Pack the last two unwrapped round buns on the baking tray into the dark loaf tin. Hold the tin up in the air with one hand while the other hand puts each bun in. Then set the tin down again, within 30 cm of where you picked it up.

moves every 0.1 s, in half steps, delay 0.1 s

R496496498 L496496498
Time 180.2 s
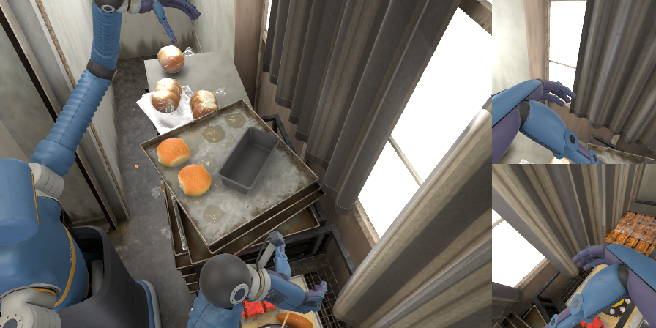C553 R541689322539557573566538435116t515473639i523611642m506611642r489611637e467743227 L463666505575560472458511410116t515527639i523389642m506389642r489389637e367742544

hold
Rr500488501
R498498499r499450491
Ri501500500r500428464
Rr502438437
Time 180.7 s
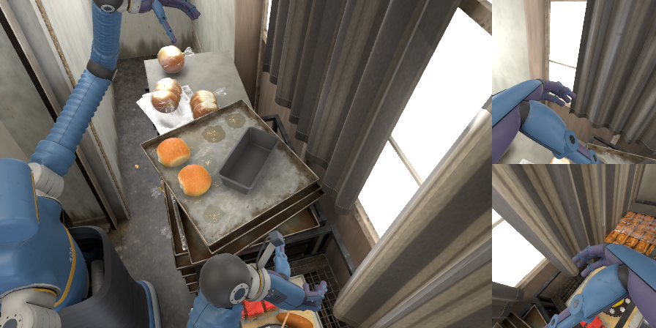C553 R541689322539557573566538435116t515473639i523611642m506611642r489577634e467743227 L463666505575560472458511410116t515527639i523389642m506389642r489389637e367742544

Rr502470445
hold
Rr501500491
hold
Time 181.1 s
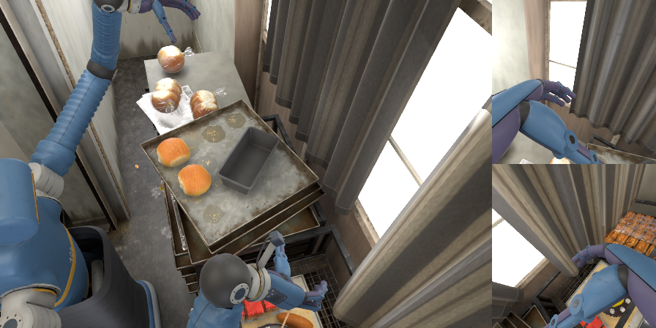C553 R541689322539557573566538435116t515473639i524611642m506611642r491531572e467743227 L463666505575560472458511410116t515527639i523389642m506389642r489389637e367742544

Lt500501499i500498499
Lt500507496i500491495m500495497r500498499
Lt500515491i500487491m500489493r500490495
Lt500518488i500485489m500486490r500487491
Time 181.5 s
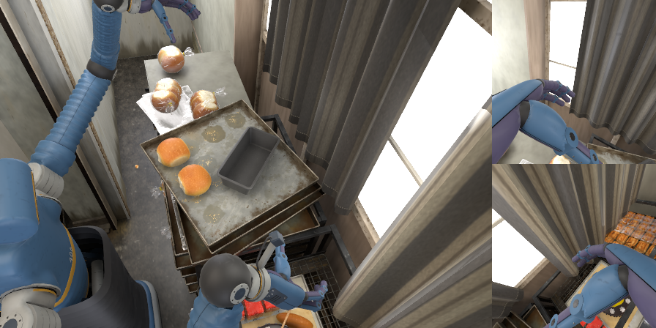C553 R541689322539557573566538435116t515473639i524611642m506611642r491531571e467743227 L463666505575560472458511410116t515531636i523384639m506387640r489387637e367742544

Lt500516487i500485488m500485488r500485489
Li500489492r500485488
Li500493495m500490493r500489491
hold
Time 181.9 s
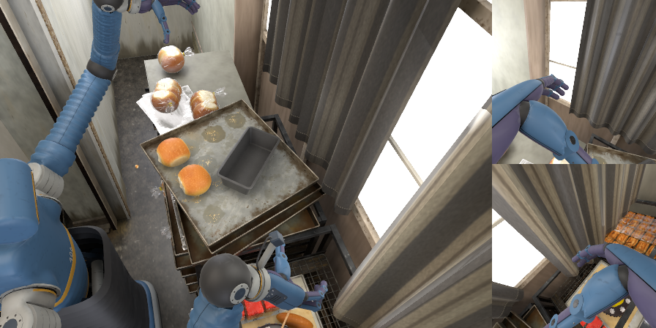C553 R541689322539557573566538435116t515473639i524611642m506611642r491531571e467743227 L463666505575560472458511410116t515549623i523368627m506371628r489371625e367742544

Lt501500500i500500501m500498500r500499500
R497500503499500497500t500504501i500496500m500496500 L499498497503502499500t500497504i500504504m500505505r500505505
R494506508498498495500t500507503i500493500m500493500 L498500495504502500500t500494506i500508506m500509507r500508507
R492514518495494491500t500510502i500490500m500490500 L500504491511506500500t500491509i500511508m500511508r500511508
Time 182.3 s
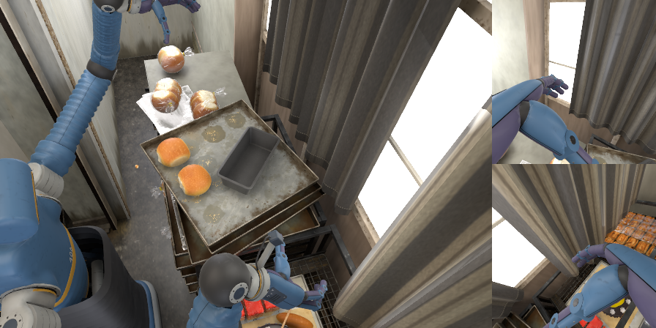C553 R541690323540557572566537435116t515474639i524608642m506609642r491531571e467743227 L463666505575560472457512411116t515548625i523367628m506369629r489368624e367742545

R490524526493492486500t500510502i500490500m500489500 L501506487515508500500t500490508i500511508m500511508r500511508
R490536537489490480500t500509503i500490500m500489500 L504508482522512501500t500490507i500511508m500511508r500511508
R488546547485488474500t500510501i500490500m500489500 L505512478527516499500t500491504i500505503m500505503r500504503
R485552554484486471500t500512500i500489500m500489500 L507516475530518500500t500496501i500505503m500504502r500505503
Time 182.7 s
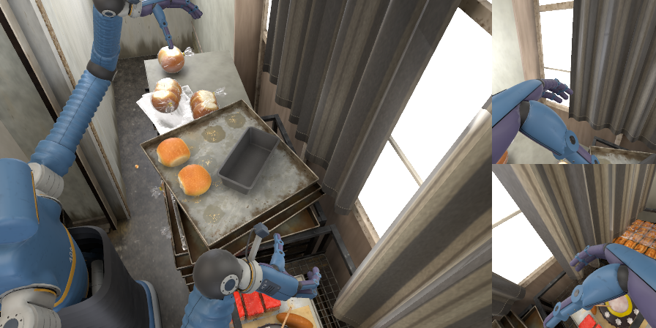C553 R540696329542556571574524437093t515487643i524595642m506595642r491531571e467747226 L464669502573564475451523416116t515536634i523381638m506382639r489381634e367743545

R482554560485486469500t500511499i500489500m500489500 L507516475530518500500t500502499i500503502m500502501
R482554560485484469500i500489500m500489500 L506516472531520499500t500503498
R484556561483484469500i500489500m500489500 L505516474533520499500t500499501
R485558559483484469500i500489500m500489500 L505516474533520499500t500497501
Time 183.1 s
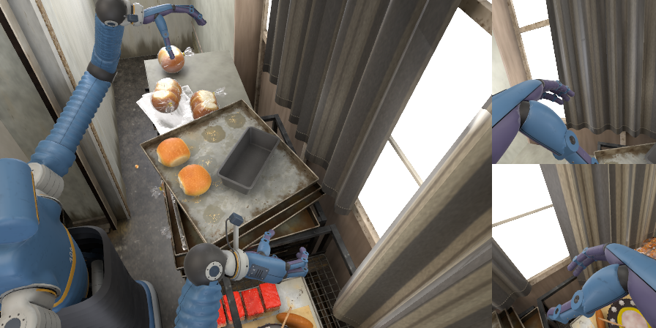C553 R537708342547555569583500444070t515496646i524581642m506581642r491531571e467753224 L466673498570569481440541431116t515535634i523385640m506385640r489385635e366746546

R483556558483484469500t500505498i500489500m500490500 L508516473532520501500t500500499i500501500e494508504
R483556558485484469500t500504500i500495500m500495500 L508518473532520501500t500498501
R482554560485484469500t500507501i500497500m500497500 L506516472533518499500
R483552558483484470500t500509501i500499500 L506518472531518499500i500499500
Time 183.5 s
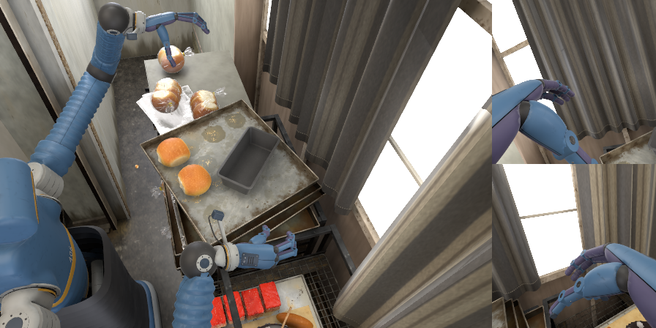C553 R534720355551552568586474455053t515502643i524570642m506570642r491531571e468759223 L467678493567573489432555452116t515533636i523386640m506385640r489385636e365747546

R482544555482482472500t500511501 L506518472530520500500
R479534552483480475500t500504501i499496499m500497499r500500499 L503522473528522501500
R476524549481476478500t500515502i499491498m500491497r500500496 L500526471523522503500
R473512547479474482500t500501500i500501500m501500500r500500499e505502504 L495530467514522508500
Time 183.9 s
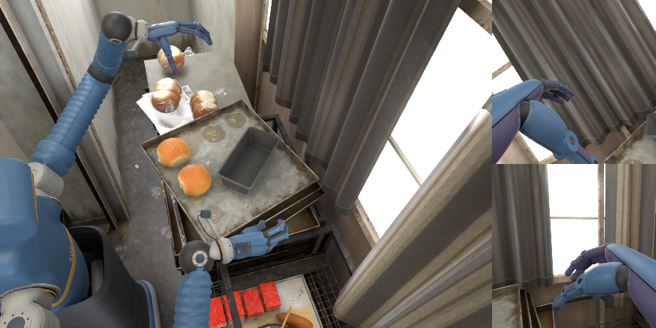C553 R530729366552551568583452472041t515512645i523567642m506568642r491531570e469765225 L469683488565576495426562475116t516531637i523385640m506385640r489385636e365750547

R470502543479474484500t500505500i501500500m500499500e505490509 L492536464506524511500
R469496541478474486500t500495499i501505501m500505502r500500502e507490510 L489544465497526516500
R469494541477472488500e507488510 L485550465489526519500
R471494542477472488500r500500501e508484512 L484552462487528520500
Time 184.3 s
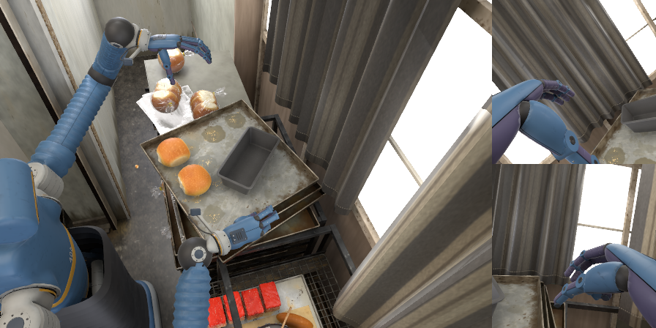C553 R524731376545557569580440496037t515516645i524567642m506567642r491531570e470763226 L467692480556581487417556490116t516531637i523385640m506385640r489385636e364753548

R469494541478472486500m500501500e506478511 L482554461486528522500
R469496541478472486500e508480512 L482556461485528524500
R469492541478472486500e513480521 L482552461483528523500
R469496541477472488500e512480523 L485556460485526524500
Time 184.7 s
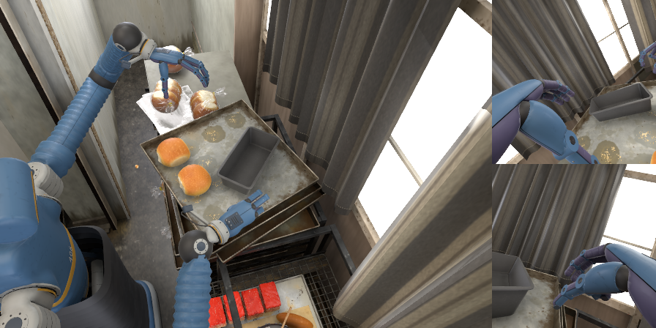C553 R517731385538564567572434522040t515514645i524568642m506569642r491531571e472758229 L463704471538587468409541503116t516531637i523385640m506385640r489385636e363758549

R471494542477472488500 L486554459486526522500
R469494541475472487500 L484556458486528522500e504528502
R469494541476472485500 L484556458486528522500
R467492540478472486500 L485556460486526522500
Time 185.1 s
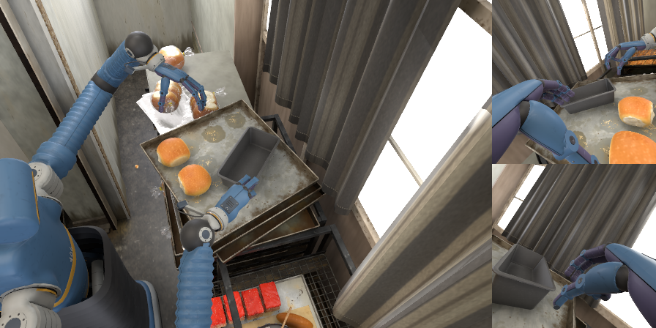C553 R511731394531572562558434548040t515514645i524568642m506569642r491531571e474753234 L459717463517587453405527517116t516531637i523385640m506385640r489385636e363764549

R470494539479474488500 L485554460486526522500
R473496536481478489500 L488548464487524520500
R476496529484480491500 L490540469489520515500
R482496521488484492500e507480523 L491528476492514512500
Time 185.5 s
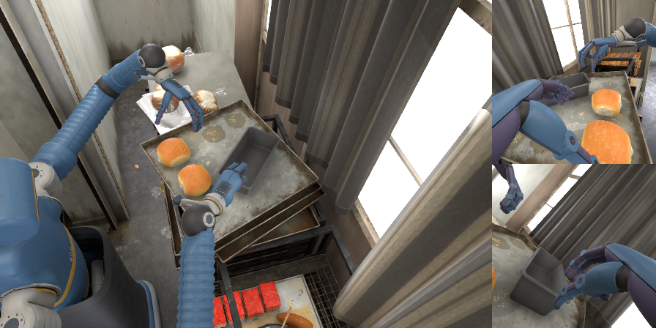C553 R505731403528578556542438566040t515514645i524568642m506569642r491531571e477746240 L455728455495583444407516532116t516531637i523385640m506385640r489385636e365771549

R488494512494490495500 L493516482494510508500
R491494505496496498500 L495506487
R496498500498498499500 L498502495499502502500
L499498497
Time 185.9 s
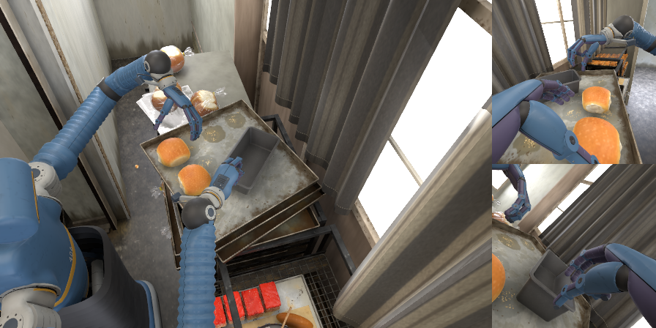C553 R503731405527580553536441572040t515514645i524568642m506569642r491531571e477743243 L454732452487580442408513538116t516531637i523385640m506385640r489385636e367774549

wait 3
R497498497
R496496494 L497494497
R496494494 L496494494
L496494494
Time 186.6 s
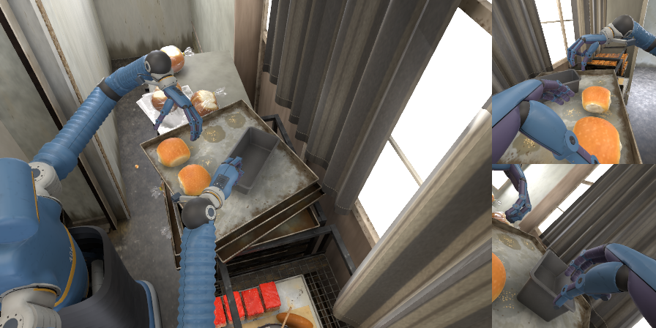C553 R503731405527580553536440572040t515514645i524568642m506569642r491531571e477743243 L454732452487580442408512538116t516531637i523385640m506385640r489385636e367774549

hold
hold
R500510500 L498506495
R500524504 L496518489
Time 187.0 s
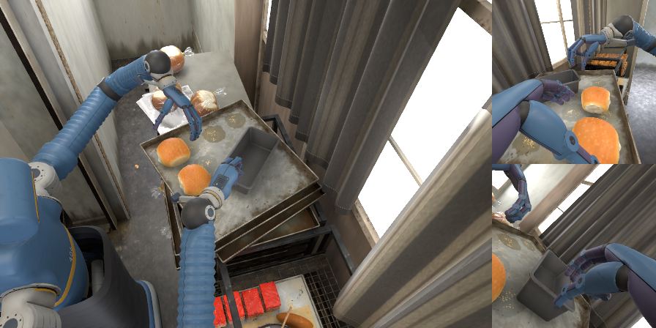C553 R503730405527580553536440572040t515514645i524568642m506569642r491531571e477743243 L453732452487580442408512538116t516531637i523385640m506385640r489385636e367774549

R504546511500502500500 L494536484
R505558513i500499500m500498500 L491548481t500497502i500503501m500502501r500502501
R505558513t500504500i500495500m500495500 L492554483500498500500t500494503i500506502m500505502r500505502
R503546508t500508500i500492500m500492500 L492548483i500506502
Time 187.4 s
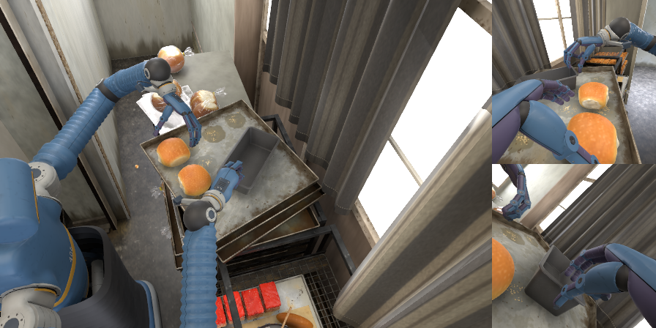C553 R504739407527580553536441572040t515514645i524568642m506568642r491531571e479747245 L453739449487580442408512538116t516531637i523385640m506386640r489385636e364777549

R500532504t500511500i500490500m500495500e505516502 L493538486i500504501m500505501r500505501e481514504
R500518500t500505500i500495500m500495500 L496528489t499495502i500503501m500502501e486508502
Rt500504500i500496500m500495500 L497520492t499489503i500506501m500503500
Ri499499500m500499500 L498512495t499500500i500501500m500501500
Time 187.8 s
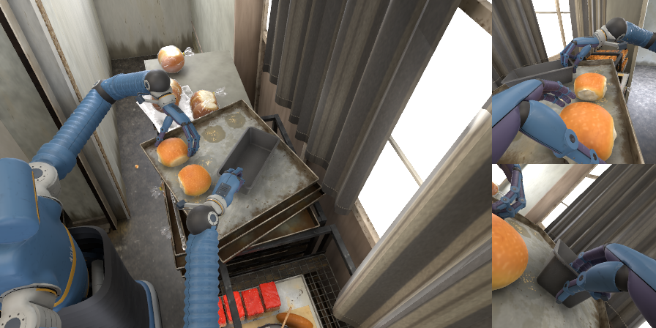C553 R505747409527580553536440572022t515523645i524558642m506561642r491531571e480751245 L452748447487580442408512537116t515525640i523392642m506391642r490391637e359780550

Rt500513500i498494498m500495498r500500498 Lt500503499
Rt500501500i500499500m500499500r499500500 L499500497t500507498i500497499
Rt500503500i500498500m500497500r500500499
Rt500495499i501503501m500501501r500500501 Lt500501500
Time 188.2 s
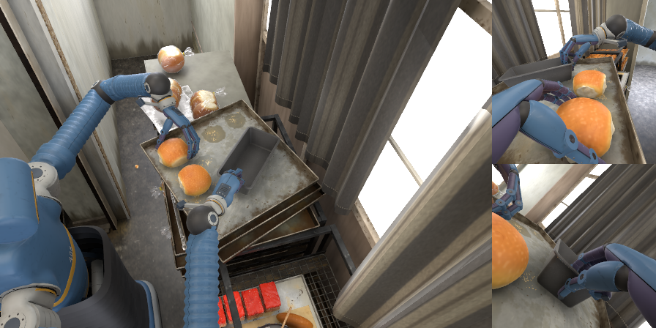C553 R505748409527580553536440572010t515531645i523554641m506556641r491531569e480751245 L452750447487580442408512537116t515524640i523393642m506392642r490392637e358780551

hold
Rt500501499i500498500m500497500 Lt500499500i500504500m500504500r500503500
R499498497t500505499i500495500m500495500 Lt500496502i500507500m500507500r500507500
Rt500505499 Lt500492502i500510500m500510500r500510500
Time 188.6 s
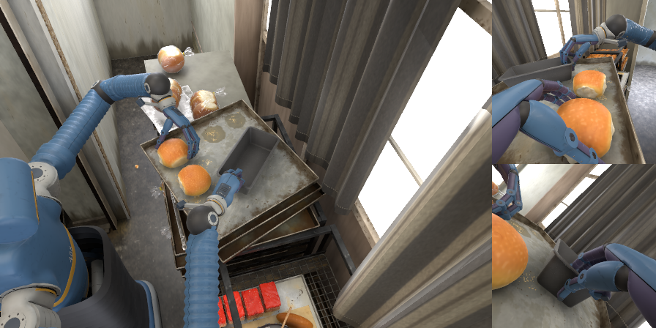C553 R505748409527580553536440572014t515528644i524556642m506556642r491531570e480751245 L452750447487580442408512537116t515525639i523393642m506393642r490392637e358780551

Rt499505499i500496500m500495500 Lt500490502i500506500m500511500r500511500
Rt499505499i500499500m500501500 Lt500490503i500506500m500505500r500505500
Rt500508500i499496499m500496498 Lt500491503i500505500m500505500r500504500
Rt502524497i497489495m499489494r500501497 Lt500485503m500502500r500504500
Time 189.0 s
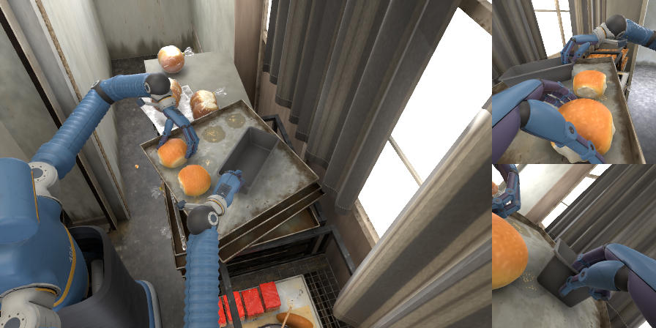C553 R505748409527580553536441572003t515534644i524552642m506552643r491531570e480751245 L452750447487580442408512537101t515518641i523402642m506402642r490403637e358780551

Rt504540491i496482491m499481490r500500496 Lt500474504i499511501m500506500
Rt504544488i496481489m499481488r500500496 Lt500468503i499515500m500508499
Rt505544488i495480490m499480488r500501496 Lt500478503i499511500m500506500
Rr500501496 Lt500491500i500505500r500503500
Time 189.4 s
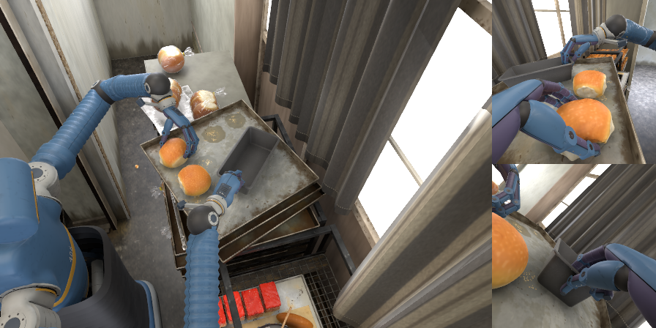C553 R505748409527581553537441572000t515537644i524551642m507551642r491532567e480751245 L452750447487580442408512537075t515498646i522410643m506406642r490406637e358780551

Rm497479488 Lt500501499i500501500r500504500
Rt507543488i499479489r500501497 Lt501503497i500499500m500501500r500504500
Lt501502498i500499500m500500499
Rr500501497 Lt500502499i500499500
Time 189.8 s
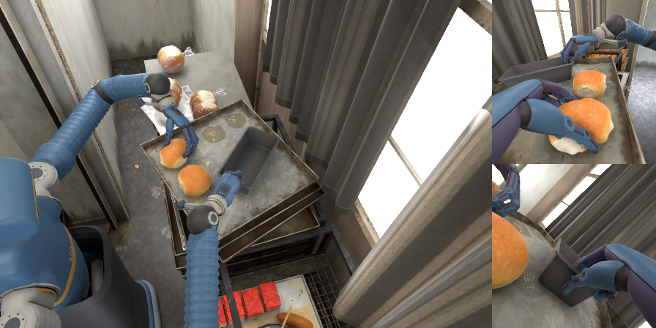C553 R505748409527581552536441572000t513538643i519551642m505551642r491533562e480750245 L452750447487580442408512537077t515500644i522409642m506407642r490408637e358780551

Rr500501497 Lt500501499i500499500m500499500
R499492497 Lt500501500
Rr500502498 Lt500500499
R497494497 Li500501500
Lt500499500
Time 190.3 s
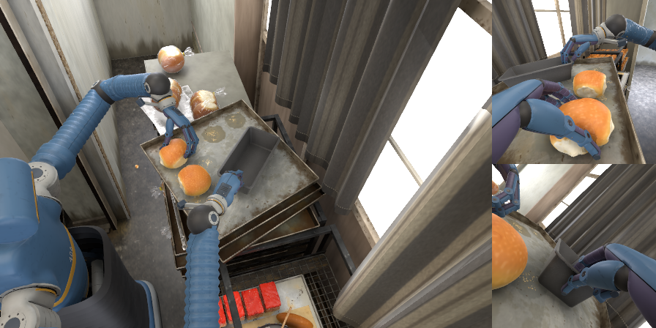C553 R505748409527581553536441572000t513538643i520551642m505551642r491535558e480750245 L452750447487580442408512537085t515506642i522407642m506405642r490408637e358780551

Lr500503500
L497494497
L497484497
L499468497
R500488496503500499500 L500446496502498501500
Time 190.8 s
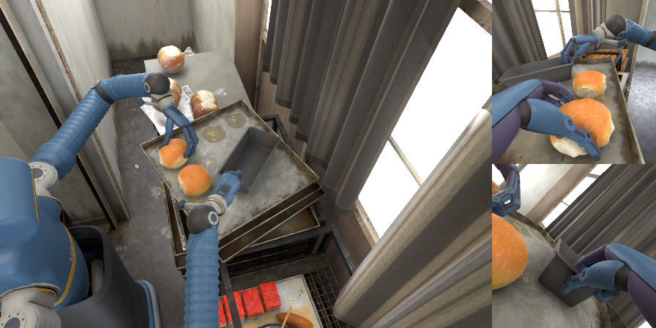C553 R505748409527581552536441572000t513538643i520551642m505551642r491536558e480750245 L452749447487580442408512537086t515506642i522406642m506405642r490409638e359780551

R498480495505500498500 L499426493504492502500i501501500
R496460494509500495500 L497416488506484501500
R494444489511500494500 L496412485508476501500e533440490
R487434475514502493500 L497412481510470502500
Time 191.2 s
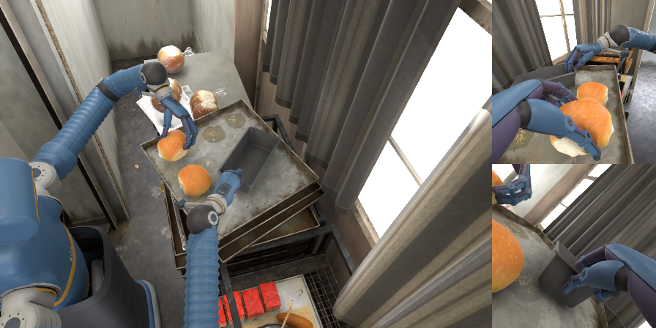C553 R505744409528579554536439571000t513537643i520551642m505551642r491536558e480750245 L452736446490581443406511532086t515506642i523406642m506405642r490409638e366774549

R479436458514504493500 L497412481512466503500
R472446439511504496500 L498414479512464503500
R467454426505504498500 L499412478512464503500
R463458420503504497500 L501414478512464503500
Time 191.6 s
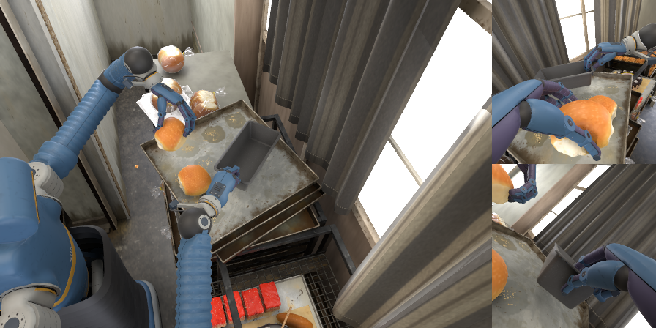C553 R502732402532574559535433565000t513537643i520552642m505551643r491536558e476748238 L453719443501585448401507509086t515506642i523407642m506405642r490409638e373758546

R463462425503506497500 L503418477512464503500
R473472442 L519432476512466503500
R482478461e476496470 L539448471512466503500e548424456
R491486481 L565470468512466503500
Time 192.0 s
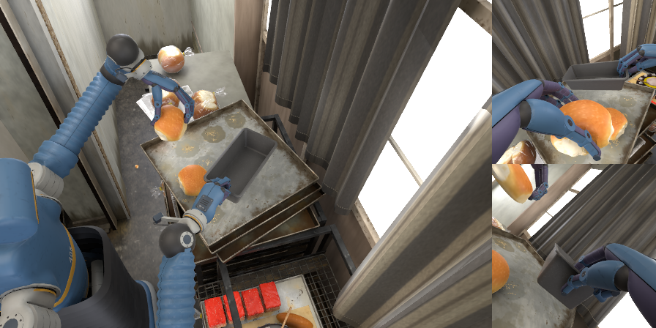C553 R495725387534574558537432564000t513537643i520552642m505551643r491536558e468747227 L455703439511589456401504484086t515506642i523407642m506405642r490410638e383741539

L582486464512464503500
R498496499 L594496461512466503500
L597500460512466503500e563446436
L595500459511466500500e542430435
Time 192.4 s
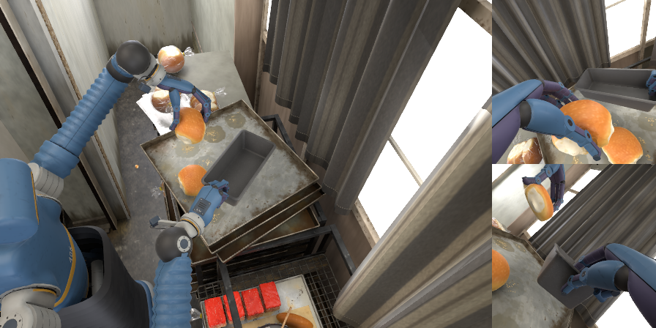C553 R495725385534574558537433564000t513537643i520551642m505551643r491536558e466746224 L472700433517593467408503460086t515506642i523407642m506405642r490410638e396727527

L593498458511466500500e526414431
L594498461513466501500e526410422
L596498462512466503500e528410412
Rt506543489m500478486 L593500463510466502500e535424406
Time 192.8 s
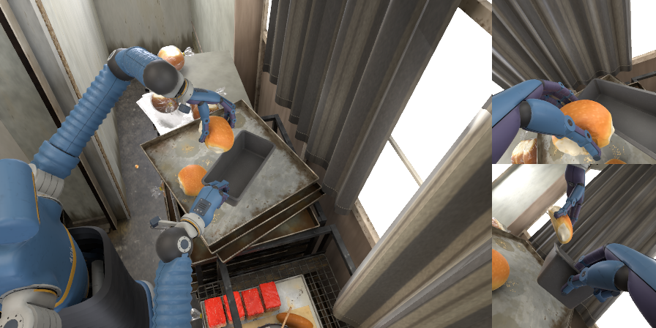C553 R495725385534574558537433564000t513537643i520552642m505551643r491536558e466746224 L490700426521595478419504442086t515506642i523407642m506405642r490410638e403710512

R497496501 L587500466510468502500e531430406
L565500476509476500500e528452423
L541496486505484498500e523474449
Ri499480490m497477485 L517500497
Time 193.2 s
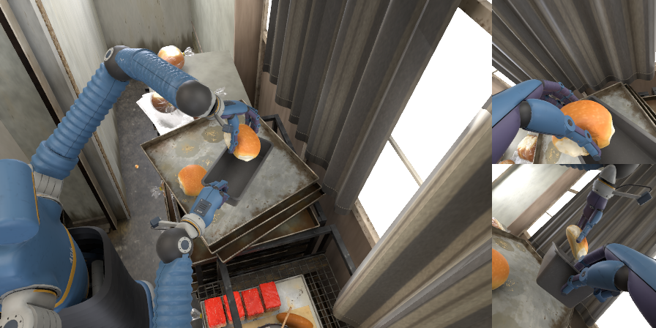C553 R495725384534574558537432564000t513537643i520551642m508552643r491536558e466746224 L511700418522597492436508424086t515506642i523407642m506405642r490410638e408695494

hold
L497498503
Rt506544488i495485492m497476484
hold
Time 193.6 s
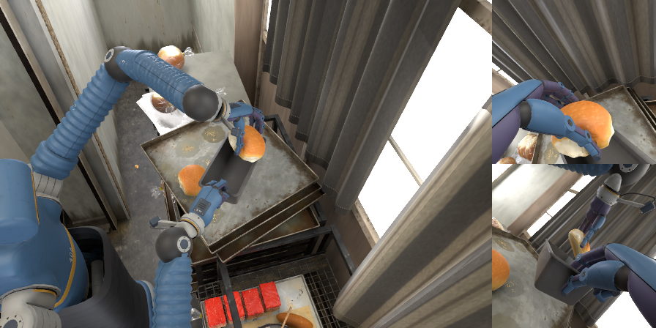C553 R494725385534574558537433564000t513537643i526549642m508552643r491536558e466746225 L514701418523597493438509422086t515506642i523407642m506405642r490410638e409694491

Rt510544488i495488494m497473481
Rt513543489i496489495m497471480
R495494506 L495496506
R495496506504502500500t515543489
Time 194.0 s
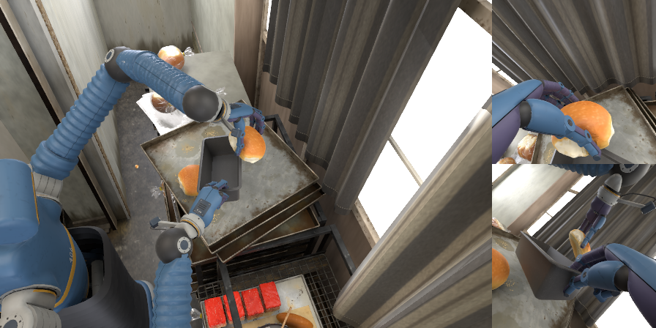C553 R495725384534574558537432564000t509538643i524547641m507555645r491536558e466746224 L514701417523597493438509422086t515506642i523407642m506405642r490410638e410694491

hold
Rt514544488i496487493
hold
hold
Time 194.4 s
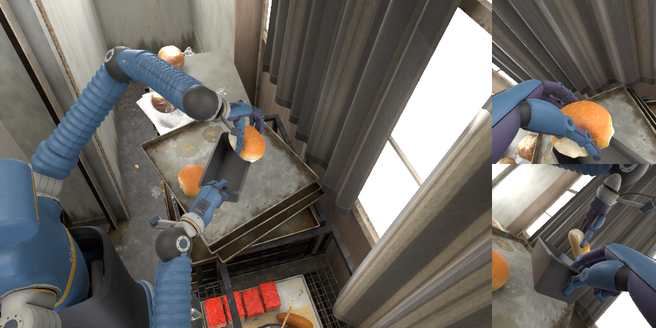C553 R494725385535573558537432563000t511538643i525549642m506554644r491536558e466746225 L514701418523597493438509422086t515506642i523407642m506405642r490410638e409694491

R495494502504504502500t514544488i495485492
R495494502507510503500
R494496504510516507500
R492496503514522508500
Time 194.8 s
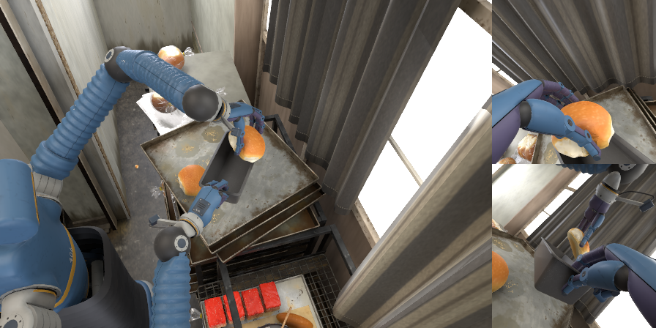C553 R494725385535573558541432561000t513537643i524550642m506553644r491536558e466746225 L514701418523597493438509422086t515506642i523407642m506405642r490410638e409694491

R492496503516526509500t513544488i496483491
R493496501514524508500
R496494500512520508500i495480490m499477483
R493494501509514504500i495478489m499480485
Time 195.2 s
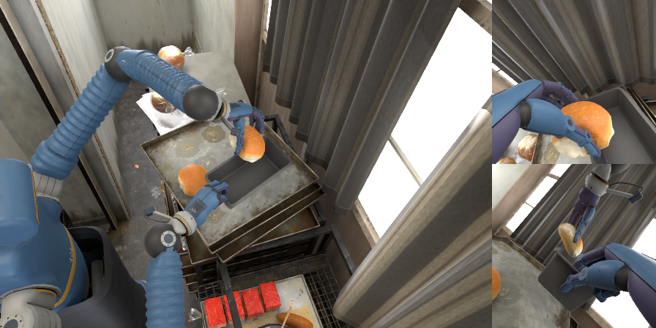C553 R494725385539571558555431547000t518537643i524553643m506549641r491536558e469746228 L514701418523597493438509422086t515506642i523407642m506405642r490410638e409694491

R495494502506508501500t503545488m499485489
R495494502502504496500t496542488i496475487m500493496
Rt488540488i496480491m500501502
Rt487539488i495481491m499497499
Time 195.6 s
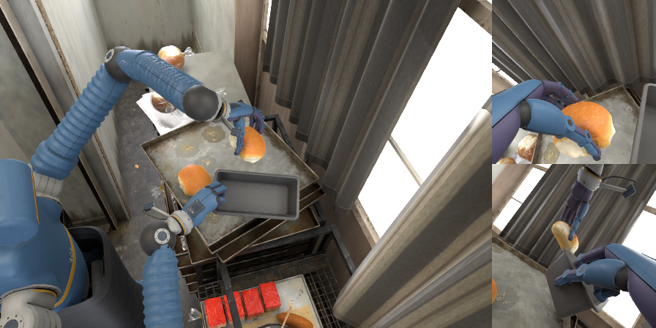C553 R494725385541570558560431540000t532542644i525552642m506537634r491536558e470746230 L514701418523597493438509422086t515506642i523406642m506405642r489410638e409694491

Rt486540488m499498500
Rt485539487i496479490m500499500
R497496501497498497500t485539487m501500500
R499498508495496496500t484538488 L495492502
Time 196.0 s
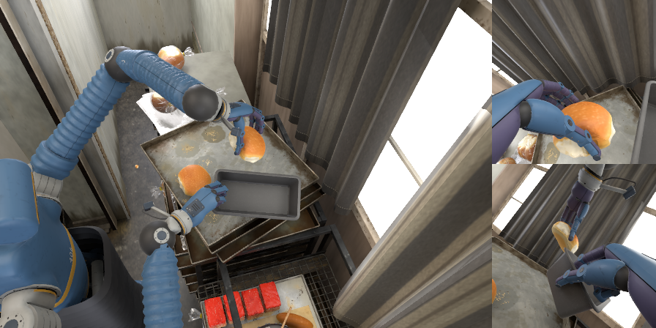C553 R494725385541570558560431540000t529543644i523554643m505538635r491536558e470746230 L514701418523597493438509422086t515506642i523406642m506405642r489410638e409694491

R501500518494490493500t483540487i495479490m500497498e502498505 L495484502
R504504530489484491500e507496510 L497474503
R506508540483476488500t481540487i494480490e513496521 L497468503
R509508548482472487500t480540487m499496498e519498530 L497462503
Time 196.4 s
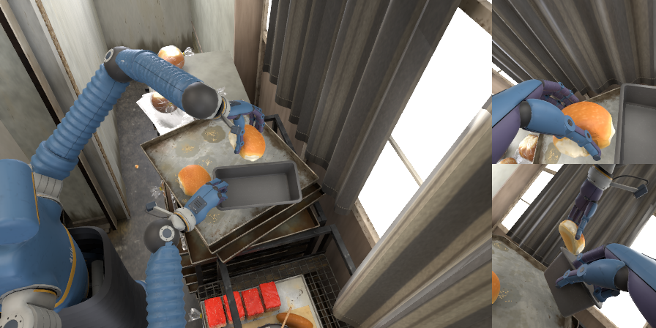C553 R494726388540572557557432546000t529541643i525554643m506541637r491536558e470745231 L514699418523597493438509422086t515506642i523407642m506405642r489410638e409693491

R510510551480472487500 L496464500
R510510551480472487500t481539487i496477489 L496470500e498484484
R510508552482470486500 L495478502e493482486
R510510551482470486500 L495486502e495490491
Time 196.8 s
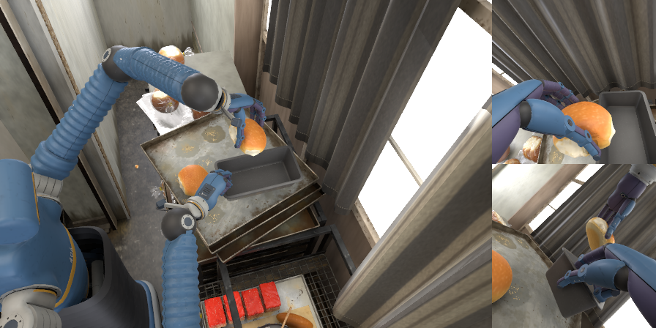C553 R497730399534578553539437568000t526542643i521554643m505542638r491536558e474742238 L514692418523597493438509422086t515506642i523407642m506405642r489410638e408690488

R509514548482472487500t483537487i499475487
R508518541483476488500
R506526531489482491500i499471484
R501534518494490493500t485535488i503473486
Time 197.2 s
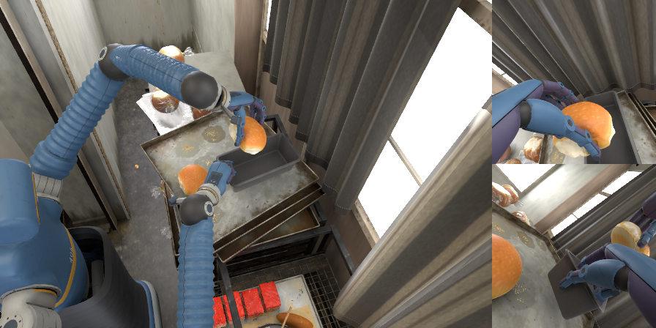C553 R499734408529583548519446582000t521544642i515554642m504544640r491536558e478740247 L514691418523597493438509422086t515506642i523407642m506405642r489410638e407688487

R497536507
R495528502502498496500t484537488i498476488m501491495
R497518501t488536489i497475487m500481488
R497508501t500532491m499474484
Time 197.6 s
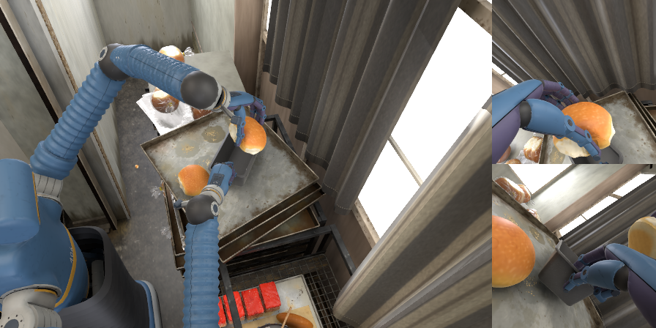C553 R500742410529583547514448584000t507544641i522554643m505556645r491536558e480743248 L514691418523597493438509422086t515506642i523407642m506405642r489410638e407688487

Rt511529493i496483491m500473483
Rt516531494i494490495
Rt516531493i493489494
Rt517531493i494486493m497474484
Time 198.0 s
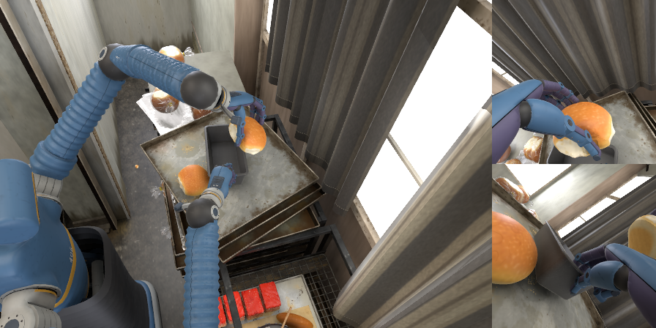C553 R500743410529582549514446583000t498547640i526548641m507554645r491536558e480745247 L514691418523597493438509422086t515506642i523407642m506405642r489410638e407688487

Rt518532492i494484491
R495496502t519532492m497473483 L495496502
Rt520533492i494483491m496473482 L495496502
hold
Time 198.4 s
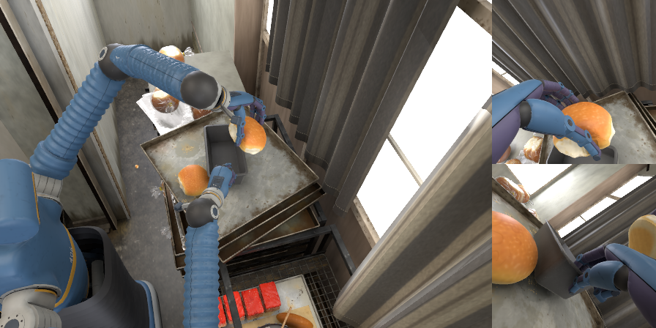C553 R500743410530582548514446583000t501546641i524549641m508554645r491536558e480745247 L514691418523597493438509422086t515506642i523407642m506405642r489410638e407688487

Rt522534491i495482490
Rt523535491 L497496503
Rt524535491i497480489
hold
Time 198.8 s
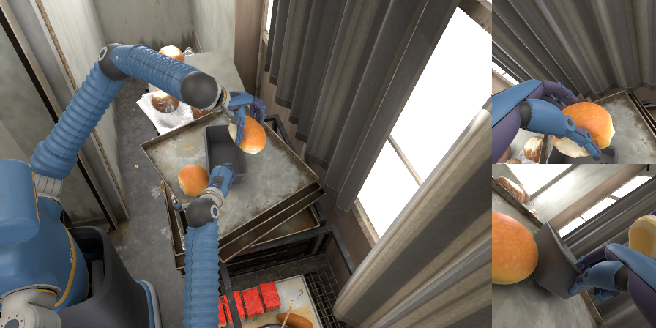C553 R500743410529582549514446583000t502545641i519550642m507554645r491536558e480745247 L514691418523597493438509422086t515506642i523407642m506405642r489410638e407688487

R497500501t524538490
R502504501t525540489i504479488m500477484
R505510502497500501500
R507516503t525540489i502479489m499474482e504506506 L497496503
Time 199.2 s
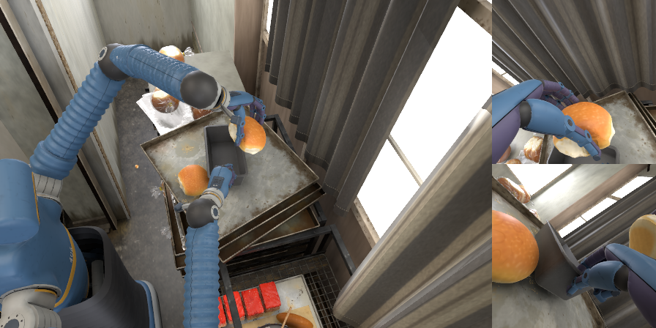C553 R500744410529582549513446583000t504542642i516550641m506553644r491536558e480745247 L514691418523597493438509422086t515506642i523407642m506405642r490410638e407688487

R507518503e503506503
R507514503
R503510503495502502500t510521497i499489495m498485492
R501502503t497500499i498499499m499499500
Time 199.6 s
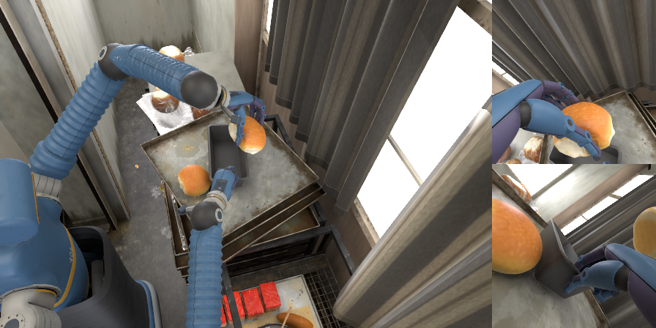C553 R502748411529582549513446583000t511541643i522550642m507554644r491536558e480747247 L514691418523597493438509422085t515506642i523407642m506405642r489410638e407688487

Ri497500500m499500500
Rt497500499m500500499
Rt499501500i499499499
Rt500500501i499500499m500500499 Lt499506502i500499500r500494500
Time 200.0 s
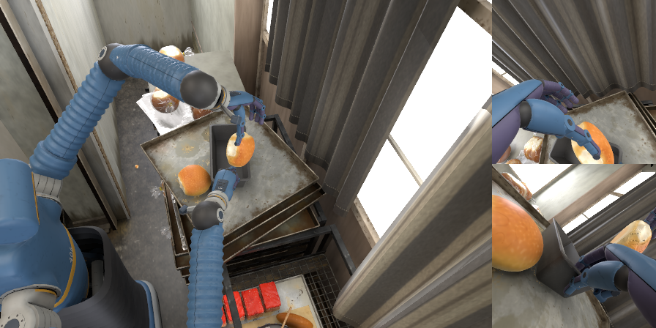C553 R503748411528583548514447584002t507538642i520553643m506557645r491536558e481747247 L514691418523597493438509422084t515505642i523407642m506405642r490411637e407688487

Rt501496501i499503499m500503499r500500501 Lt499507502
R495496502500500500500t505487502i501510499m500505498r500498506
R495496502t507482501i502516499m500508497
Rt505484500i504515500m500508498r500498507
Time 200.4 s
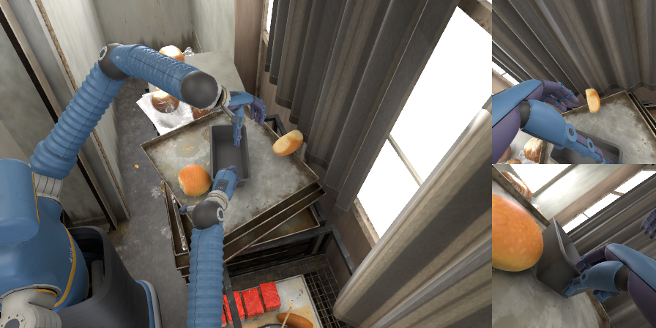C553 R503748411528584547514448584010t509533644i519557642m506560644r491535559e481747248 L514691418523597493438509422090t515511644i523406642m506405642r490405637e407688487

Rt503491500i503508501m500505500r500498506
Ri502501501m500501500r500498506
Rm500498500
Ri500498500
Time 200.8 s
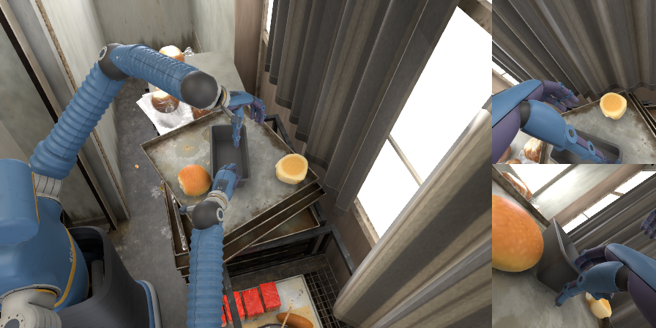C553 R503749411528584547514448584036t514518644i523570642m506567642r491532568e481747248 L514691418523597493438509422091t514512644i523406642m506405642r489405637e407688487

Ri500498500
Ri500497500
Ri501497500
Ri500497500
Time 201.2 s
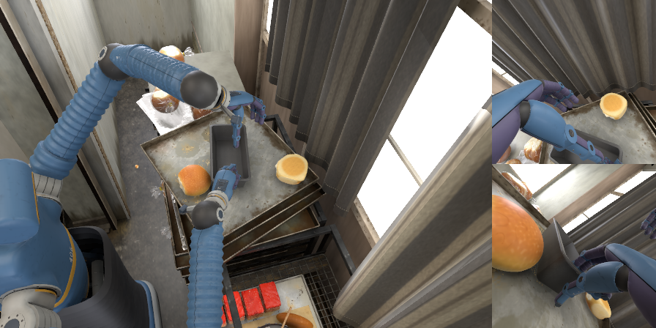C553 R503748411528584547514448584033t515518645i523567642m506565642r491532570e481747248 L514691418523597493438509422091t514512644i523406642m506405642r489405637e407688487

Ri500498500
Ri500499500 Li500499500r500499500
Rt500504500i500497500m500496500 Lt500505497i500495500m500496500r500496500
Ri500495500m500495500 Lt501507497i500492500m500493500r500492500
Rt500505500i500495500m500495500 Lt501510497i500490500m500490500r500490500
Rt500504500i500495500m500495500 Lt500510498i499490500m500489500r500489500
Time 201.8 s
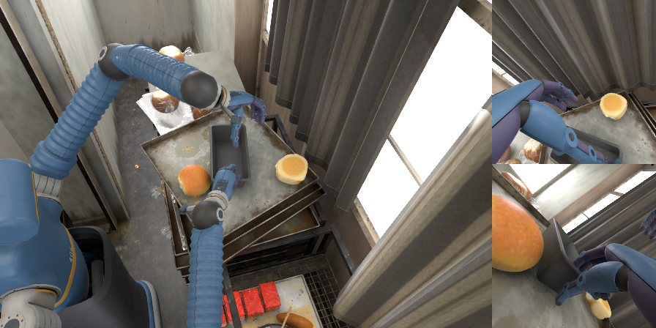C553 R503748411528584547514448584027t515520645i524562642m506562642r491532570e481747248 L514691418523597493438509422099t515515642i524402643m506402642r489401638e407688487

Rt500504500i500495500m500495500 Lt500509497i499490499m500489499r500490499
Rt500504500i500495500m500495500
Rt500504500i500495500m500500499 Li500496499
Rt500504500i500495500m500501500 Lm500499500
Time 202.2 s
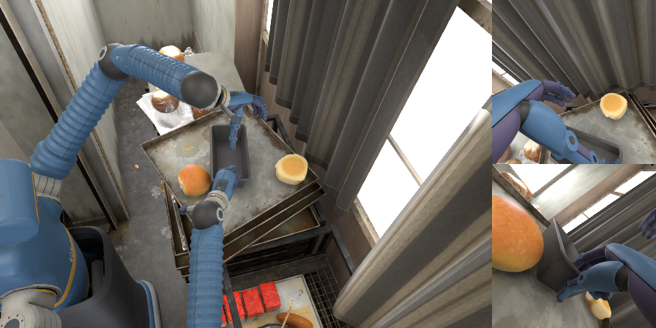C553 R503748411528584547514448584016t515525645i524556642m506557643r491532570e481747248 L514691418523597493438509422116t515527639i523389642m506389641r489388637e407688487

Rt500504500i500495500m500501500
Rt500504499i500495500
Rt500503499i500495500
Rt500504499i500500499
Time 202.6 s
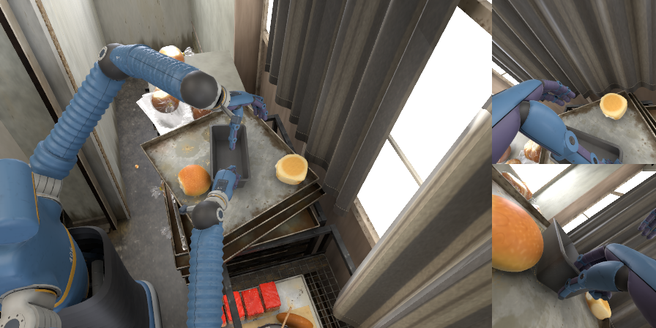C553 R503748411528584547514448584009t515530644i524551643m506558642r491532570e481747248 L514691418523597493438509422116t515528638i523388641m506388641r489388637e407688487

Rt500505499
Rt500502500i499496499m500498499
Rt501510499i498491497m500494497r500500498
Rt501517498i497487495m499491495r500500496
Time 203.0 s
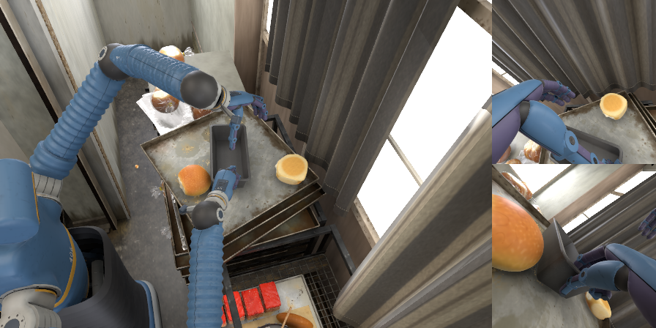C553 R503749411528584547514448584005t515534644i524551642m506558642r491532570e481747247 L514691418523597493438509422116t515528638i523388641m506388641r489388637e407688487

Rt501518498m499492496 L497498503
Rt502518498i497488495m499492497r500501496 L498500504
Rt503519498i496487495m500491497r500501496 L506508505500496496500
Rt503521497i496486494m500490496 L515516506499492493500
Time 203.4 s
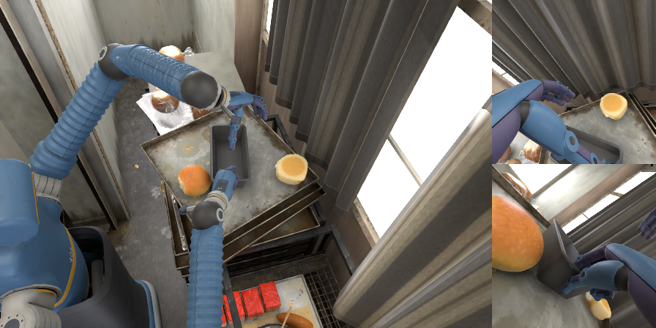C553 R502748411528583548514447584001t514536644i524548642m506556641r491532566e481747247 L514691418523597493438509422116t515528638i523388641m506388641r489388637e407688487

Rt503522496m500490495r500501497 L524530511498488490500
Rt503523496r500501497 L534542513498484486500
R497496501r500501497 L541552516497480483500
R496496498500502500500r500501497 L545554516496478481500e523524502
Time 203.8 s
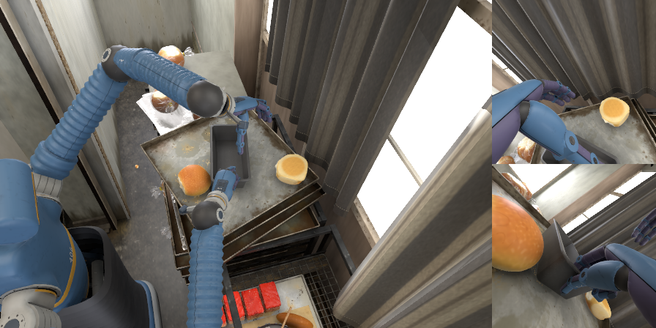C553 R503749411528583548514447584000t514537644i524548643m507555641r491534561e481747247 L520697420531595494446512417116t515528638i523388641m506388641r489388637e409691488

R493496490500510500500 L545556516496478481500e524524500
R488496482498518499500i496486493m499490496r500502498 L546556514496480481500e528526497
R486496472497524501500 L545556516496478481500
R485496465497528501500 L545556516497478481500
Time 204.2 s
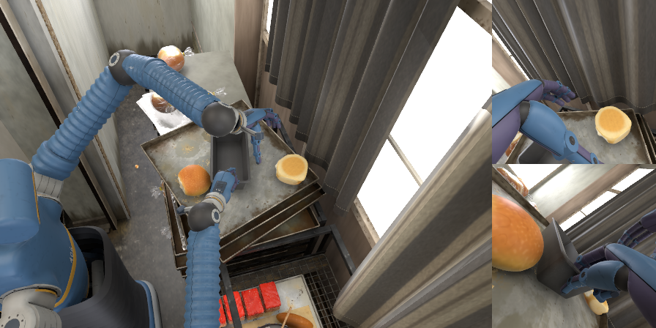C553 R502749408531583546519447583000t514537644i524548643m507555642r491535558e480746246 L531709423544590497461516409116t515528638i523388641m506388641r489388637e413696489

R487496461498532499500 L548556515497478481500
R486496463498532499500 L548556515496478481500
R485494465500532500500 L543554512497480483500e534530487
R487494466499532502500 L536544512498484484500e531524485
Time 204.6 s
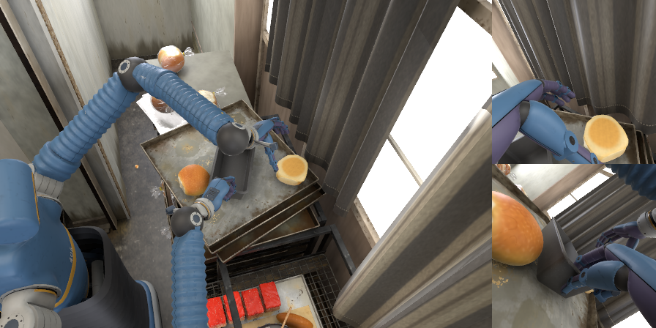C553 R500749400540583539536447577000t514537644i525548643m506555642r491536557e477745242 L542721427555583503479518404116t515528638i523388641m506388641r489388637e420702487

R487494470497526501500 L526532510499488488500e525520487
R489496480496518498500t505522496 L516520507498490490500
R493496490498510499500 L508510506
hold
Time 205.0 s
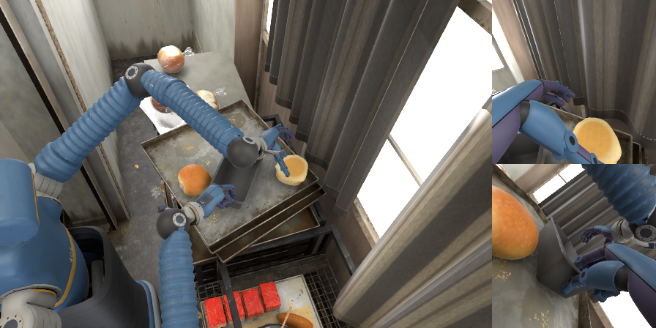C553 R499748393546583531549447569000t514537644i524548643m506555642r491536557e476742240 L549729429562578508490517402116t515528638i523388641m506388641r489388637e424705485

Rt505524496m499489494
R497496503t505525496i495486493
hold
Ri496485493
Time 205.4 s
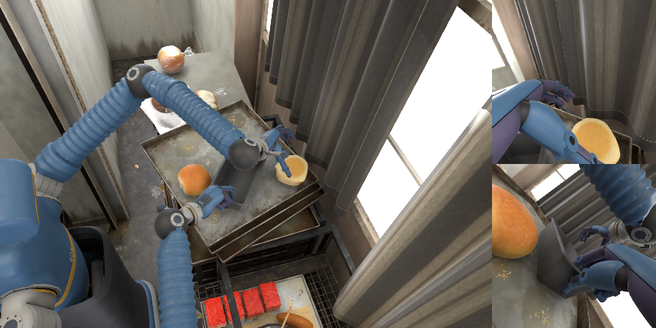C553 R499748393546583530550447568000t514537644i524548643m506555642r491536557e475742240 L550730429563578508491517402116t515528638i523388641m506388641r489388637e425706485

hold
hold
R497498503
hold
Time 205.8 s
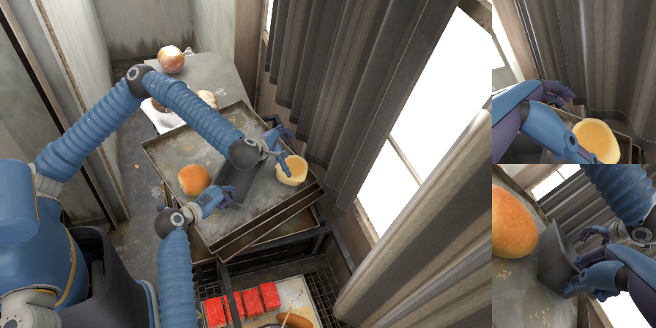C553 R499748393546583530550447568000t514537644i525547643m506555642r491536557e476742241 L550730429563578508491517402116t515528638i523388641m506388641r489388637e425706485

R497496503
hold
hold
Rt503516498i496490496m500493497 L500504500r500501501
Rt501504499i499498499m500498499 L503512499t500497501i500502500m500501500
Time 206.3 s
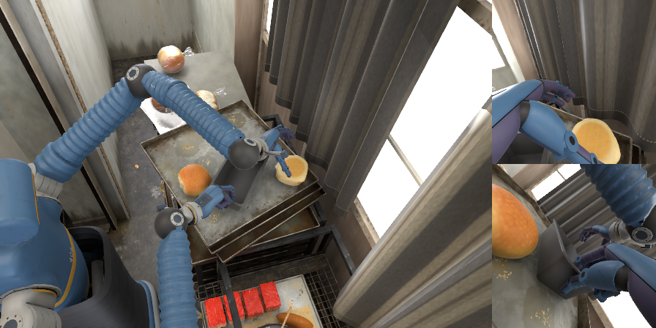C553 R499748393546583530550447568000t514537644i525547643m506555642r491536557e476742241 L550730429563578508491517402116t515528638i523388641m506388641r489388637e424706485

Rt500499500i500501500m500501500 L507522499t500500501i500501501m500501501
L509530500t500497501i500502500m500501500
R497496501500498500500t500500501i500501500m500501500 L511538500t500501500i500500501m500501501e518520493
R497496501502494501500 L513538501
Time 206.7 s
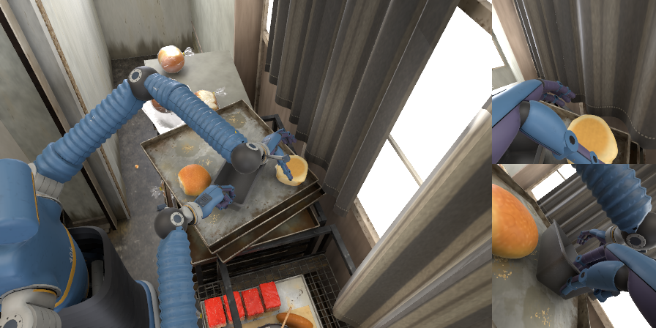C553 R499748393546583530551447568004t514534644i525549643m506556642r491536557e476742241 L552735428563578508491517402116t515527639i523389642m506388642r489389638e426708485

R498496499505488504500t500497500i500504499m500504499 L509532500
R501496498510480507500t501492500i499508499m500507500r500498505 L507528499
R502496496512472508500t501491500i499508499m500506500r500496508 L503522499
R504498495514470508500m500502501r500497509 L500520500
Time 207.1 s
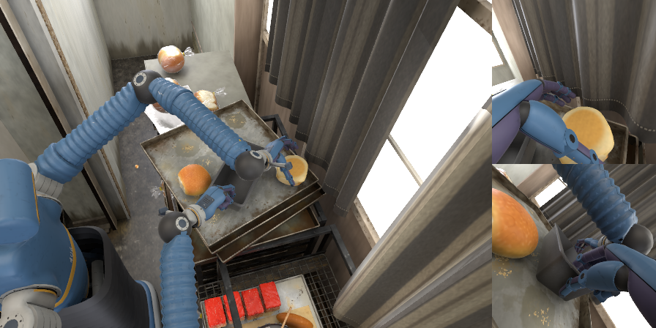C553 R499748393541583537546446571011t514531644i525553642m506560642r491536558e474745237 L554742428563577508491517402116t515527639i523389643m506389642r489389638e429712485

R503498497515470506500t500498500i499502500m500499500r500499507 L499516502
R503498497515472506500m500498500r500499505e485530469 L498516504
R501496498511478505500m500497500 L498510504
R500496500507486503500m500497500 L497504503
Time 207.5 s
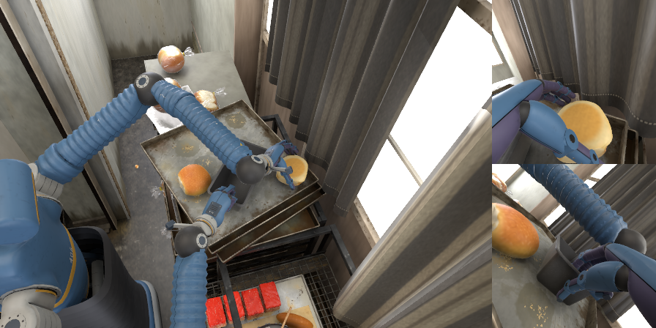C553 R499748393528581552533441574020t515525645i524558642m506562642r491532569e471752230 L555747428563578508491517402116t515527639i523389643m506389642r489389638e430714485

Rm500497500r500500501
hold
L497498501
R497496501
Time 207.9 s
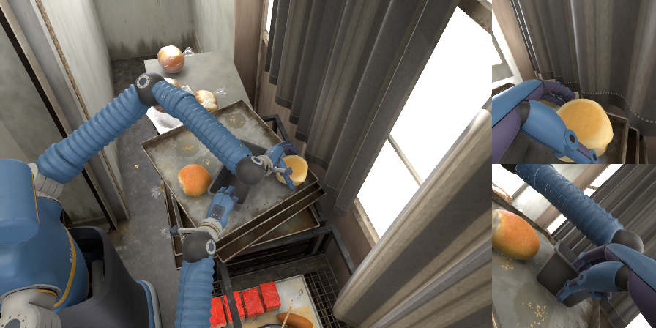C553 R499748393523579556530439574018t515525645i524558642m506558642r491532570e470753228 L555748428563577508491517402116t515527639i523389643m506389642r489389638e430714486

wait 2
Ri500498500m500498500 Lt500496502i500502500m500502500r500501500
Rt500504499i500495500m500495500 Lt500493503i500505500m500505500r500505500
Rm500495500 Lt500491502i500508500m500508500r500508500
Rt500504500i500495500m500495500 Lt500490501i500510500m500510500r500510500
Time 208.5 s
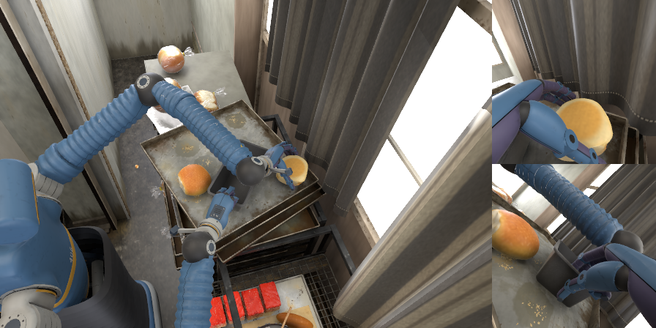C553 R500748393523579556530439573013t515527644i524555642m506555642r491532570e470753228 L555748428563578508491517402114t515522641i523393643m506393642r489392638e430714486

Rt500505500i500495500m500495500 Lt500491503i500510500m500511500r500511500
Rt500505500i500495500m500495500 Lt500492502i500504500m500504500r500505500
Ri500499500m500499500 Lt500484502i500502500r500503500
Ri499497499m500497498 Lt500475502i500507500m500504499r500502500
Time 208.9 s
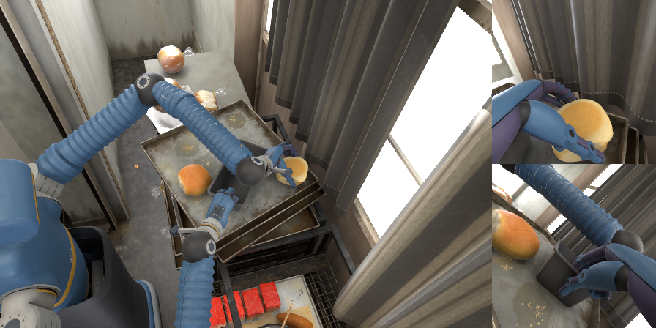C553 R500748393523579556530439573004t515532644i524551643m506550643r491532570e470753228 L555748428563578508491517402095t515512644i523403643m506401642r490402638e430714486

Rt501513499i498493497m500493496r500500497 Lt500470503i500512500m500507499
Rt502523497i497488494m499488493r500500496 Lt500476503
Rt502526496i497488494m499488493 Lt500483501i500508500m500506500r500503500
Rt502526496i497487494m499487493r500501496 Lt500492500i500504500m500504500r500504500
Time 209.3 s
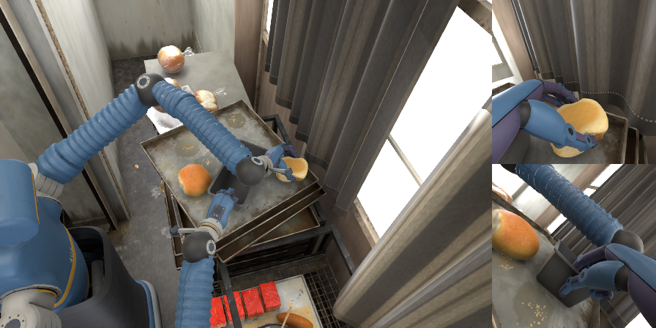C553 R500748393523579556530439574001t515534644i523550642m506549642r491532567e470753228 L555748428563578508491517402066t515489647i523411643m506405642r489403637e430714486

Rr500501496 Lt500497498i500501500m500502500
Lt500501498i500498500m500501500r500504500
Rr500501497 Lt500498499i500503499m500506500r500504500
Rr500501497 Lt500498500i500503500m500506500r500507500
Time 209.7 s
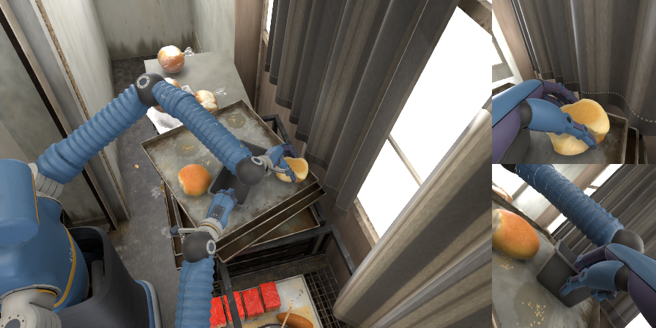C553 R499748393523580556530439574000t514534644i523549642m506549642r491533563e470753228 L555748428563578508491517402071t515493645i523409643m506405642r489406637e430714486

Lt500499500i500502500m500505500r500508500
Rr500501497 Li500501500m500504500r500508500
L499498502m500503500
Lt500498500i500501500
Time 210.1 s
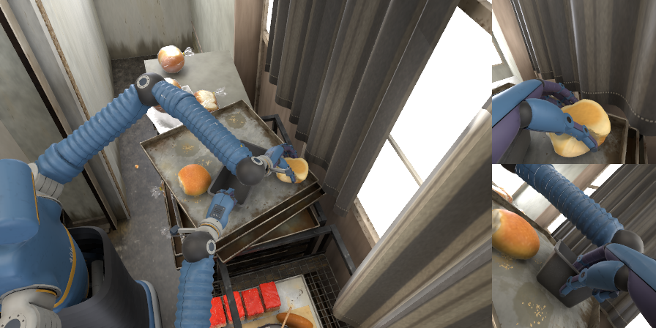C553 R500748393523580556530439574000t514534644i523549642m506549642r491534559e470753228 L555748428563578508491517402071t515496644i523411642m506409642r489412638e430714486

Rr500502499 Lt500498500
Lt500498500
Li500499500
hold
L497490501t500498500m500501500e504498491
L497478503e500490489
L493456501
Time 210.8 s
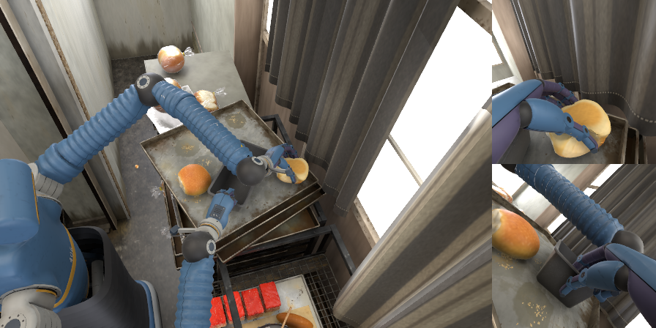C553 R500748393523580556530439574000t514534644i523549642m506549642r491536558e470753228 L555748428563578508491517402072t515497643i523410642m506409642r489414638e430714485

L489432500499502502500
R495490502 L480416496499506506500
R495482502503500499500 L470408493500510511500e483464490
R497466501507500499500 L458402490500512515500e476458489
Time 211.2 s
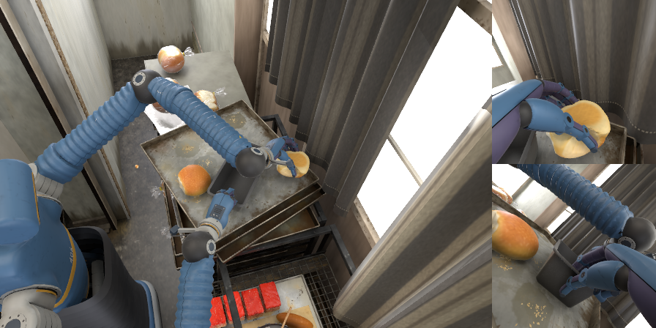C553 R499748393523580556530439574000t514534644i523549642m506549642r491536558e470753228 L554736427561579507489517402072t515497643i523410642m506409642r489414638e428709484

R496446500511500496500 L452402490500514520500e476460489
R495432496511500494500 L446408489500516520500e477466492
R494422493511502496500 L441414491502518521500e475468498
R493430490508502497500 L431430498501520522500e472476509
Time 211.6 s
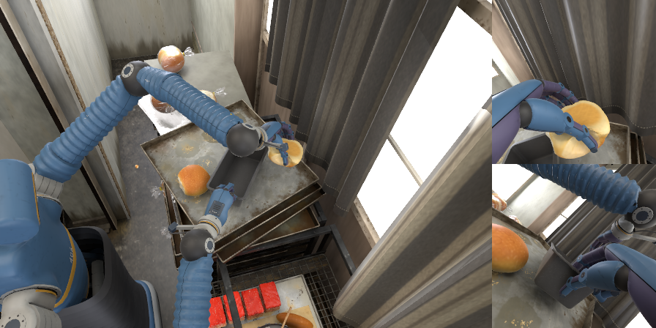C553 R499739392525576560529435570001t514533644i523549642m506550643r491536558e470751228 L544718424551586501477515404072t515497643i523410642m506409642r489414638e421700483

R491444491506502496500t506527496i498490495m499485491 L419446505503522523500e468480523
R494468493505502498500 L410462510505524524500e465486530
L409472512507524525500e464490532
R498494499t508527496i497492496m499482489 L422480509505520522500e465488524
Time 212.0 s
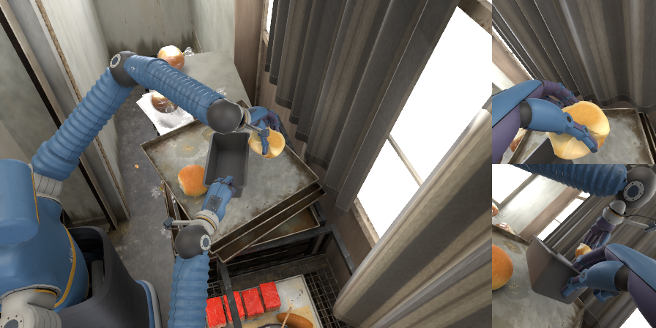C553 R499728391527574562529433568001t512533643i524547641m506552644r491536558e469747228 L528707424536593496460512409072t515497643i523410642m506409642r489414638e413694488

R497494501 L442484507503514517500e465476511
L465488504502508510500e473476501
L481492503e490488498
hold
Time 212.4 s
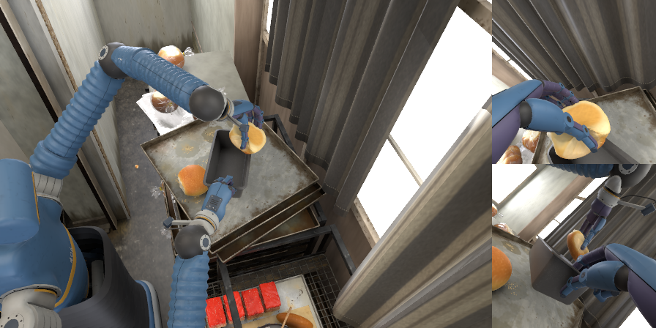C553 R499728390527574562529433568001t513533644i523548642m507552644r491536558e469748227 L515704425524597496449509415072t515496643i523410642m506409642r489414638e405690491

hold
hold
Rt508527497
L495496502
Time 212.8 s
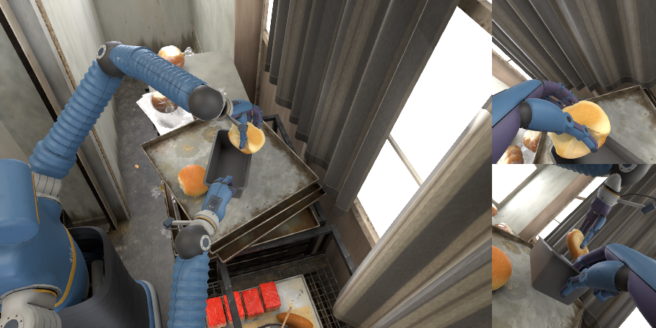C553 R499728391527574562529433568001t513533644i523548642m508551644r491536558e469748228 L515704426523597496449509415072t515496643i523410642m506409642r489414638e404689492

L487500505496494498500e498498499
L477504512494484499500e487490501
L466508518490476498500e474482504
L460512522486470496500e472486509
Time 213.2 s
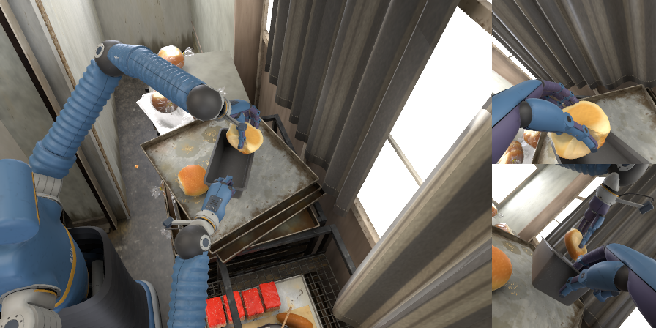C553 R499728390527574562529433568002t514533644i523549642m507551644r491536558e469748228 L513705427524597495453507412072t515496643i523410642m506409642r489414638e402688492

L460520522486470496500e472486509
L467528520490474498500e473486506
L481542509494484499500e489496506
L494556499498494499500e507512510
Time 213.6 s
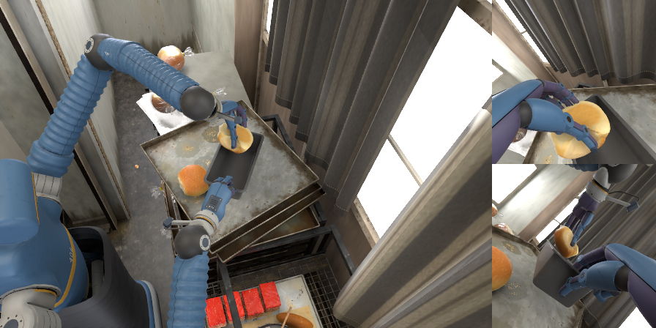C553 R499728391527574562529433568002t515533644i523549642m507550644r491536558e469748228 L506710430528596492472500404072t515496643i523410642m506409642r489414638e395684494

L501562498499498497500e514520513
Rt507528496m498483489 L499556497501498492500e511520514
Ri499491496 L495544498501498483500e501516518
L492536499502498475500t499500500
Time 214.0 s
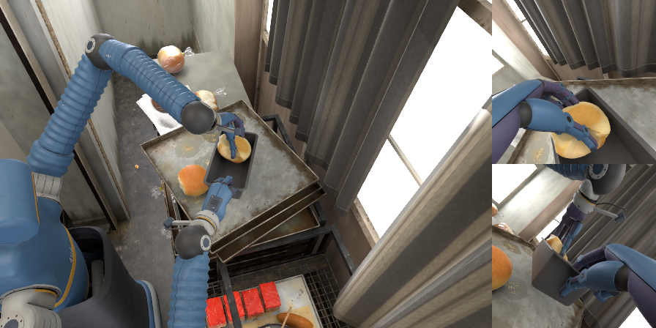C553 R499728390526574562529433568002t515532644i523549642m508550644r491536558e469748228 L506722430531595492475500403072t515496643i523410642m506409642r489414638e395687497

Ri498492497m495482487 L489528500504498471500t499505501i500498500m500499500r500498500
L492524499502498475500t499515501i500493500m500494500r500490500
L494514499500498485500t500516499i500490500m500491500r500486500
L496504498501498494500t500515497i500492500m500492500r500488500
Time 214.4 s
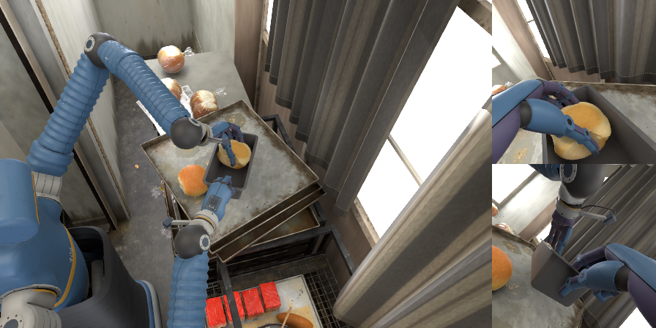C553 R498728390527574562529433568003t515532644i524549642m508550644r491536558e469747228 L506729429548587495477507403080t515503645i523408642m506407642r489411638e392688501

Lt500510496m500492500
Lm500493499
L496496500t500501499m500494499
hold
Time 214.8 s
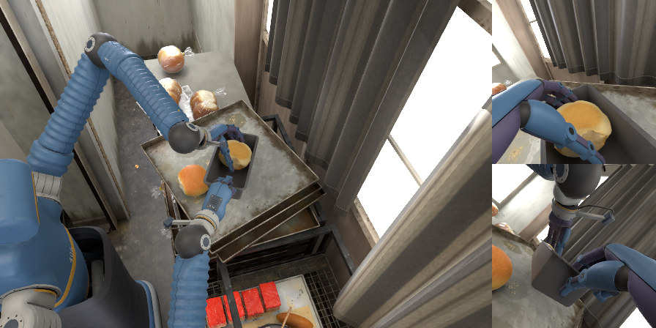C553 R499728391526574561529433568003t515532644i524549642m508550644r491536558e469747228 L506730428551586496478508403102t515518642i523400642m506402643r489399638e393688501

Lm499495500
L497496501m499495500
Rt508529496
hold
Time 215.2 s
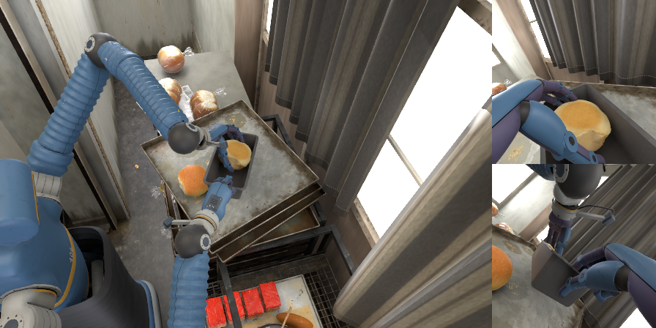C553 R499728391526574562529433568003t515532644i524549642m508550644r491536558e469747228 L506730428551586496478508403103t515518641i523400642m506399642r489399638e393688501

L497494503
Lm500497499
hold
Lm500498499
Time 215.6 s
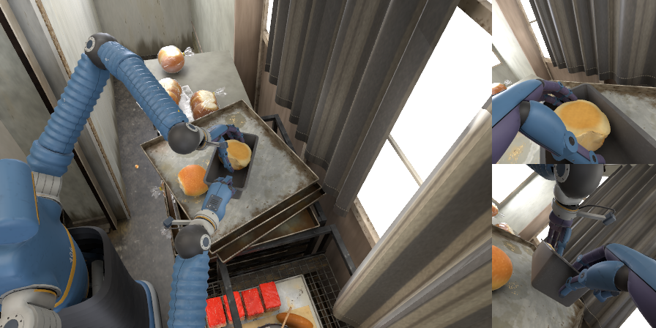C553 R499728391526574562529433568003t515532644i524549642m508550644r491536558e469747228 L506729428551586496478508403103t515518641i523400642m506398642r489399638e393688500

hold
L497496503503500499500
L497492501507502499500
L500488500515504500500m499498500
L503484499523506502500e506480472
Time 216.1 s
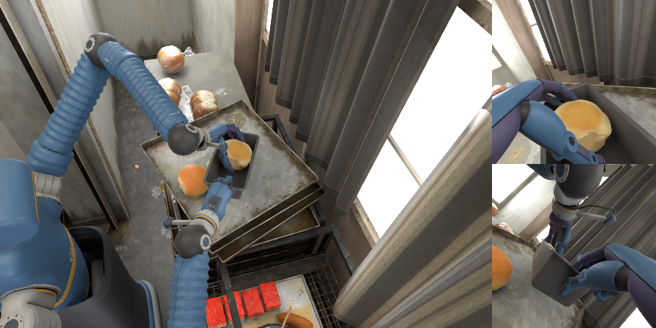C553 R499728391526574562529433568003t515532644i524549642m508550644r491536558e469747228 L506729428551586498477512403104t515518641i523400642m506398641r489399638e393688500

Rt508529496i498492497 L503484499529508500500m500501501e503476469
R496494500505502498500 L504484502529508500500m500502501e503480473
L504488511522506499500
L504492521513504499500
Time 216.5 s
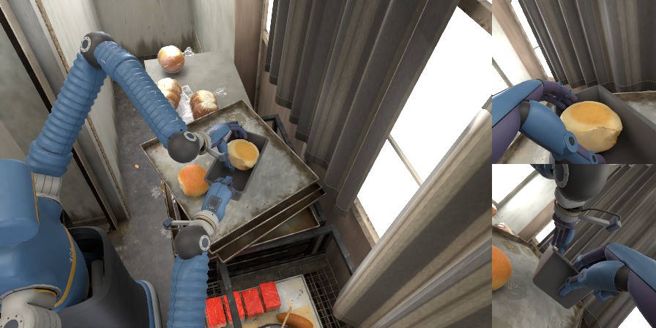C553 R499728390527574562529432567002t517532644i524550642m507549643r491536558e469748227 L507726429551585513472530409104t515518641i523400642m506398642r489399638e393683494

L501490527
L498480530495500502500
L490460526486500502500
L478436519479502502500e474504524
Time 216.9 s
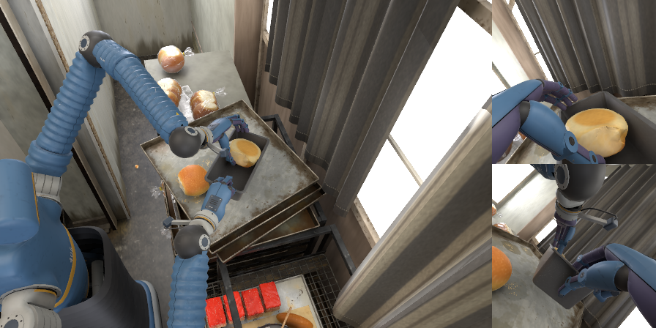C553 R499728391527574562530432568003t517532644i524550643m507549643r491536558e469748228 L508724434550586513471531409103t515518641i523400642m506399642r490401638e391683496

L458430505477504498500t500503501i500497500m500498500r500496500e464500526
R496494500 L434442490478504495500t500506500i500493500m500494500r500493500e458502531
R498494504505504498500t505529496m498485490 L415462480480506491500t501508498i500490500m500491500r500491500e453506536
R499496506508508497500 L403478472481508489500t501509496i500489498m500489498r500490498e449510541
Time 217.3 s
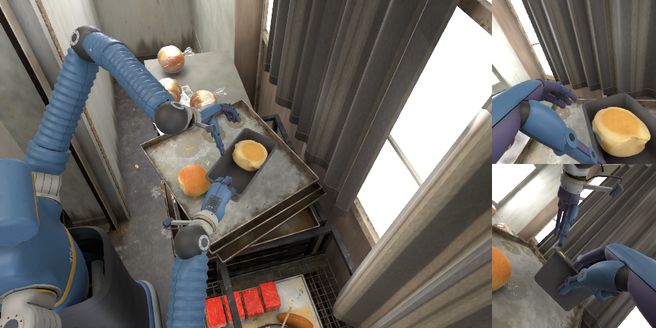C553 R499728390527573562530432567002t518532644i524550643m507547642r491536558e468748227 L498712433552585498469517406112t515522641i523395643m506395643r489394638e383683502

R498496510509512495500t502529495 L401492471483508488500t500508496i500492497m500492497r500492497e449514541
R498496510511514496500t501529496m496485490 L404504470486508487500r500495498e454516539
R500496511512516497500 L416528473489506484500i500498499e464520537
R501494512512516497500m498487491 L429554477492506483500e476524535
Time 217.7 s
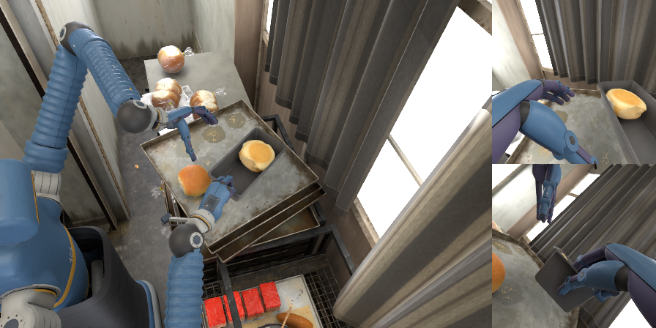C553 R499728392534570563535429561002t518531644i524550643m504546641r491536558e470749229 L479711426560579486465510407116t515531636i523385640m506386640r489384635e371685511

R499496513511516494500t502529496m503492495 L445576482494506484500e487530534
R500496511511516494500e514508517 L455586484496506485500e496530529
R499496508511514496500t499529495m499490493e511506514 L464576488499506488500e504526521
R498494505509508495500e510508513 L471552491500504491500e507518514
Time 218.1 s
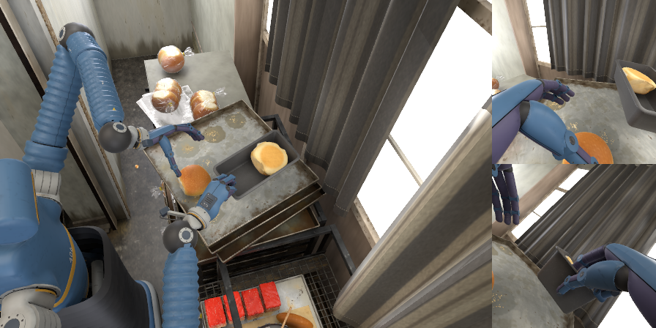C553 R501728395542566563540425552001t520532644i524551643m506545640r491536558e472751232 L469727421568571481463511408116t515531636i523385640m506385640r489384635e367690517

R497494503506504496500t498528496m499491494 L483530495500502496500e508512508
Le507506503
R496494498502502496500t497528496i498490496 L496502498
Rt497528496m501493496
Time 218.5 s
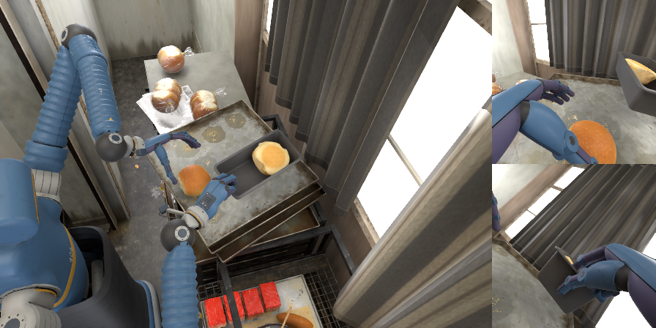C553 R501728395544564563542423549001t519532644i524551643m504545640r491536558e473751233 L467733420570568480462512408116t515531636i523385640m506385640r489384635e367693519

hold
L497496501
Rt497528496m499491494
R498494499
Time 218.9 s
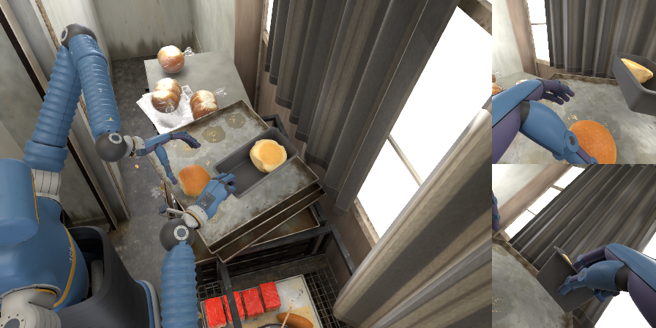C553 R501728395544564563542423549001t518532644i524551643m506546641r491536558e473751233 L466733420570569480462512408116t515531636i523385640m506385640r489384635e367693519

R499494497 L498496499
hold
hold
hold
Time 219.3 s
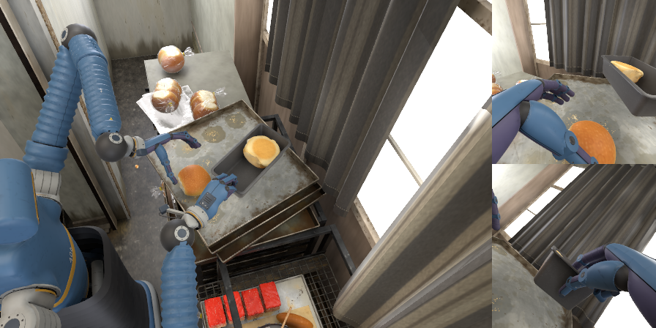C553 R501728395545564562542423549002t515533644i524550643m505549642r491536558e473751233 L467733420570569480462512408116t515531636i523385640m506385640r489384635e367693519

L501506498500498500500
Rm500485491 L505518494500496500500
L513534490500492500500
Rt504527496i499493497 L518546488501488498500t500499501i500502501m500501501r500502501e550492472
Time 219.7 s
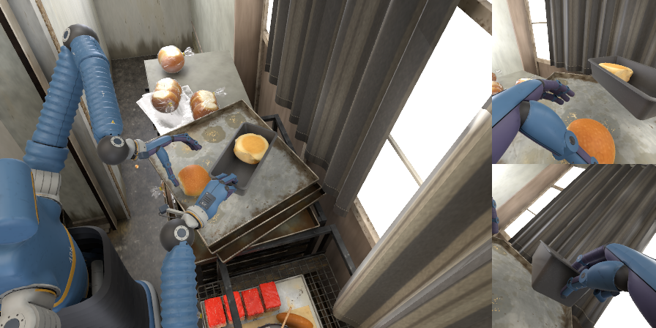C553 R501728395545564562541423549002t512533644i524549642m505551644r491536558e473751233 L468736420570569481463512408116t515531636i523385640m506385640r489384635e369692518

L517550486500490500500t500496502i500505502m500504502r500505502e551492470
Rt507527497i499495498m500482489 L514544489500492500500t500495502r500505502e545498476
L508536492t500495502i500504501m500504501r500505501e535504485
Rt509527497m500480488 L503530497i500503501m500503501e527508492
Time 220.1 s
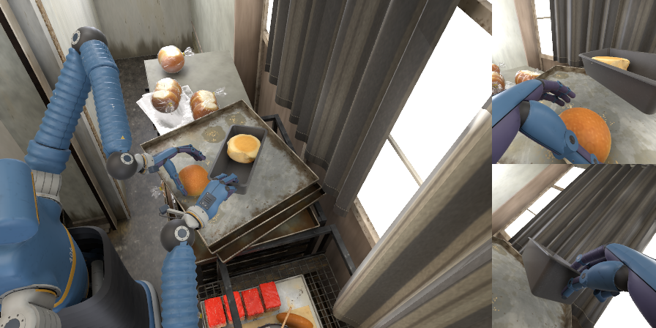C553 R501728395545564562541423549003t510533643i525548642m505553644r491536558e473750233 L472746417571569486470512405116t515527638i523389642m506389641r489389637e378691512

R495494502 L500520500t500499501
L499510502
Ri498494498m502483489 L497504503
Lt500496501i500504500m500503500r500504500
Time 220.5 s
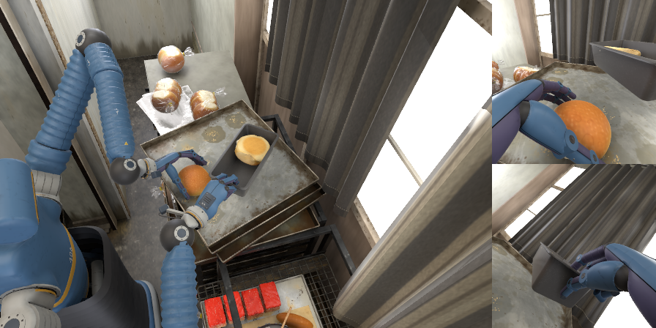C553 R501728395545564562541423549003t512532644i525549642m502550643r491536558e473750233 L473750417571569486470512405116t515526639i523392642m506391642r489391637e382691511

Lt500499500i500500499m500501500r500501500
Ri497491496m502486491 Lt500499500i500501500r500501500
Lt500501500i500498500r500498500
hold
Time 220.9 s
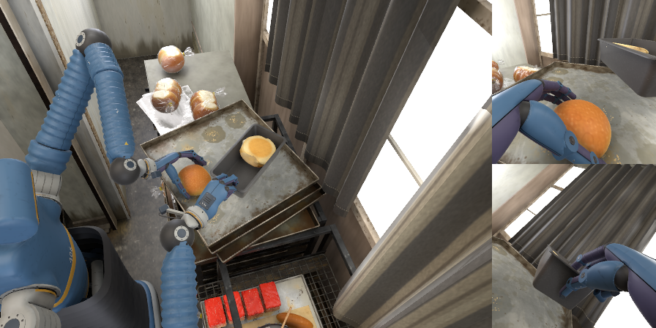C553 R501728395545564562541423549003t513532644i524550642m504549643r491536558e473750233 L473750417571569486470512405116t515524639i523393642m506393642r490393637e382692511

hold
hold
hold
Lt500497501i500503500m500503500r500504500
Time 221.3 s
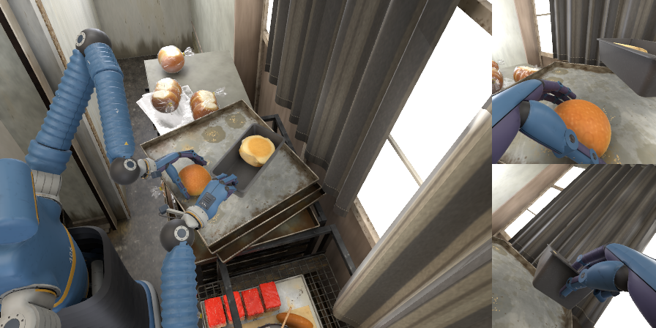C553 R501728395545564562541423549003t514532644i524549642m504549643r491536558e473750233 L473750417571569486470512405116t515525640i523392642m506393642r489392637e382692511

Lt500494502i500507500m500507500r500507500
Lt500491501i500510500m500510500r500510500
Lt500494501i500510500m500510500r500505500
Lt500495500i500505500m500505500r500505500
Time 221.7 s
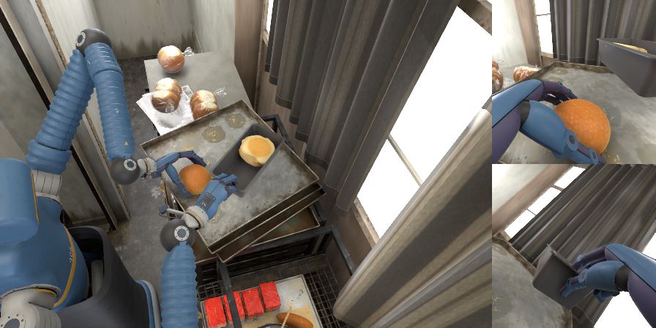C553 R501728395545564562541423549003t514532644i524549642m504549643r491536558e473750233 L473750417571569486470512405102t515518641i523401642m506400642r490400637e382692511

L496498500t499495502i500504500m500505500r500504500
Lt500495501m500501500r500506500
Lt500485502i500508500m500504499r500506500
Lt501474501i499515499m500509499r500506500
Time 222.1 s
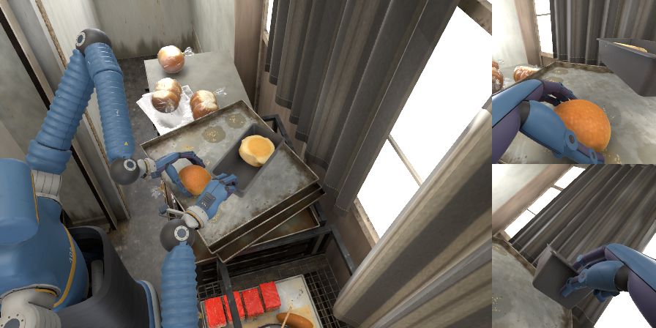C553 R501728395545564562541423549003t514532644i524549642m504549643r491536558e473750233 L472751417571569486470512405095t515514642i523406642m505403642r490405637e382692511

Lt500475501m500509499r500506500
Lt500484504m500507500r500506500
Lt500496503i500504500r500506500
Lt500500499i500502500r500506500
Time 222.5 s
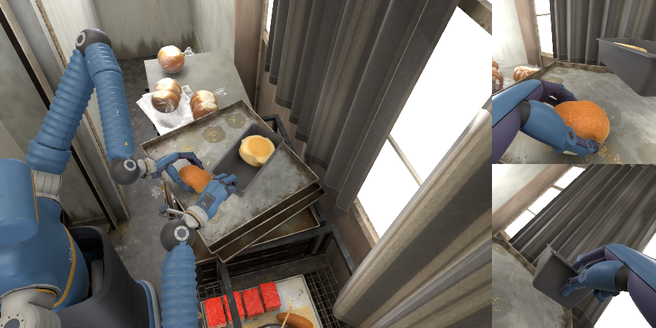C553 R501728395545564562541423549003t514532644i524549642m504549643r491536558e473750233 L472751417571569486470512405070t515499647i522416642m505411642r490410637e382692511

Lt500500497i500501500
Rt506529496i498491496m501485490 Lt500500498i500501500m501501500
Lt500500499i500500501r500504500
Li500501500r500504500
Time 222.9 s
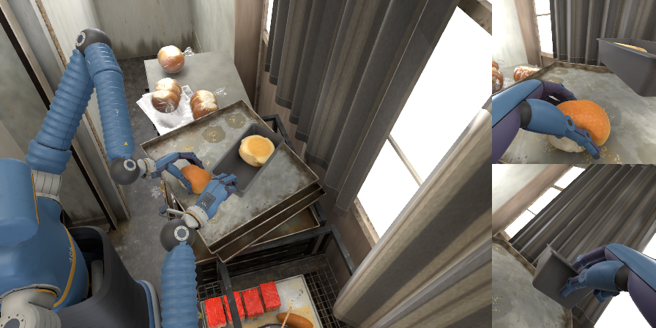C553 R501728395545564562541423549003t514532644i524549642m505549643r491536558e473750233 L472751417571569486470512405078t515505642i523414642m506411642r490413637e382692511

L497490501t500498500m500501500r500504500
L497476501t500499500
L498454504i500501500r500504500
L499432506502502501500e472490505
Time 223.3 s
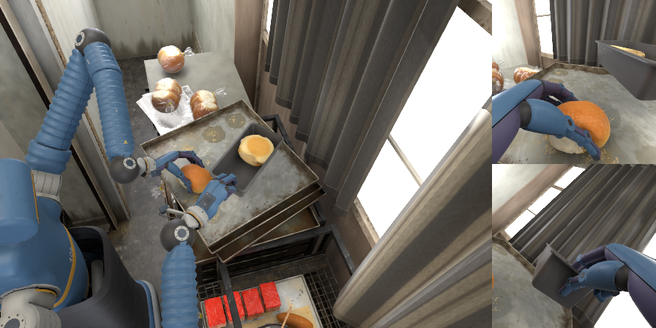C553 R501728395545564562541423549003t515532644i524549642m506549643r491536558e473750233 L472748417571569486470512405079t515507641i523413642m506411642r489414638e381691512

L506414511505508504500e461490509
L512404516508516508500e460498517
L518396523510522511500e463506523
L523396528512524512500e469508521
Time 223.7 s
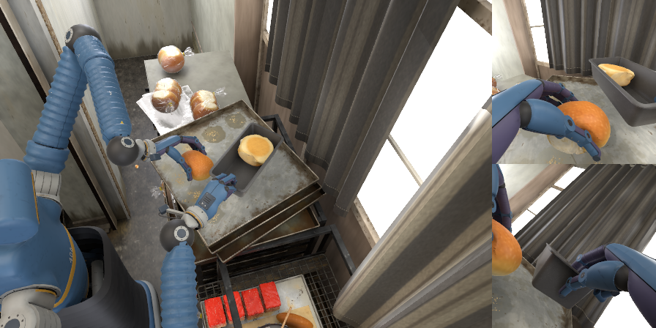C553 R501728395545564562541423549003t515532644i524549642m506549643r491536558e473751233 L475730419567573484462515409080t515507641i523413642m506412642r489415638e373689513

L525396528512526512500e476508515
L525398527512526512500e485504509
L533410515514528513500e504500500
R496494498 L543430502514528513500e525496487
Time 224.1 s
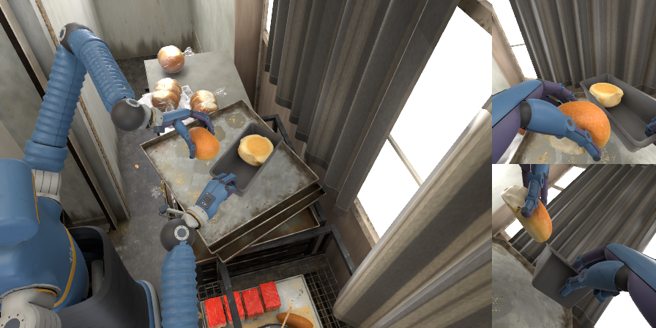C553 R501728395545564562541423549003t515532644i524549642m506549643r491536558e473751233 L480710425556580479444518419080t515507641i523413642m506412642r489416638e367690517

L557456484516528514500e546494475
L569476467515528515500e565494463
L577490455513528515500e574494456
L579494454514530513500e578496453
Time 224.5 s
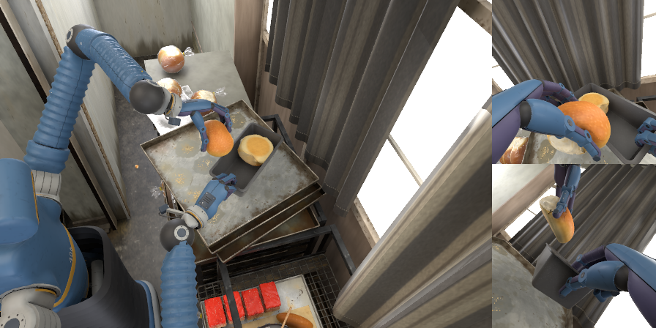C553 R501728395545564562541423549003t515532644i524549642m506549643r491536558e473751233 L492703421541589478427518434080t515507641i523413642m506412642r489416638e375688512

Rt506529496m499484489 L575494455514530513500
L571496457514528513500
L559496465511522509500
L541496477508514508500
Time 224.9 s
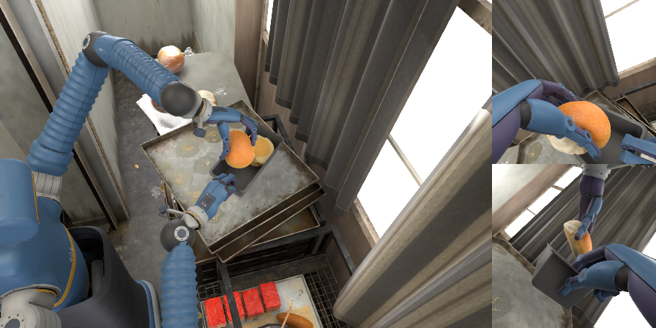C553 R501728395545564562541423549003t516532644i524549642m508549643r491536558e473750233 L508703411527594481413515453080t515507641i523413642m506412642r489416638e391688502

L518496488503508503500
L503494497
hold
hold
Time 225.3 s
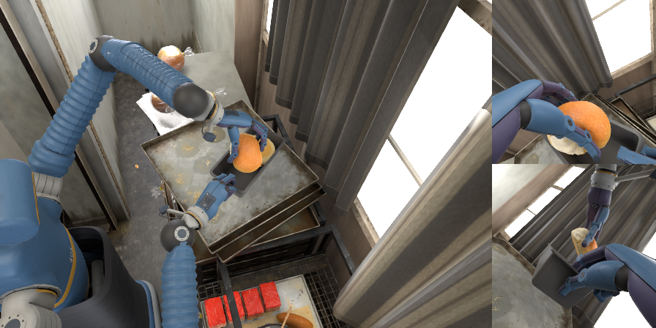C553 R501728395545564562541423549003t516531644i524549642m508549643r491536558e473750233 L513703409523595482410514458080t515507641i523413642m506412642r489416638e397688497

hold
L495510506499496502500e500502500
L491524511497490503500
L489540515496490505500
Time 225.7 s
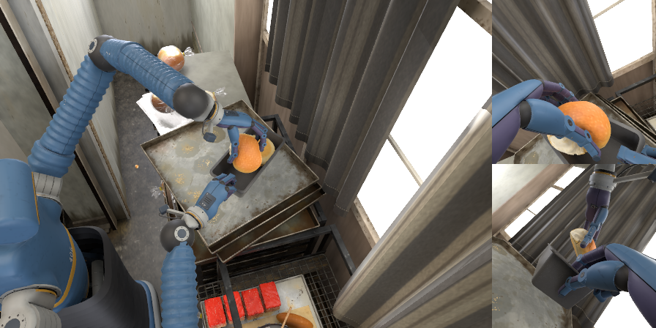C553 R501728395545564562541423549003t516531644i524549642m508549642r491536558e473751233 L512705409523596482411513456080t515507641i523413642m506412642r489416638e396688497

L491552511497494503500
L494564508497496501500e507522518
L494566504498498499500t500499500e507522518
L492556503494500495500e503528528
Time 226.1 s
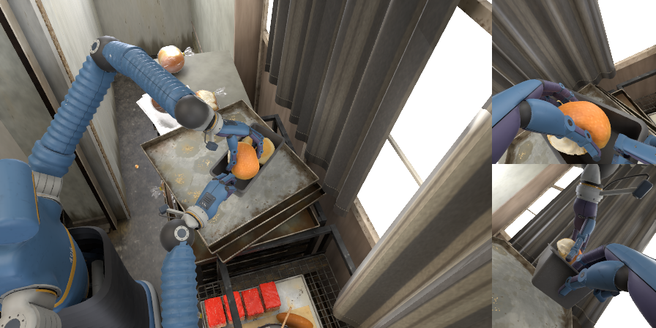C553 R501728395545564562541423549003t516531644i524549642m508549643r491536558e473751233 L511717411523595480413511452080t515507641i523413642m506412642r489416638e396691501

L491548505488500488500e496534538
L490538507481500483500t500502502i500498500m500498500r500497500
L490528507479502482500t499507502i500492500m500493500r500489500
L493516506484502486500t500508500i500489500m500490500r500485500
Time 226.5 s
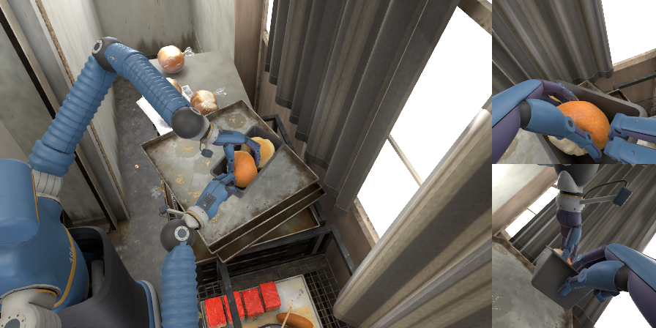C553 R501728395544565562542424550004t516531644i525551642m508549643r491536558e473750233 L511726411531591472414514451083t515509642i523411642m506410642r490415638e394697508

L496506505t499509497i500491500m500491500r500486500
L499500502t500506497m500494500r499489500
L501498503t500502499m500496500r499492499
hold
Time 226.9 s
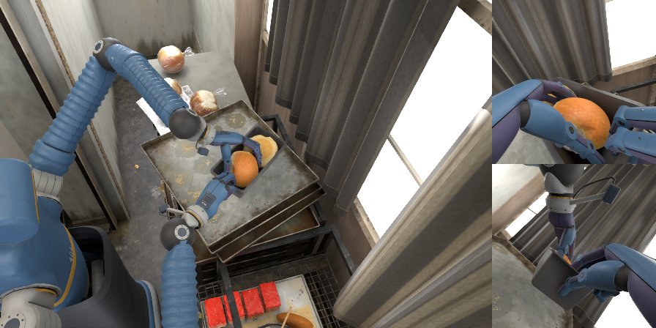C553 R501728395544565562542424550004t517531644i525551642m508549642r491536558e473750233 L511728412535588467414516451103t515519641i523401642m506400642r490400638e393701513

L500496504
Lt500499499
L498496504t500499500m500501500r499497500
hold
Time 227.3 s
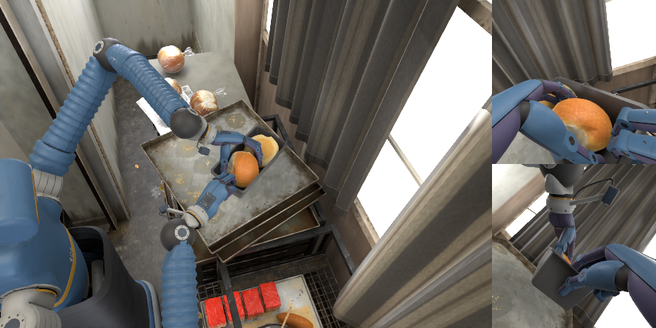C553 R501728395544565562542424550004t517531644i525551642m508549642r491536558e473750233 L511728412535588467414516451102t515517641i523401642m506399642r490398637e393701513

Lr499498501
hold
Lr498498501
Lm500501500r498498500
L497490503r499499500
L497478503
L497458503e500490491
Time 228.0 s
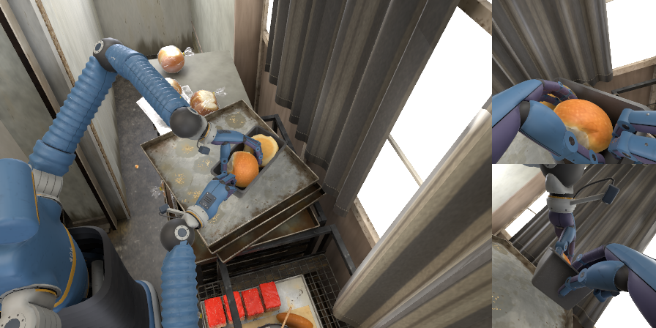C553 R501728395544565562542424550004t517531644i525551642m508549643r491536558e473750233 L511727412535588467414516451101t515517641i523401642m506400642r489399638e393701513

L496438500e495480487
L490420507t500503500i500496500m500497500r499495499e492480488
L488408517t500506499i500493500m500493500r500494499e488482492
L490410537t500508498i500491500m500491500r501493500e485488500
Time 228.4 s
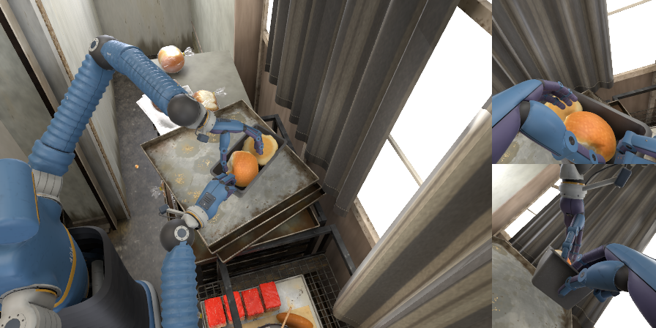C553 R501728395545564562541424549003t517531644i525550642m508549642r491536558e473750233 L510714413535588467414515451105t515519641i523399642m506399642r488396637e391697511

L495416557e483496508
R492496508 L499432561e486502511
R482500516 L501452551
R471506526502502496500 L501472533
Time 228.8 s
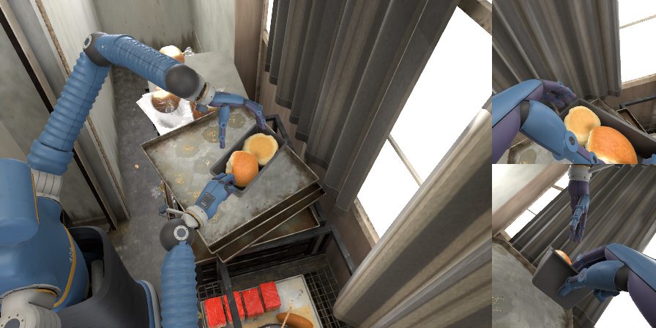C553 R500728396545564562541423549003t517531644i525550642m508548642r491536558e473750233 L510698424535588467414515451116t515525639i523391642m506391642r490390638e387695512

R457512538501506494500t503529496i497491497 L498486514
R448514547499506493500
R446516548499506493500
R446516548499506493500
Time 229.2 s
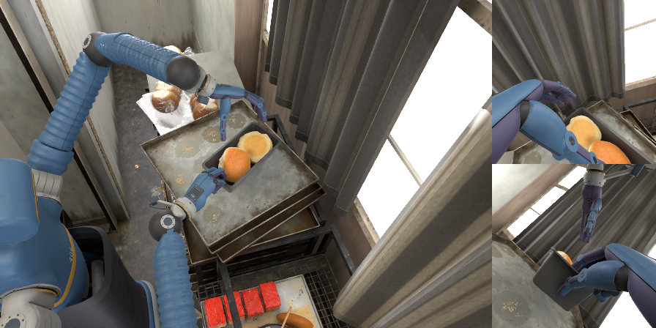C553 R492732404548565559541424550003t517531644i524551643m508548642r491536558e478749242 L511696427535588467414515451116t515525639i523391642m506391642r490390638e386695512

R448516547499506493500
R456512540501504494500
R468506527502504495500
R481502513502502496500
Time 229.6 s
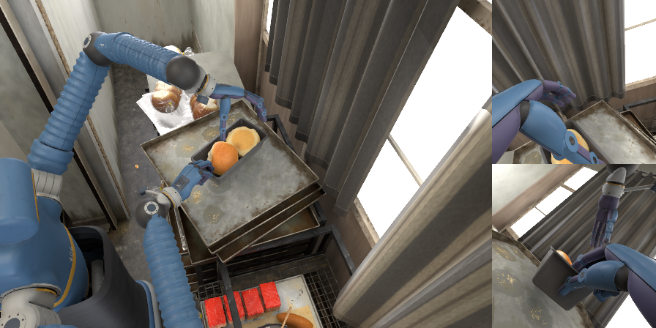C553 R483736412552565556541424550003t517531644i524551643m508548642r491536558e484747255 L510696427535588467414515451116t515525639i523391642m506391642r490390638e386695512

R489496504
hold
hold
Rt502529496
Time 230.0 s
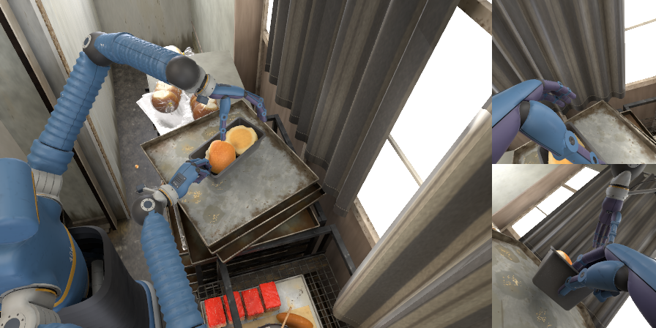C553 R481736414552565555541424550003t517531644i524550643m508548642r491536558e485746259 L510696427535588467414515451116t515525639i523391642m506391642r490390638e386695512

hold
hold
L497496497
R497494497 L498496495
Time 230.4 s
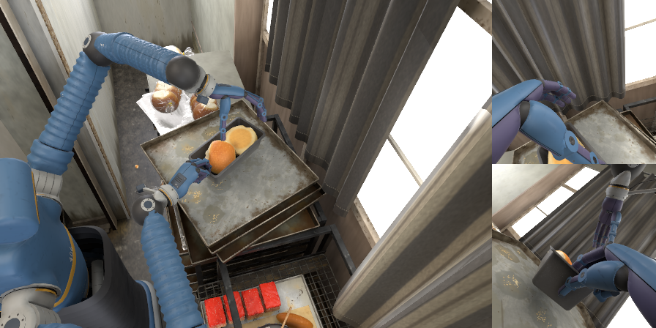C553 R482737414552565555541424550003t516531644i524550643m508548642r491536558e485746259 L510696427535588467414515451116t515525639i523391642m506391642r490390638e386695512

hold
hold
hold
hold
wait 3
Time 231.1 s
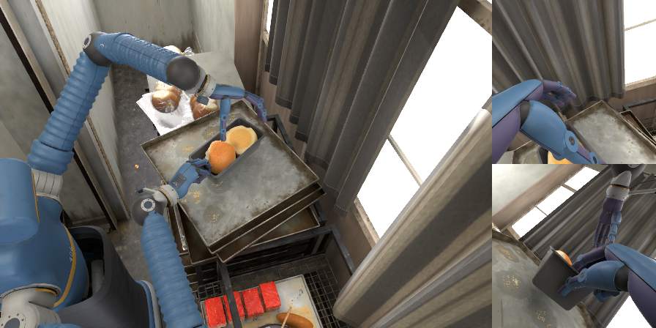C553 R482737414552565555541424550003t516531644i524550643m508548642r491536558e485746259 L511696426535588467414515451116t515525639i523391642m506391642r490390638e386695512

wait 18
Rt501529496i499491497
hold
hold
Ri497493497
hold
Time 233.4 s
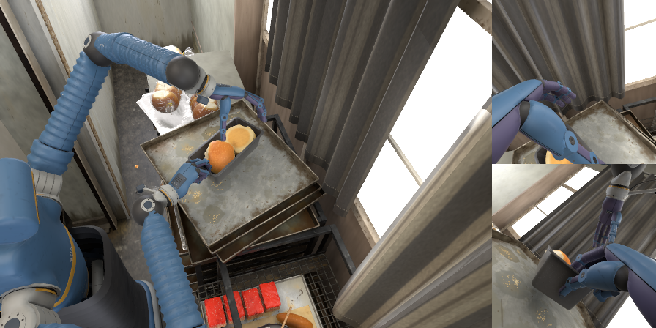C553 R482737414552565555541424550003t515531644i525550643m508549642r491536558e485746259 L511696426535588467414515451116t515525639i523391642m506391642r490390638e386695512

hold
Rt506529496m497482488
hold
Rt509528496i499494498m496479486
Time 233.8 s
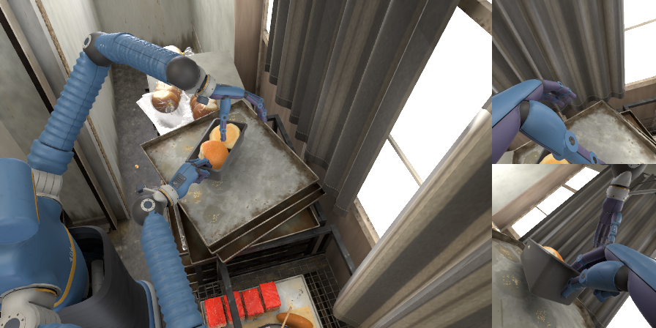C553 R482737414553565555541424550004t511532644i524549642m509552644r491536558e485746259 L511696426535588467414515451116t515525639i523391642m506391642r490390638e386695512

hold
Rt510528497i499496499
hold
Rt510529496m494478485
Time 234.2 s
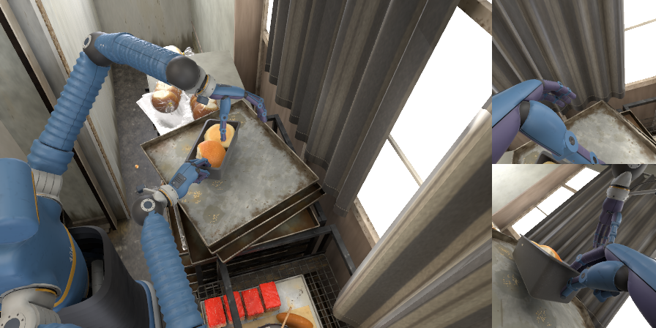C553 R482737414553565555541424550003t512532644i525549642m511552644r491536558e485746259 L511696426535588467414515451116t515525639i523391642m506391642r490390638e386695512

hold
Rt511529496m495479486
Rt513529496i498494498m500481488
L496496500
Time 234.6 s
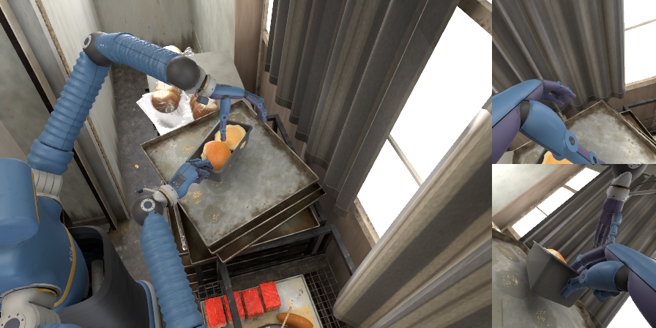C553 R482737414553565555541424550004t512532644i525551643m505550643r491536558e485746259 L511696426535588467414515451116t515525639i523391642m506391642r490390638e386695512

R496500498i497491496 L490496509501498498500
R496508498t504529496i498490496m496485489 L480496520501494498500
R496518498 L466496537500490500500
R496524498t501529496m496487491 L455496552500488500500e459508528
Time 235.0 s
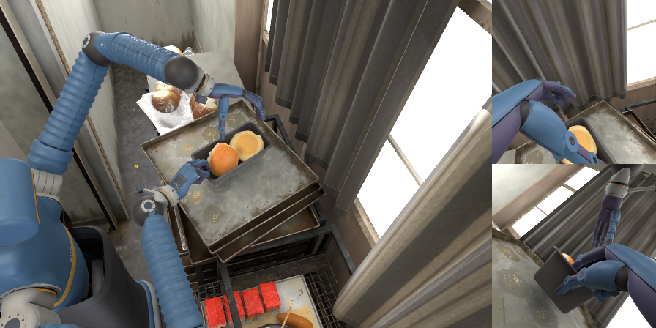C553 R482738414552565555542424550003t521531644i524551643m509546641r491536558e485747259 L509696428536588468415516449116t515525639i523391642m506391642r490390638e384696514

R498526499e502520496 L447496564500484500500e449508532
R498524499i498492497m498488492e502518496 L446496568500484500500e448512534
R496518498t502530496m500489493e503518499 L447496564500484500500e453516532
R497514497e504522500 L452496560500486500500e459516528
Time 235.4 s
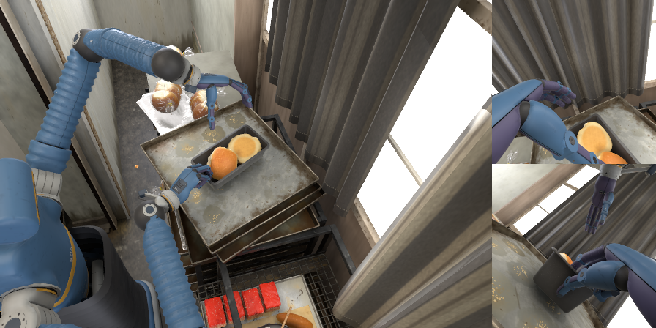C553 R482744414552565555541424550003t518531644i525551643m505547641r491536558e486750258 L500696441539587471421516440116t515525639i523391642m506391642r490390638e373697520

R499506497m501490494e503518499 L463498545499488502500
R499500497t501529496m499488492e502514501 L474496528
R497498497e503514499 L489498510502496501500
Re500508500 L496496500
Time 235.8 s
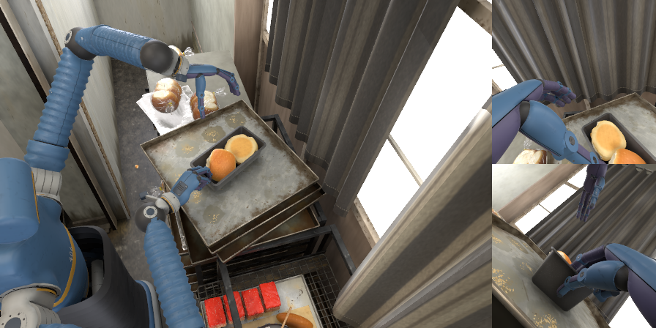C553 R482747414552565555541424550004t518531644i526551643m507548642r491536558e486751258 L492696452541587474426515434116t515525639i523391642m506391642r490390638e365700525

R498494495i497492497m497485490e500508500
Re501510498
hold
Rm500486491
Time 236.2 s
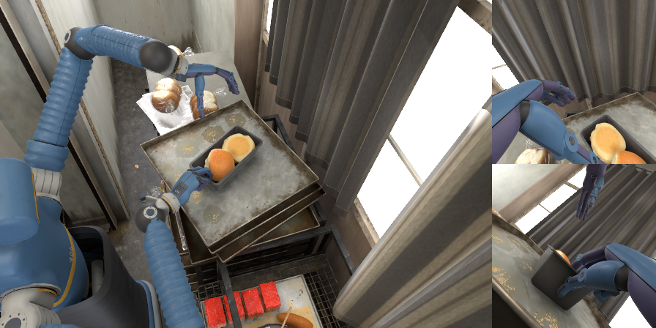C553 R482747414552565555541424550004t517531644i525551643m506549643r491536558e486751258 L492696452541587475427516434116t515525639i523391642m506391642r490390638e365700525

hold
hold
hold
hold
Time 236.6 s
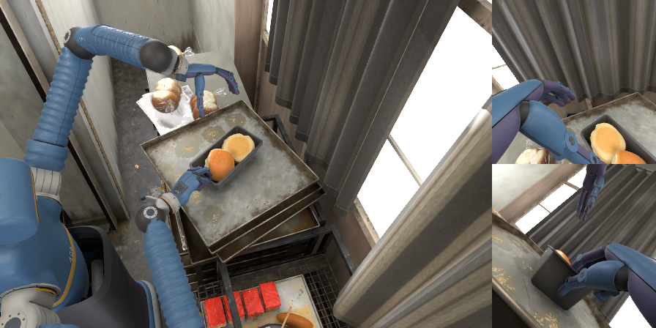C553 R482747414552565555541424550004t517531644i525551643m508549643r491536558e486751258 L492696452541587475427516434116t515525639i523391642m506391642r490390638e365700525

Rt501529496m497485490
hold
hold
R498496495m500486491
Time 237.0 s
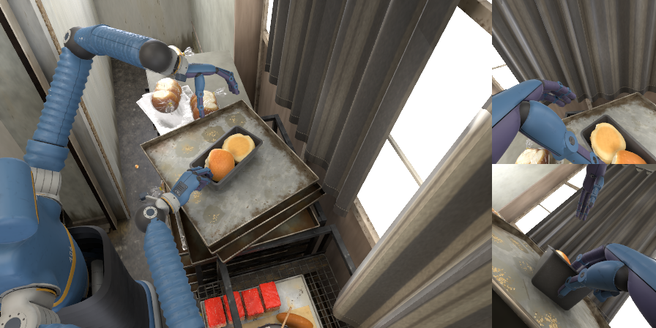C553 R482747414552565555541424550004t516531644i525551643m505549643r491536558e486751258 L492696452541587475427516434116t515525639i523391642m506391642r490390638e365700525

hold
hold
hold
hold
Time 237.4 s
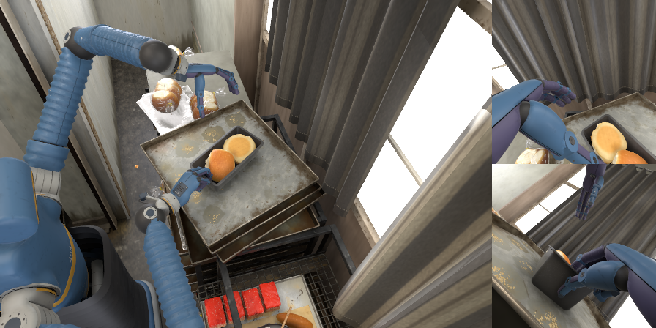C553 R482747413552565555541424550004t517531644i525551643m507549643r491536558e486752257 L492696452541587475427516434116t515525639i523391642m506391642r490390638e365700525

hold
hold
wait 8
Rt500529496i498491497
hold
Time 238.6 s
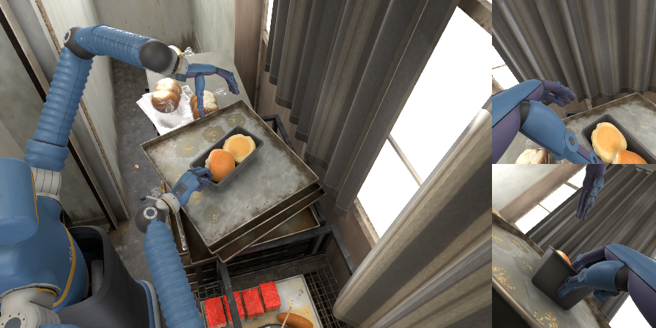C553 R482747414552565555541424550004t517531644i525551643m507549642r491536558e486752257 L492696452541587475427516434116t515525639i523391642m506391642r490390638e365700525

hold
hold
hold
hold
hold
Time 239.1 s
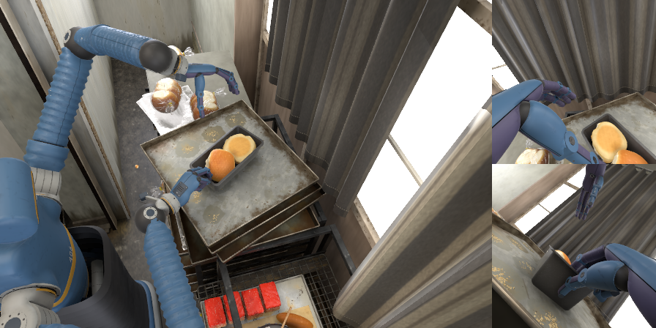C553 R482747414552565555542424550003t516531644i525551643m507549642r491536558e486752257 L492696452541587475427516434116t515525639i523391642m506391642r490390638e365700525

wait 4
R496498498
R496500498
R499502497498500499500t500522498i498493498m498489494
R499502497t500507500i499498499m499496498
Rt500499500i500500499m501500500
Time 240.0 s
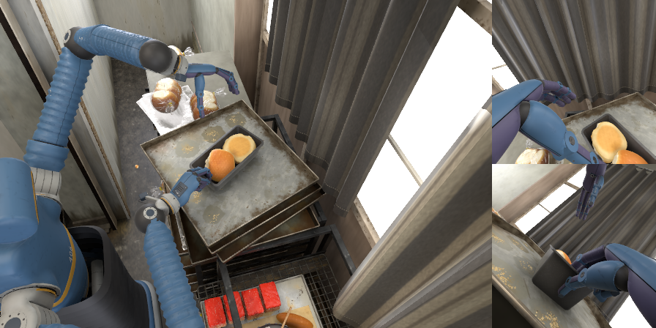C553 R482748413552565555542424550003t517532644i525551643m507549643r491536558e486751257 L492696452541587475427516434116t515525639i523391642m506391642r490390638e365700525

Ri500500499m501500499
Rt500498500m500500499
Ri500499500m500500499
Rt500496500i499501500m500502499 L497496497
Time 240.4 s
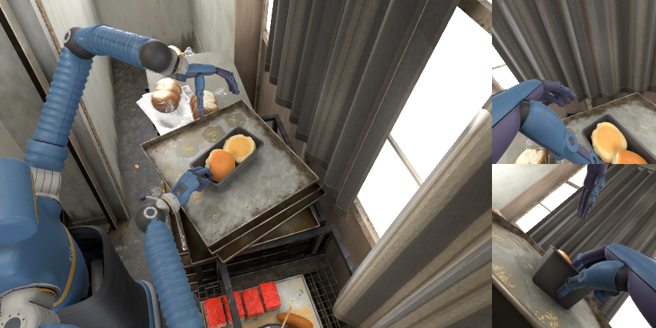C553 R482748414552565555542424551008t517530644i526554643m507551643r491536558e486751257 L492696452541587475427516434116t515525639i523391642m506391642r490390638e365700525

Rt499492500i500506499m500508499r500498503
Rt498488500i499509499m499512499r500496507
Ri498509499r500496508
Rt499496500i498504500m499504500r500498508
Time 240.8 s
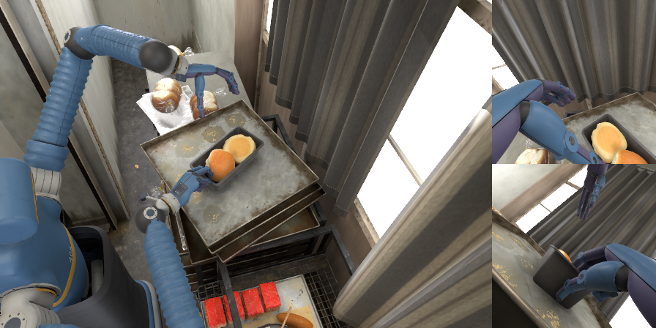C553 R482748414552565555541424550021t516523644i525559642m507559642r491534561e486752257 L492696452541587475427516434116t515525639i523391642m506391642r490390638e365700525

Rt500501500i499500500r500499505
Rt500502500r500500504
hold
Rr500500501
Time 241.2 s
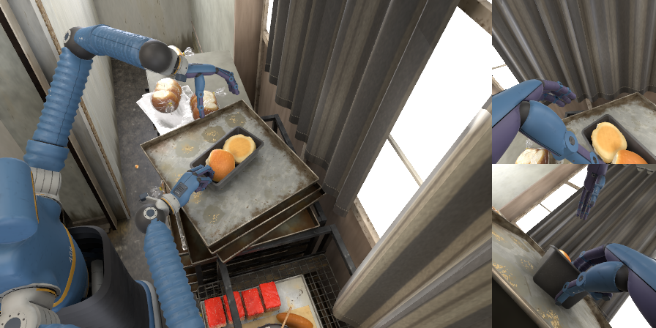C553 R482748414553565555541424550028t515520644i524563642m506563642r491531569e486752257 L492696452541587475427516434116t515525639i523391642m506391642r490390638e365700525

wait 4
R497488497
R495476496
R492460492
R490446489t500498500i500502500m500502500
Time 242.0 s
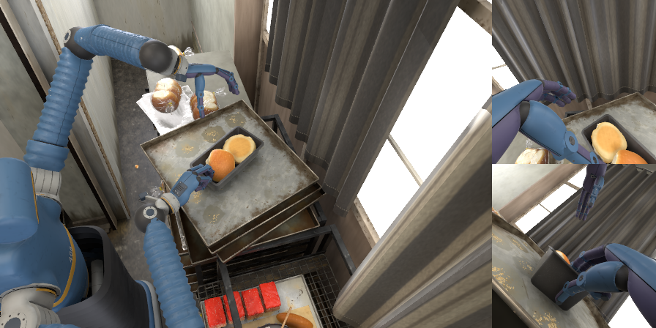C553 R482746413553565555541424550028t515520644i524563642m506563642r491532570e486751257 L492696452541587475427516434116t515525639i523391642m506391642r490390638e365700525

R488432484t500494500i500505500m500505500
R485424480t500491500i500508500m500508500
R480420476t500489499i500510500m500510500
R477420472t500489499i500511500m500511500
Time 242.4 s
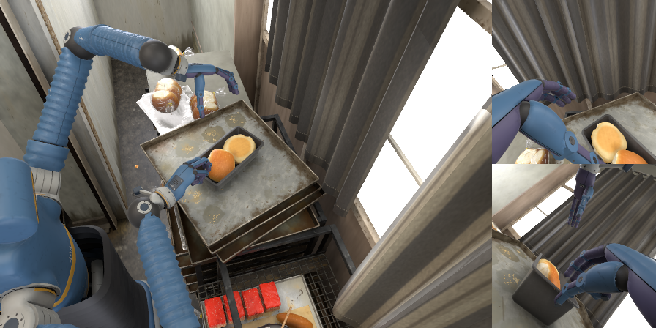C553 R479734411553565555541424550038t515515644i524568642m506568642r491532570e483743256 L492696452541587475427516434116t515525639i523391642m506391642r490390638e365700525

R482434477t500492499
R486454483
R492476492
hold
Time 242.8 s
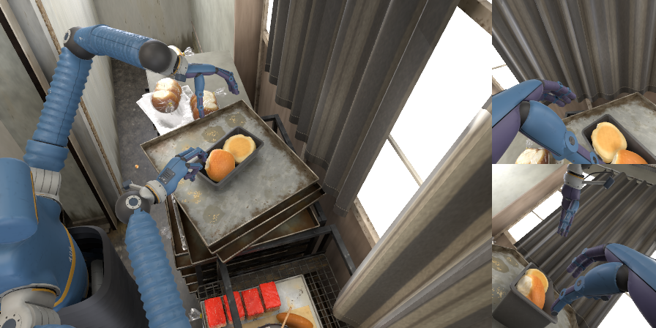C553 R476721406553565555541424550059t515504643i524578642m506578642r491532570e480736253 L491696452541587475427516434116t515525639i523391642m506391642r490390638e365700525

hold
R497498497
hold
hold
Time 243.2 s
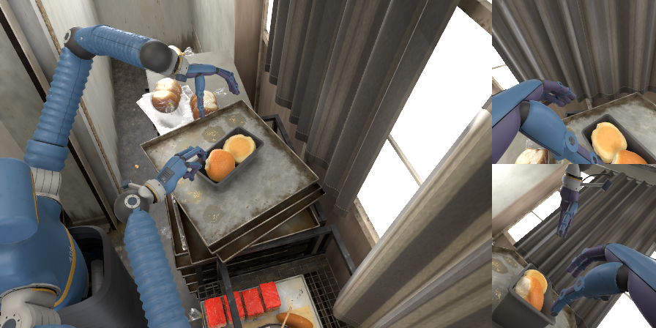C553 R476720406552565555541424550060t515504643i524579642m506579642r491532570e480735253 L492696452541587475427516434116t515525639i523391642m506391642r490390638e365700525

hold
hold
hold
hold
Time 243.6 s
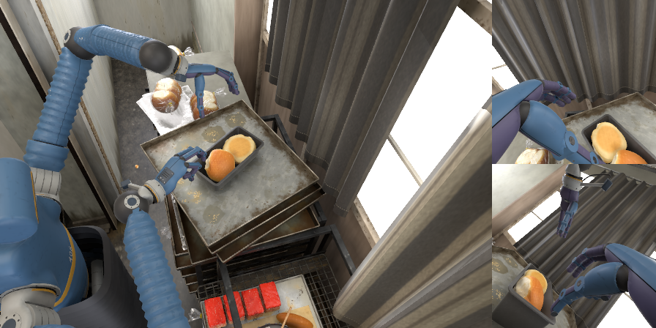C553 R476720406553565555541424550060t515504643i524579642m506579642r491532570e480735253 L492696452541587475427516434116t515525639i523391642m506391642r490390638e365700525

hold
hold
hold
hold
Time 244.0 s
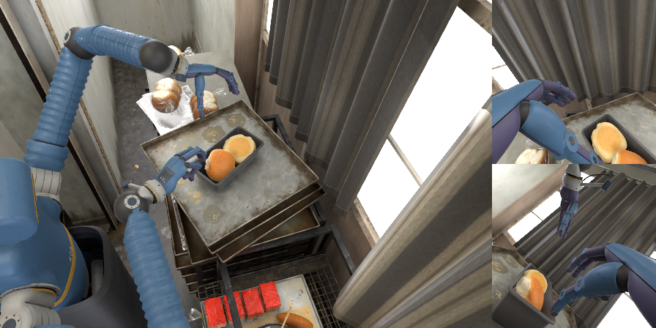C553 R476720406553565555541424550060t515504643i524579642m506579642r491532570e480735253 L492696452541587475427516434116t515525639i523391642m506391642r490390638e365700525

done
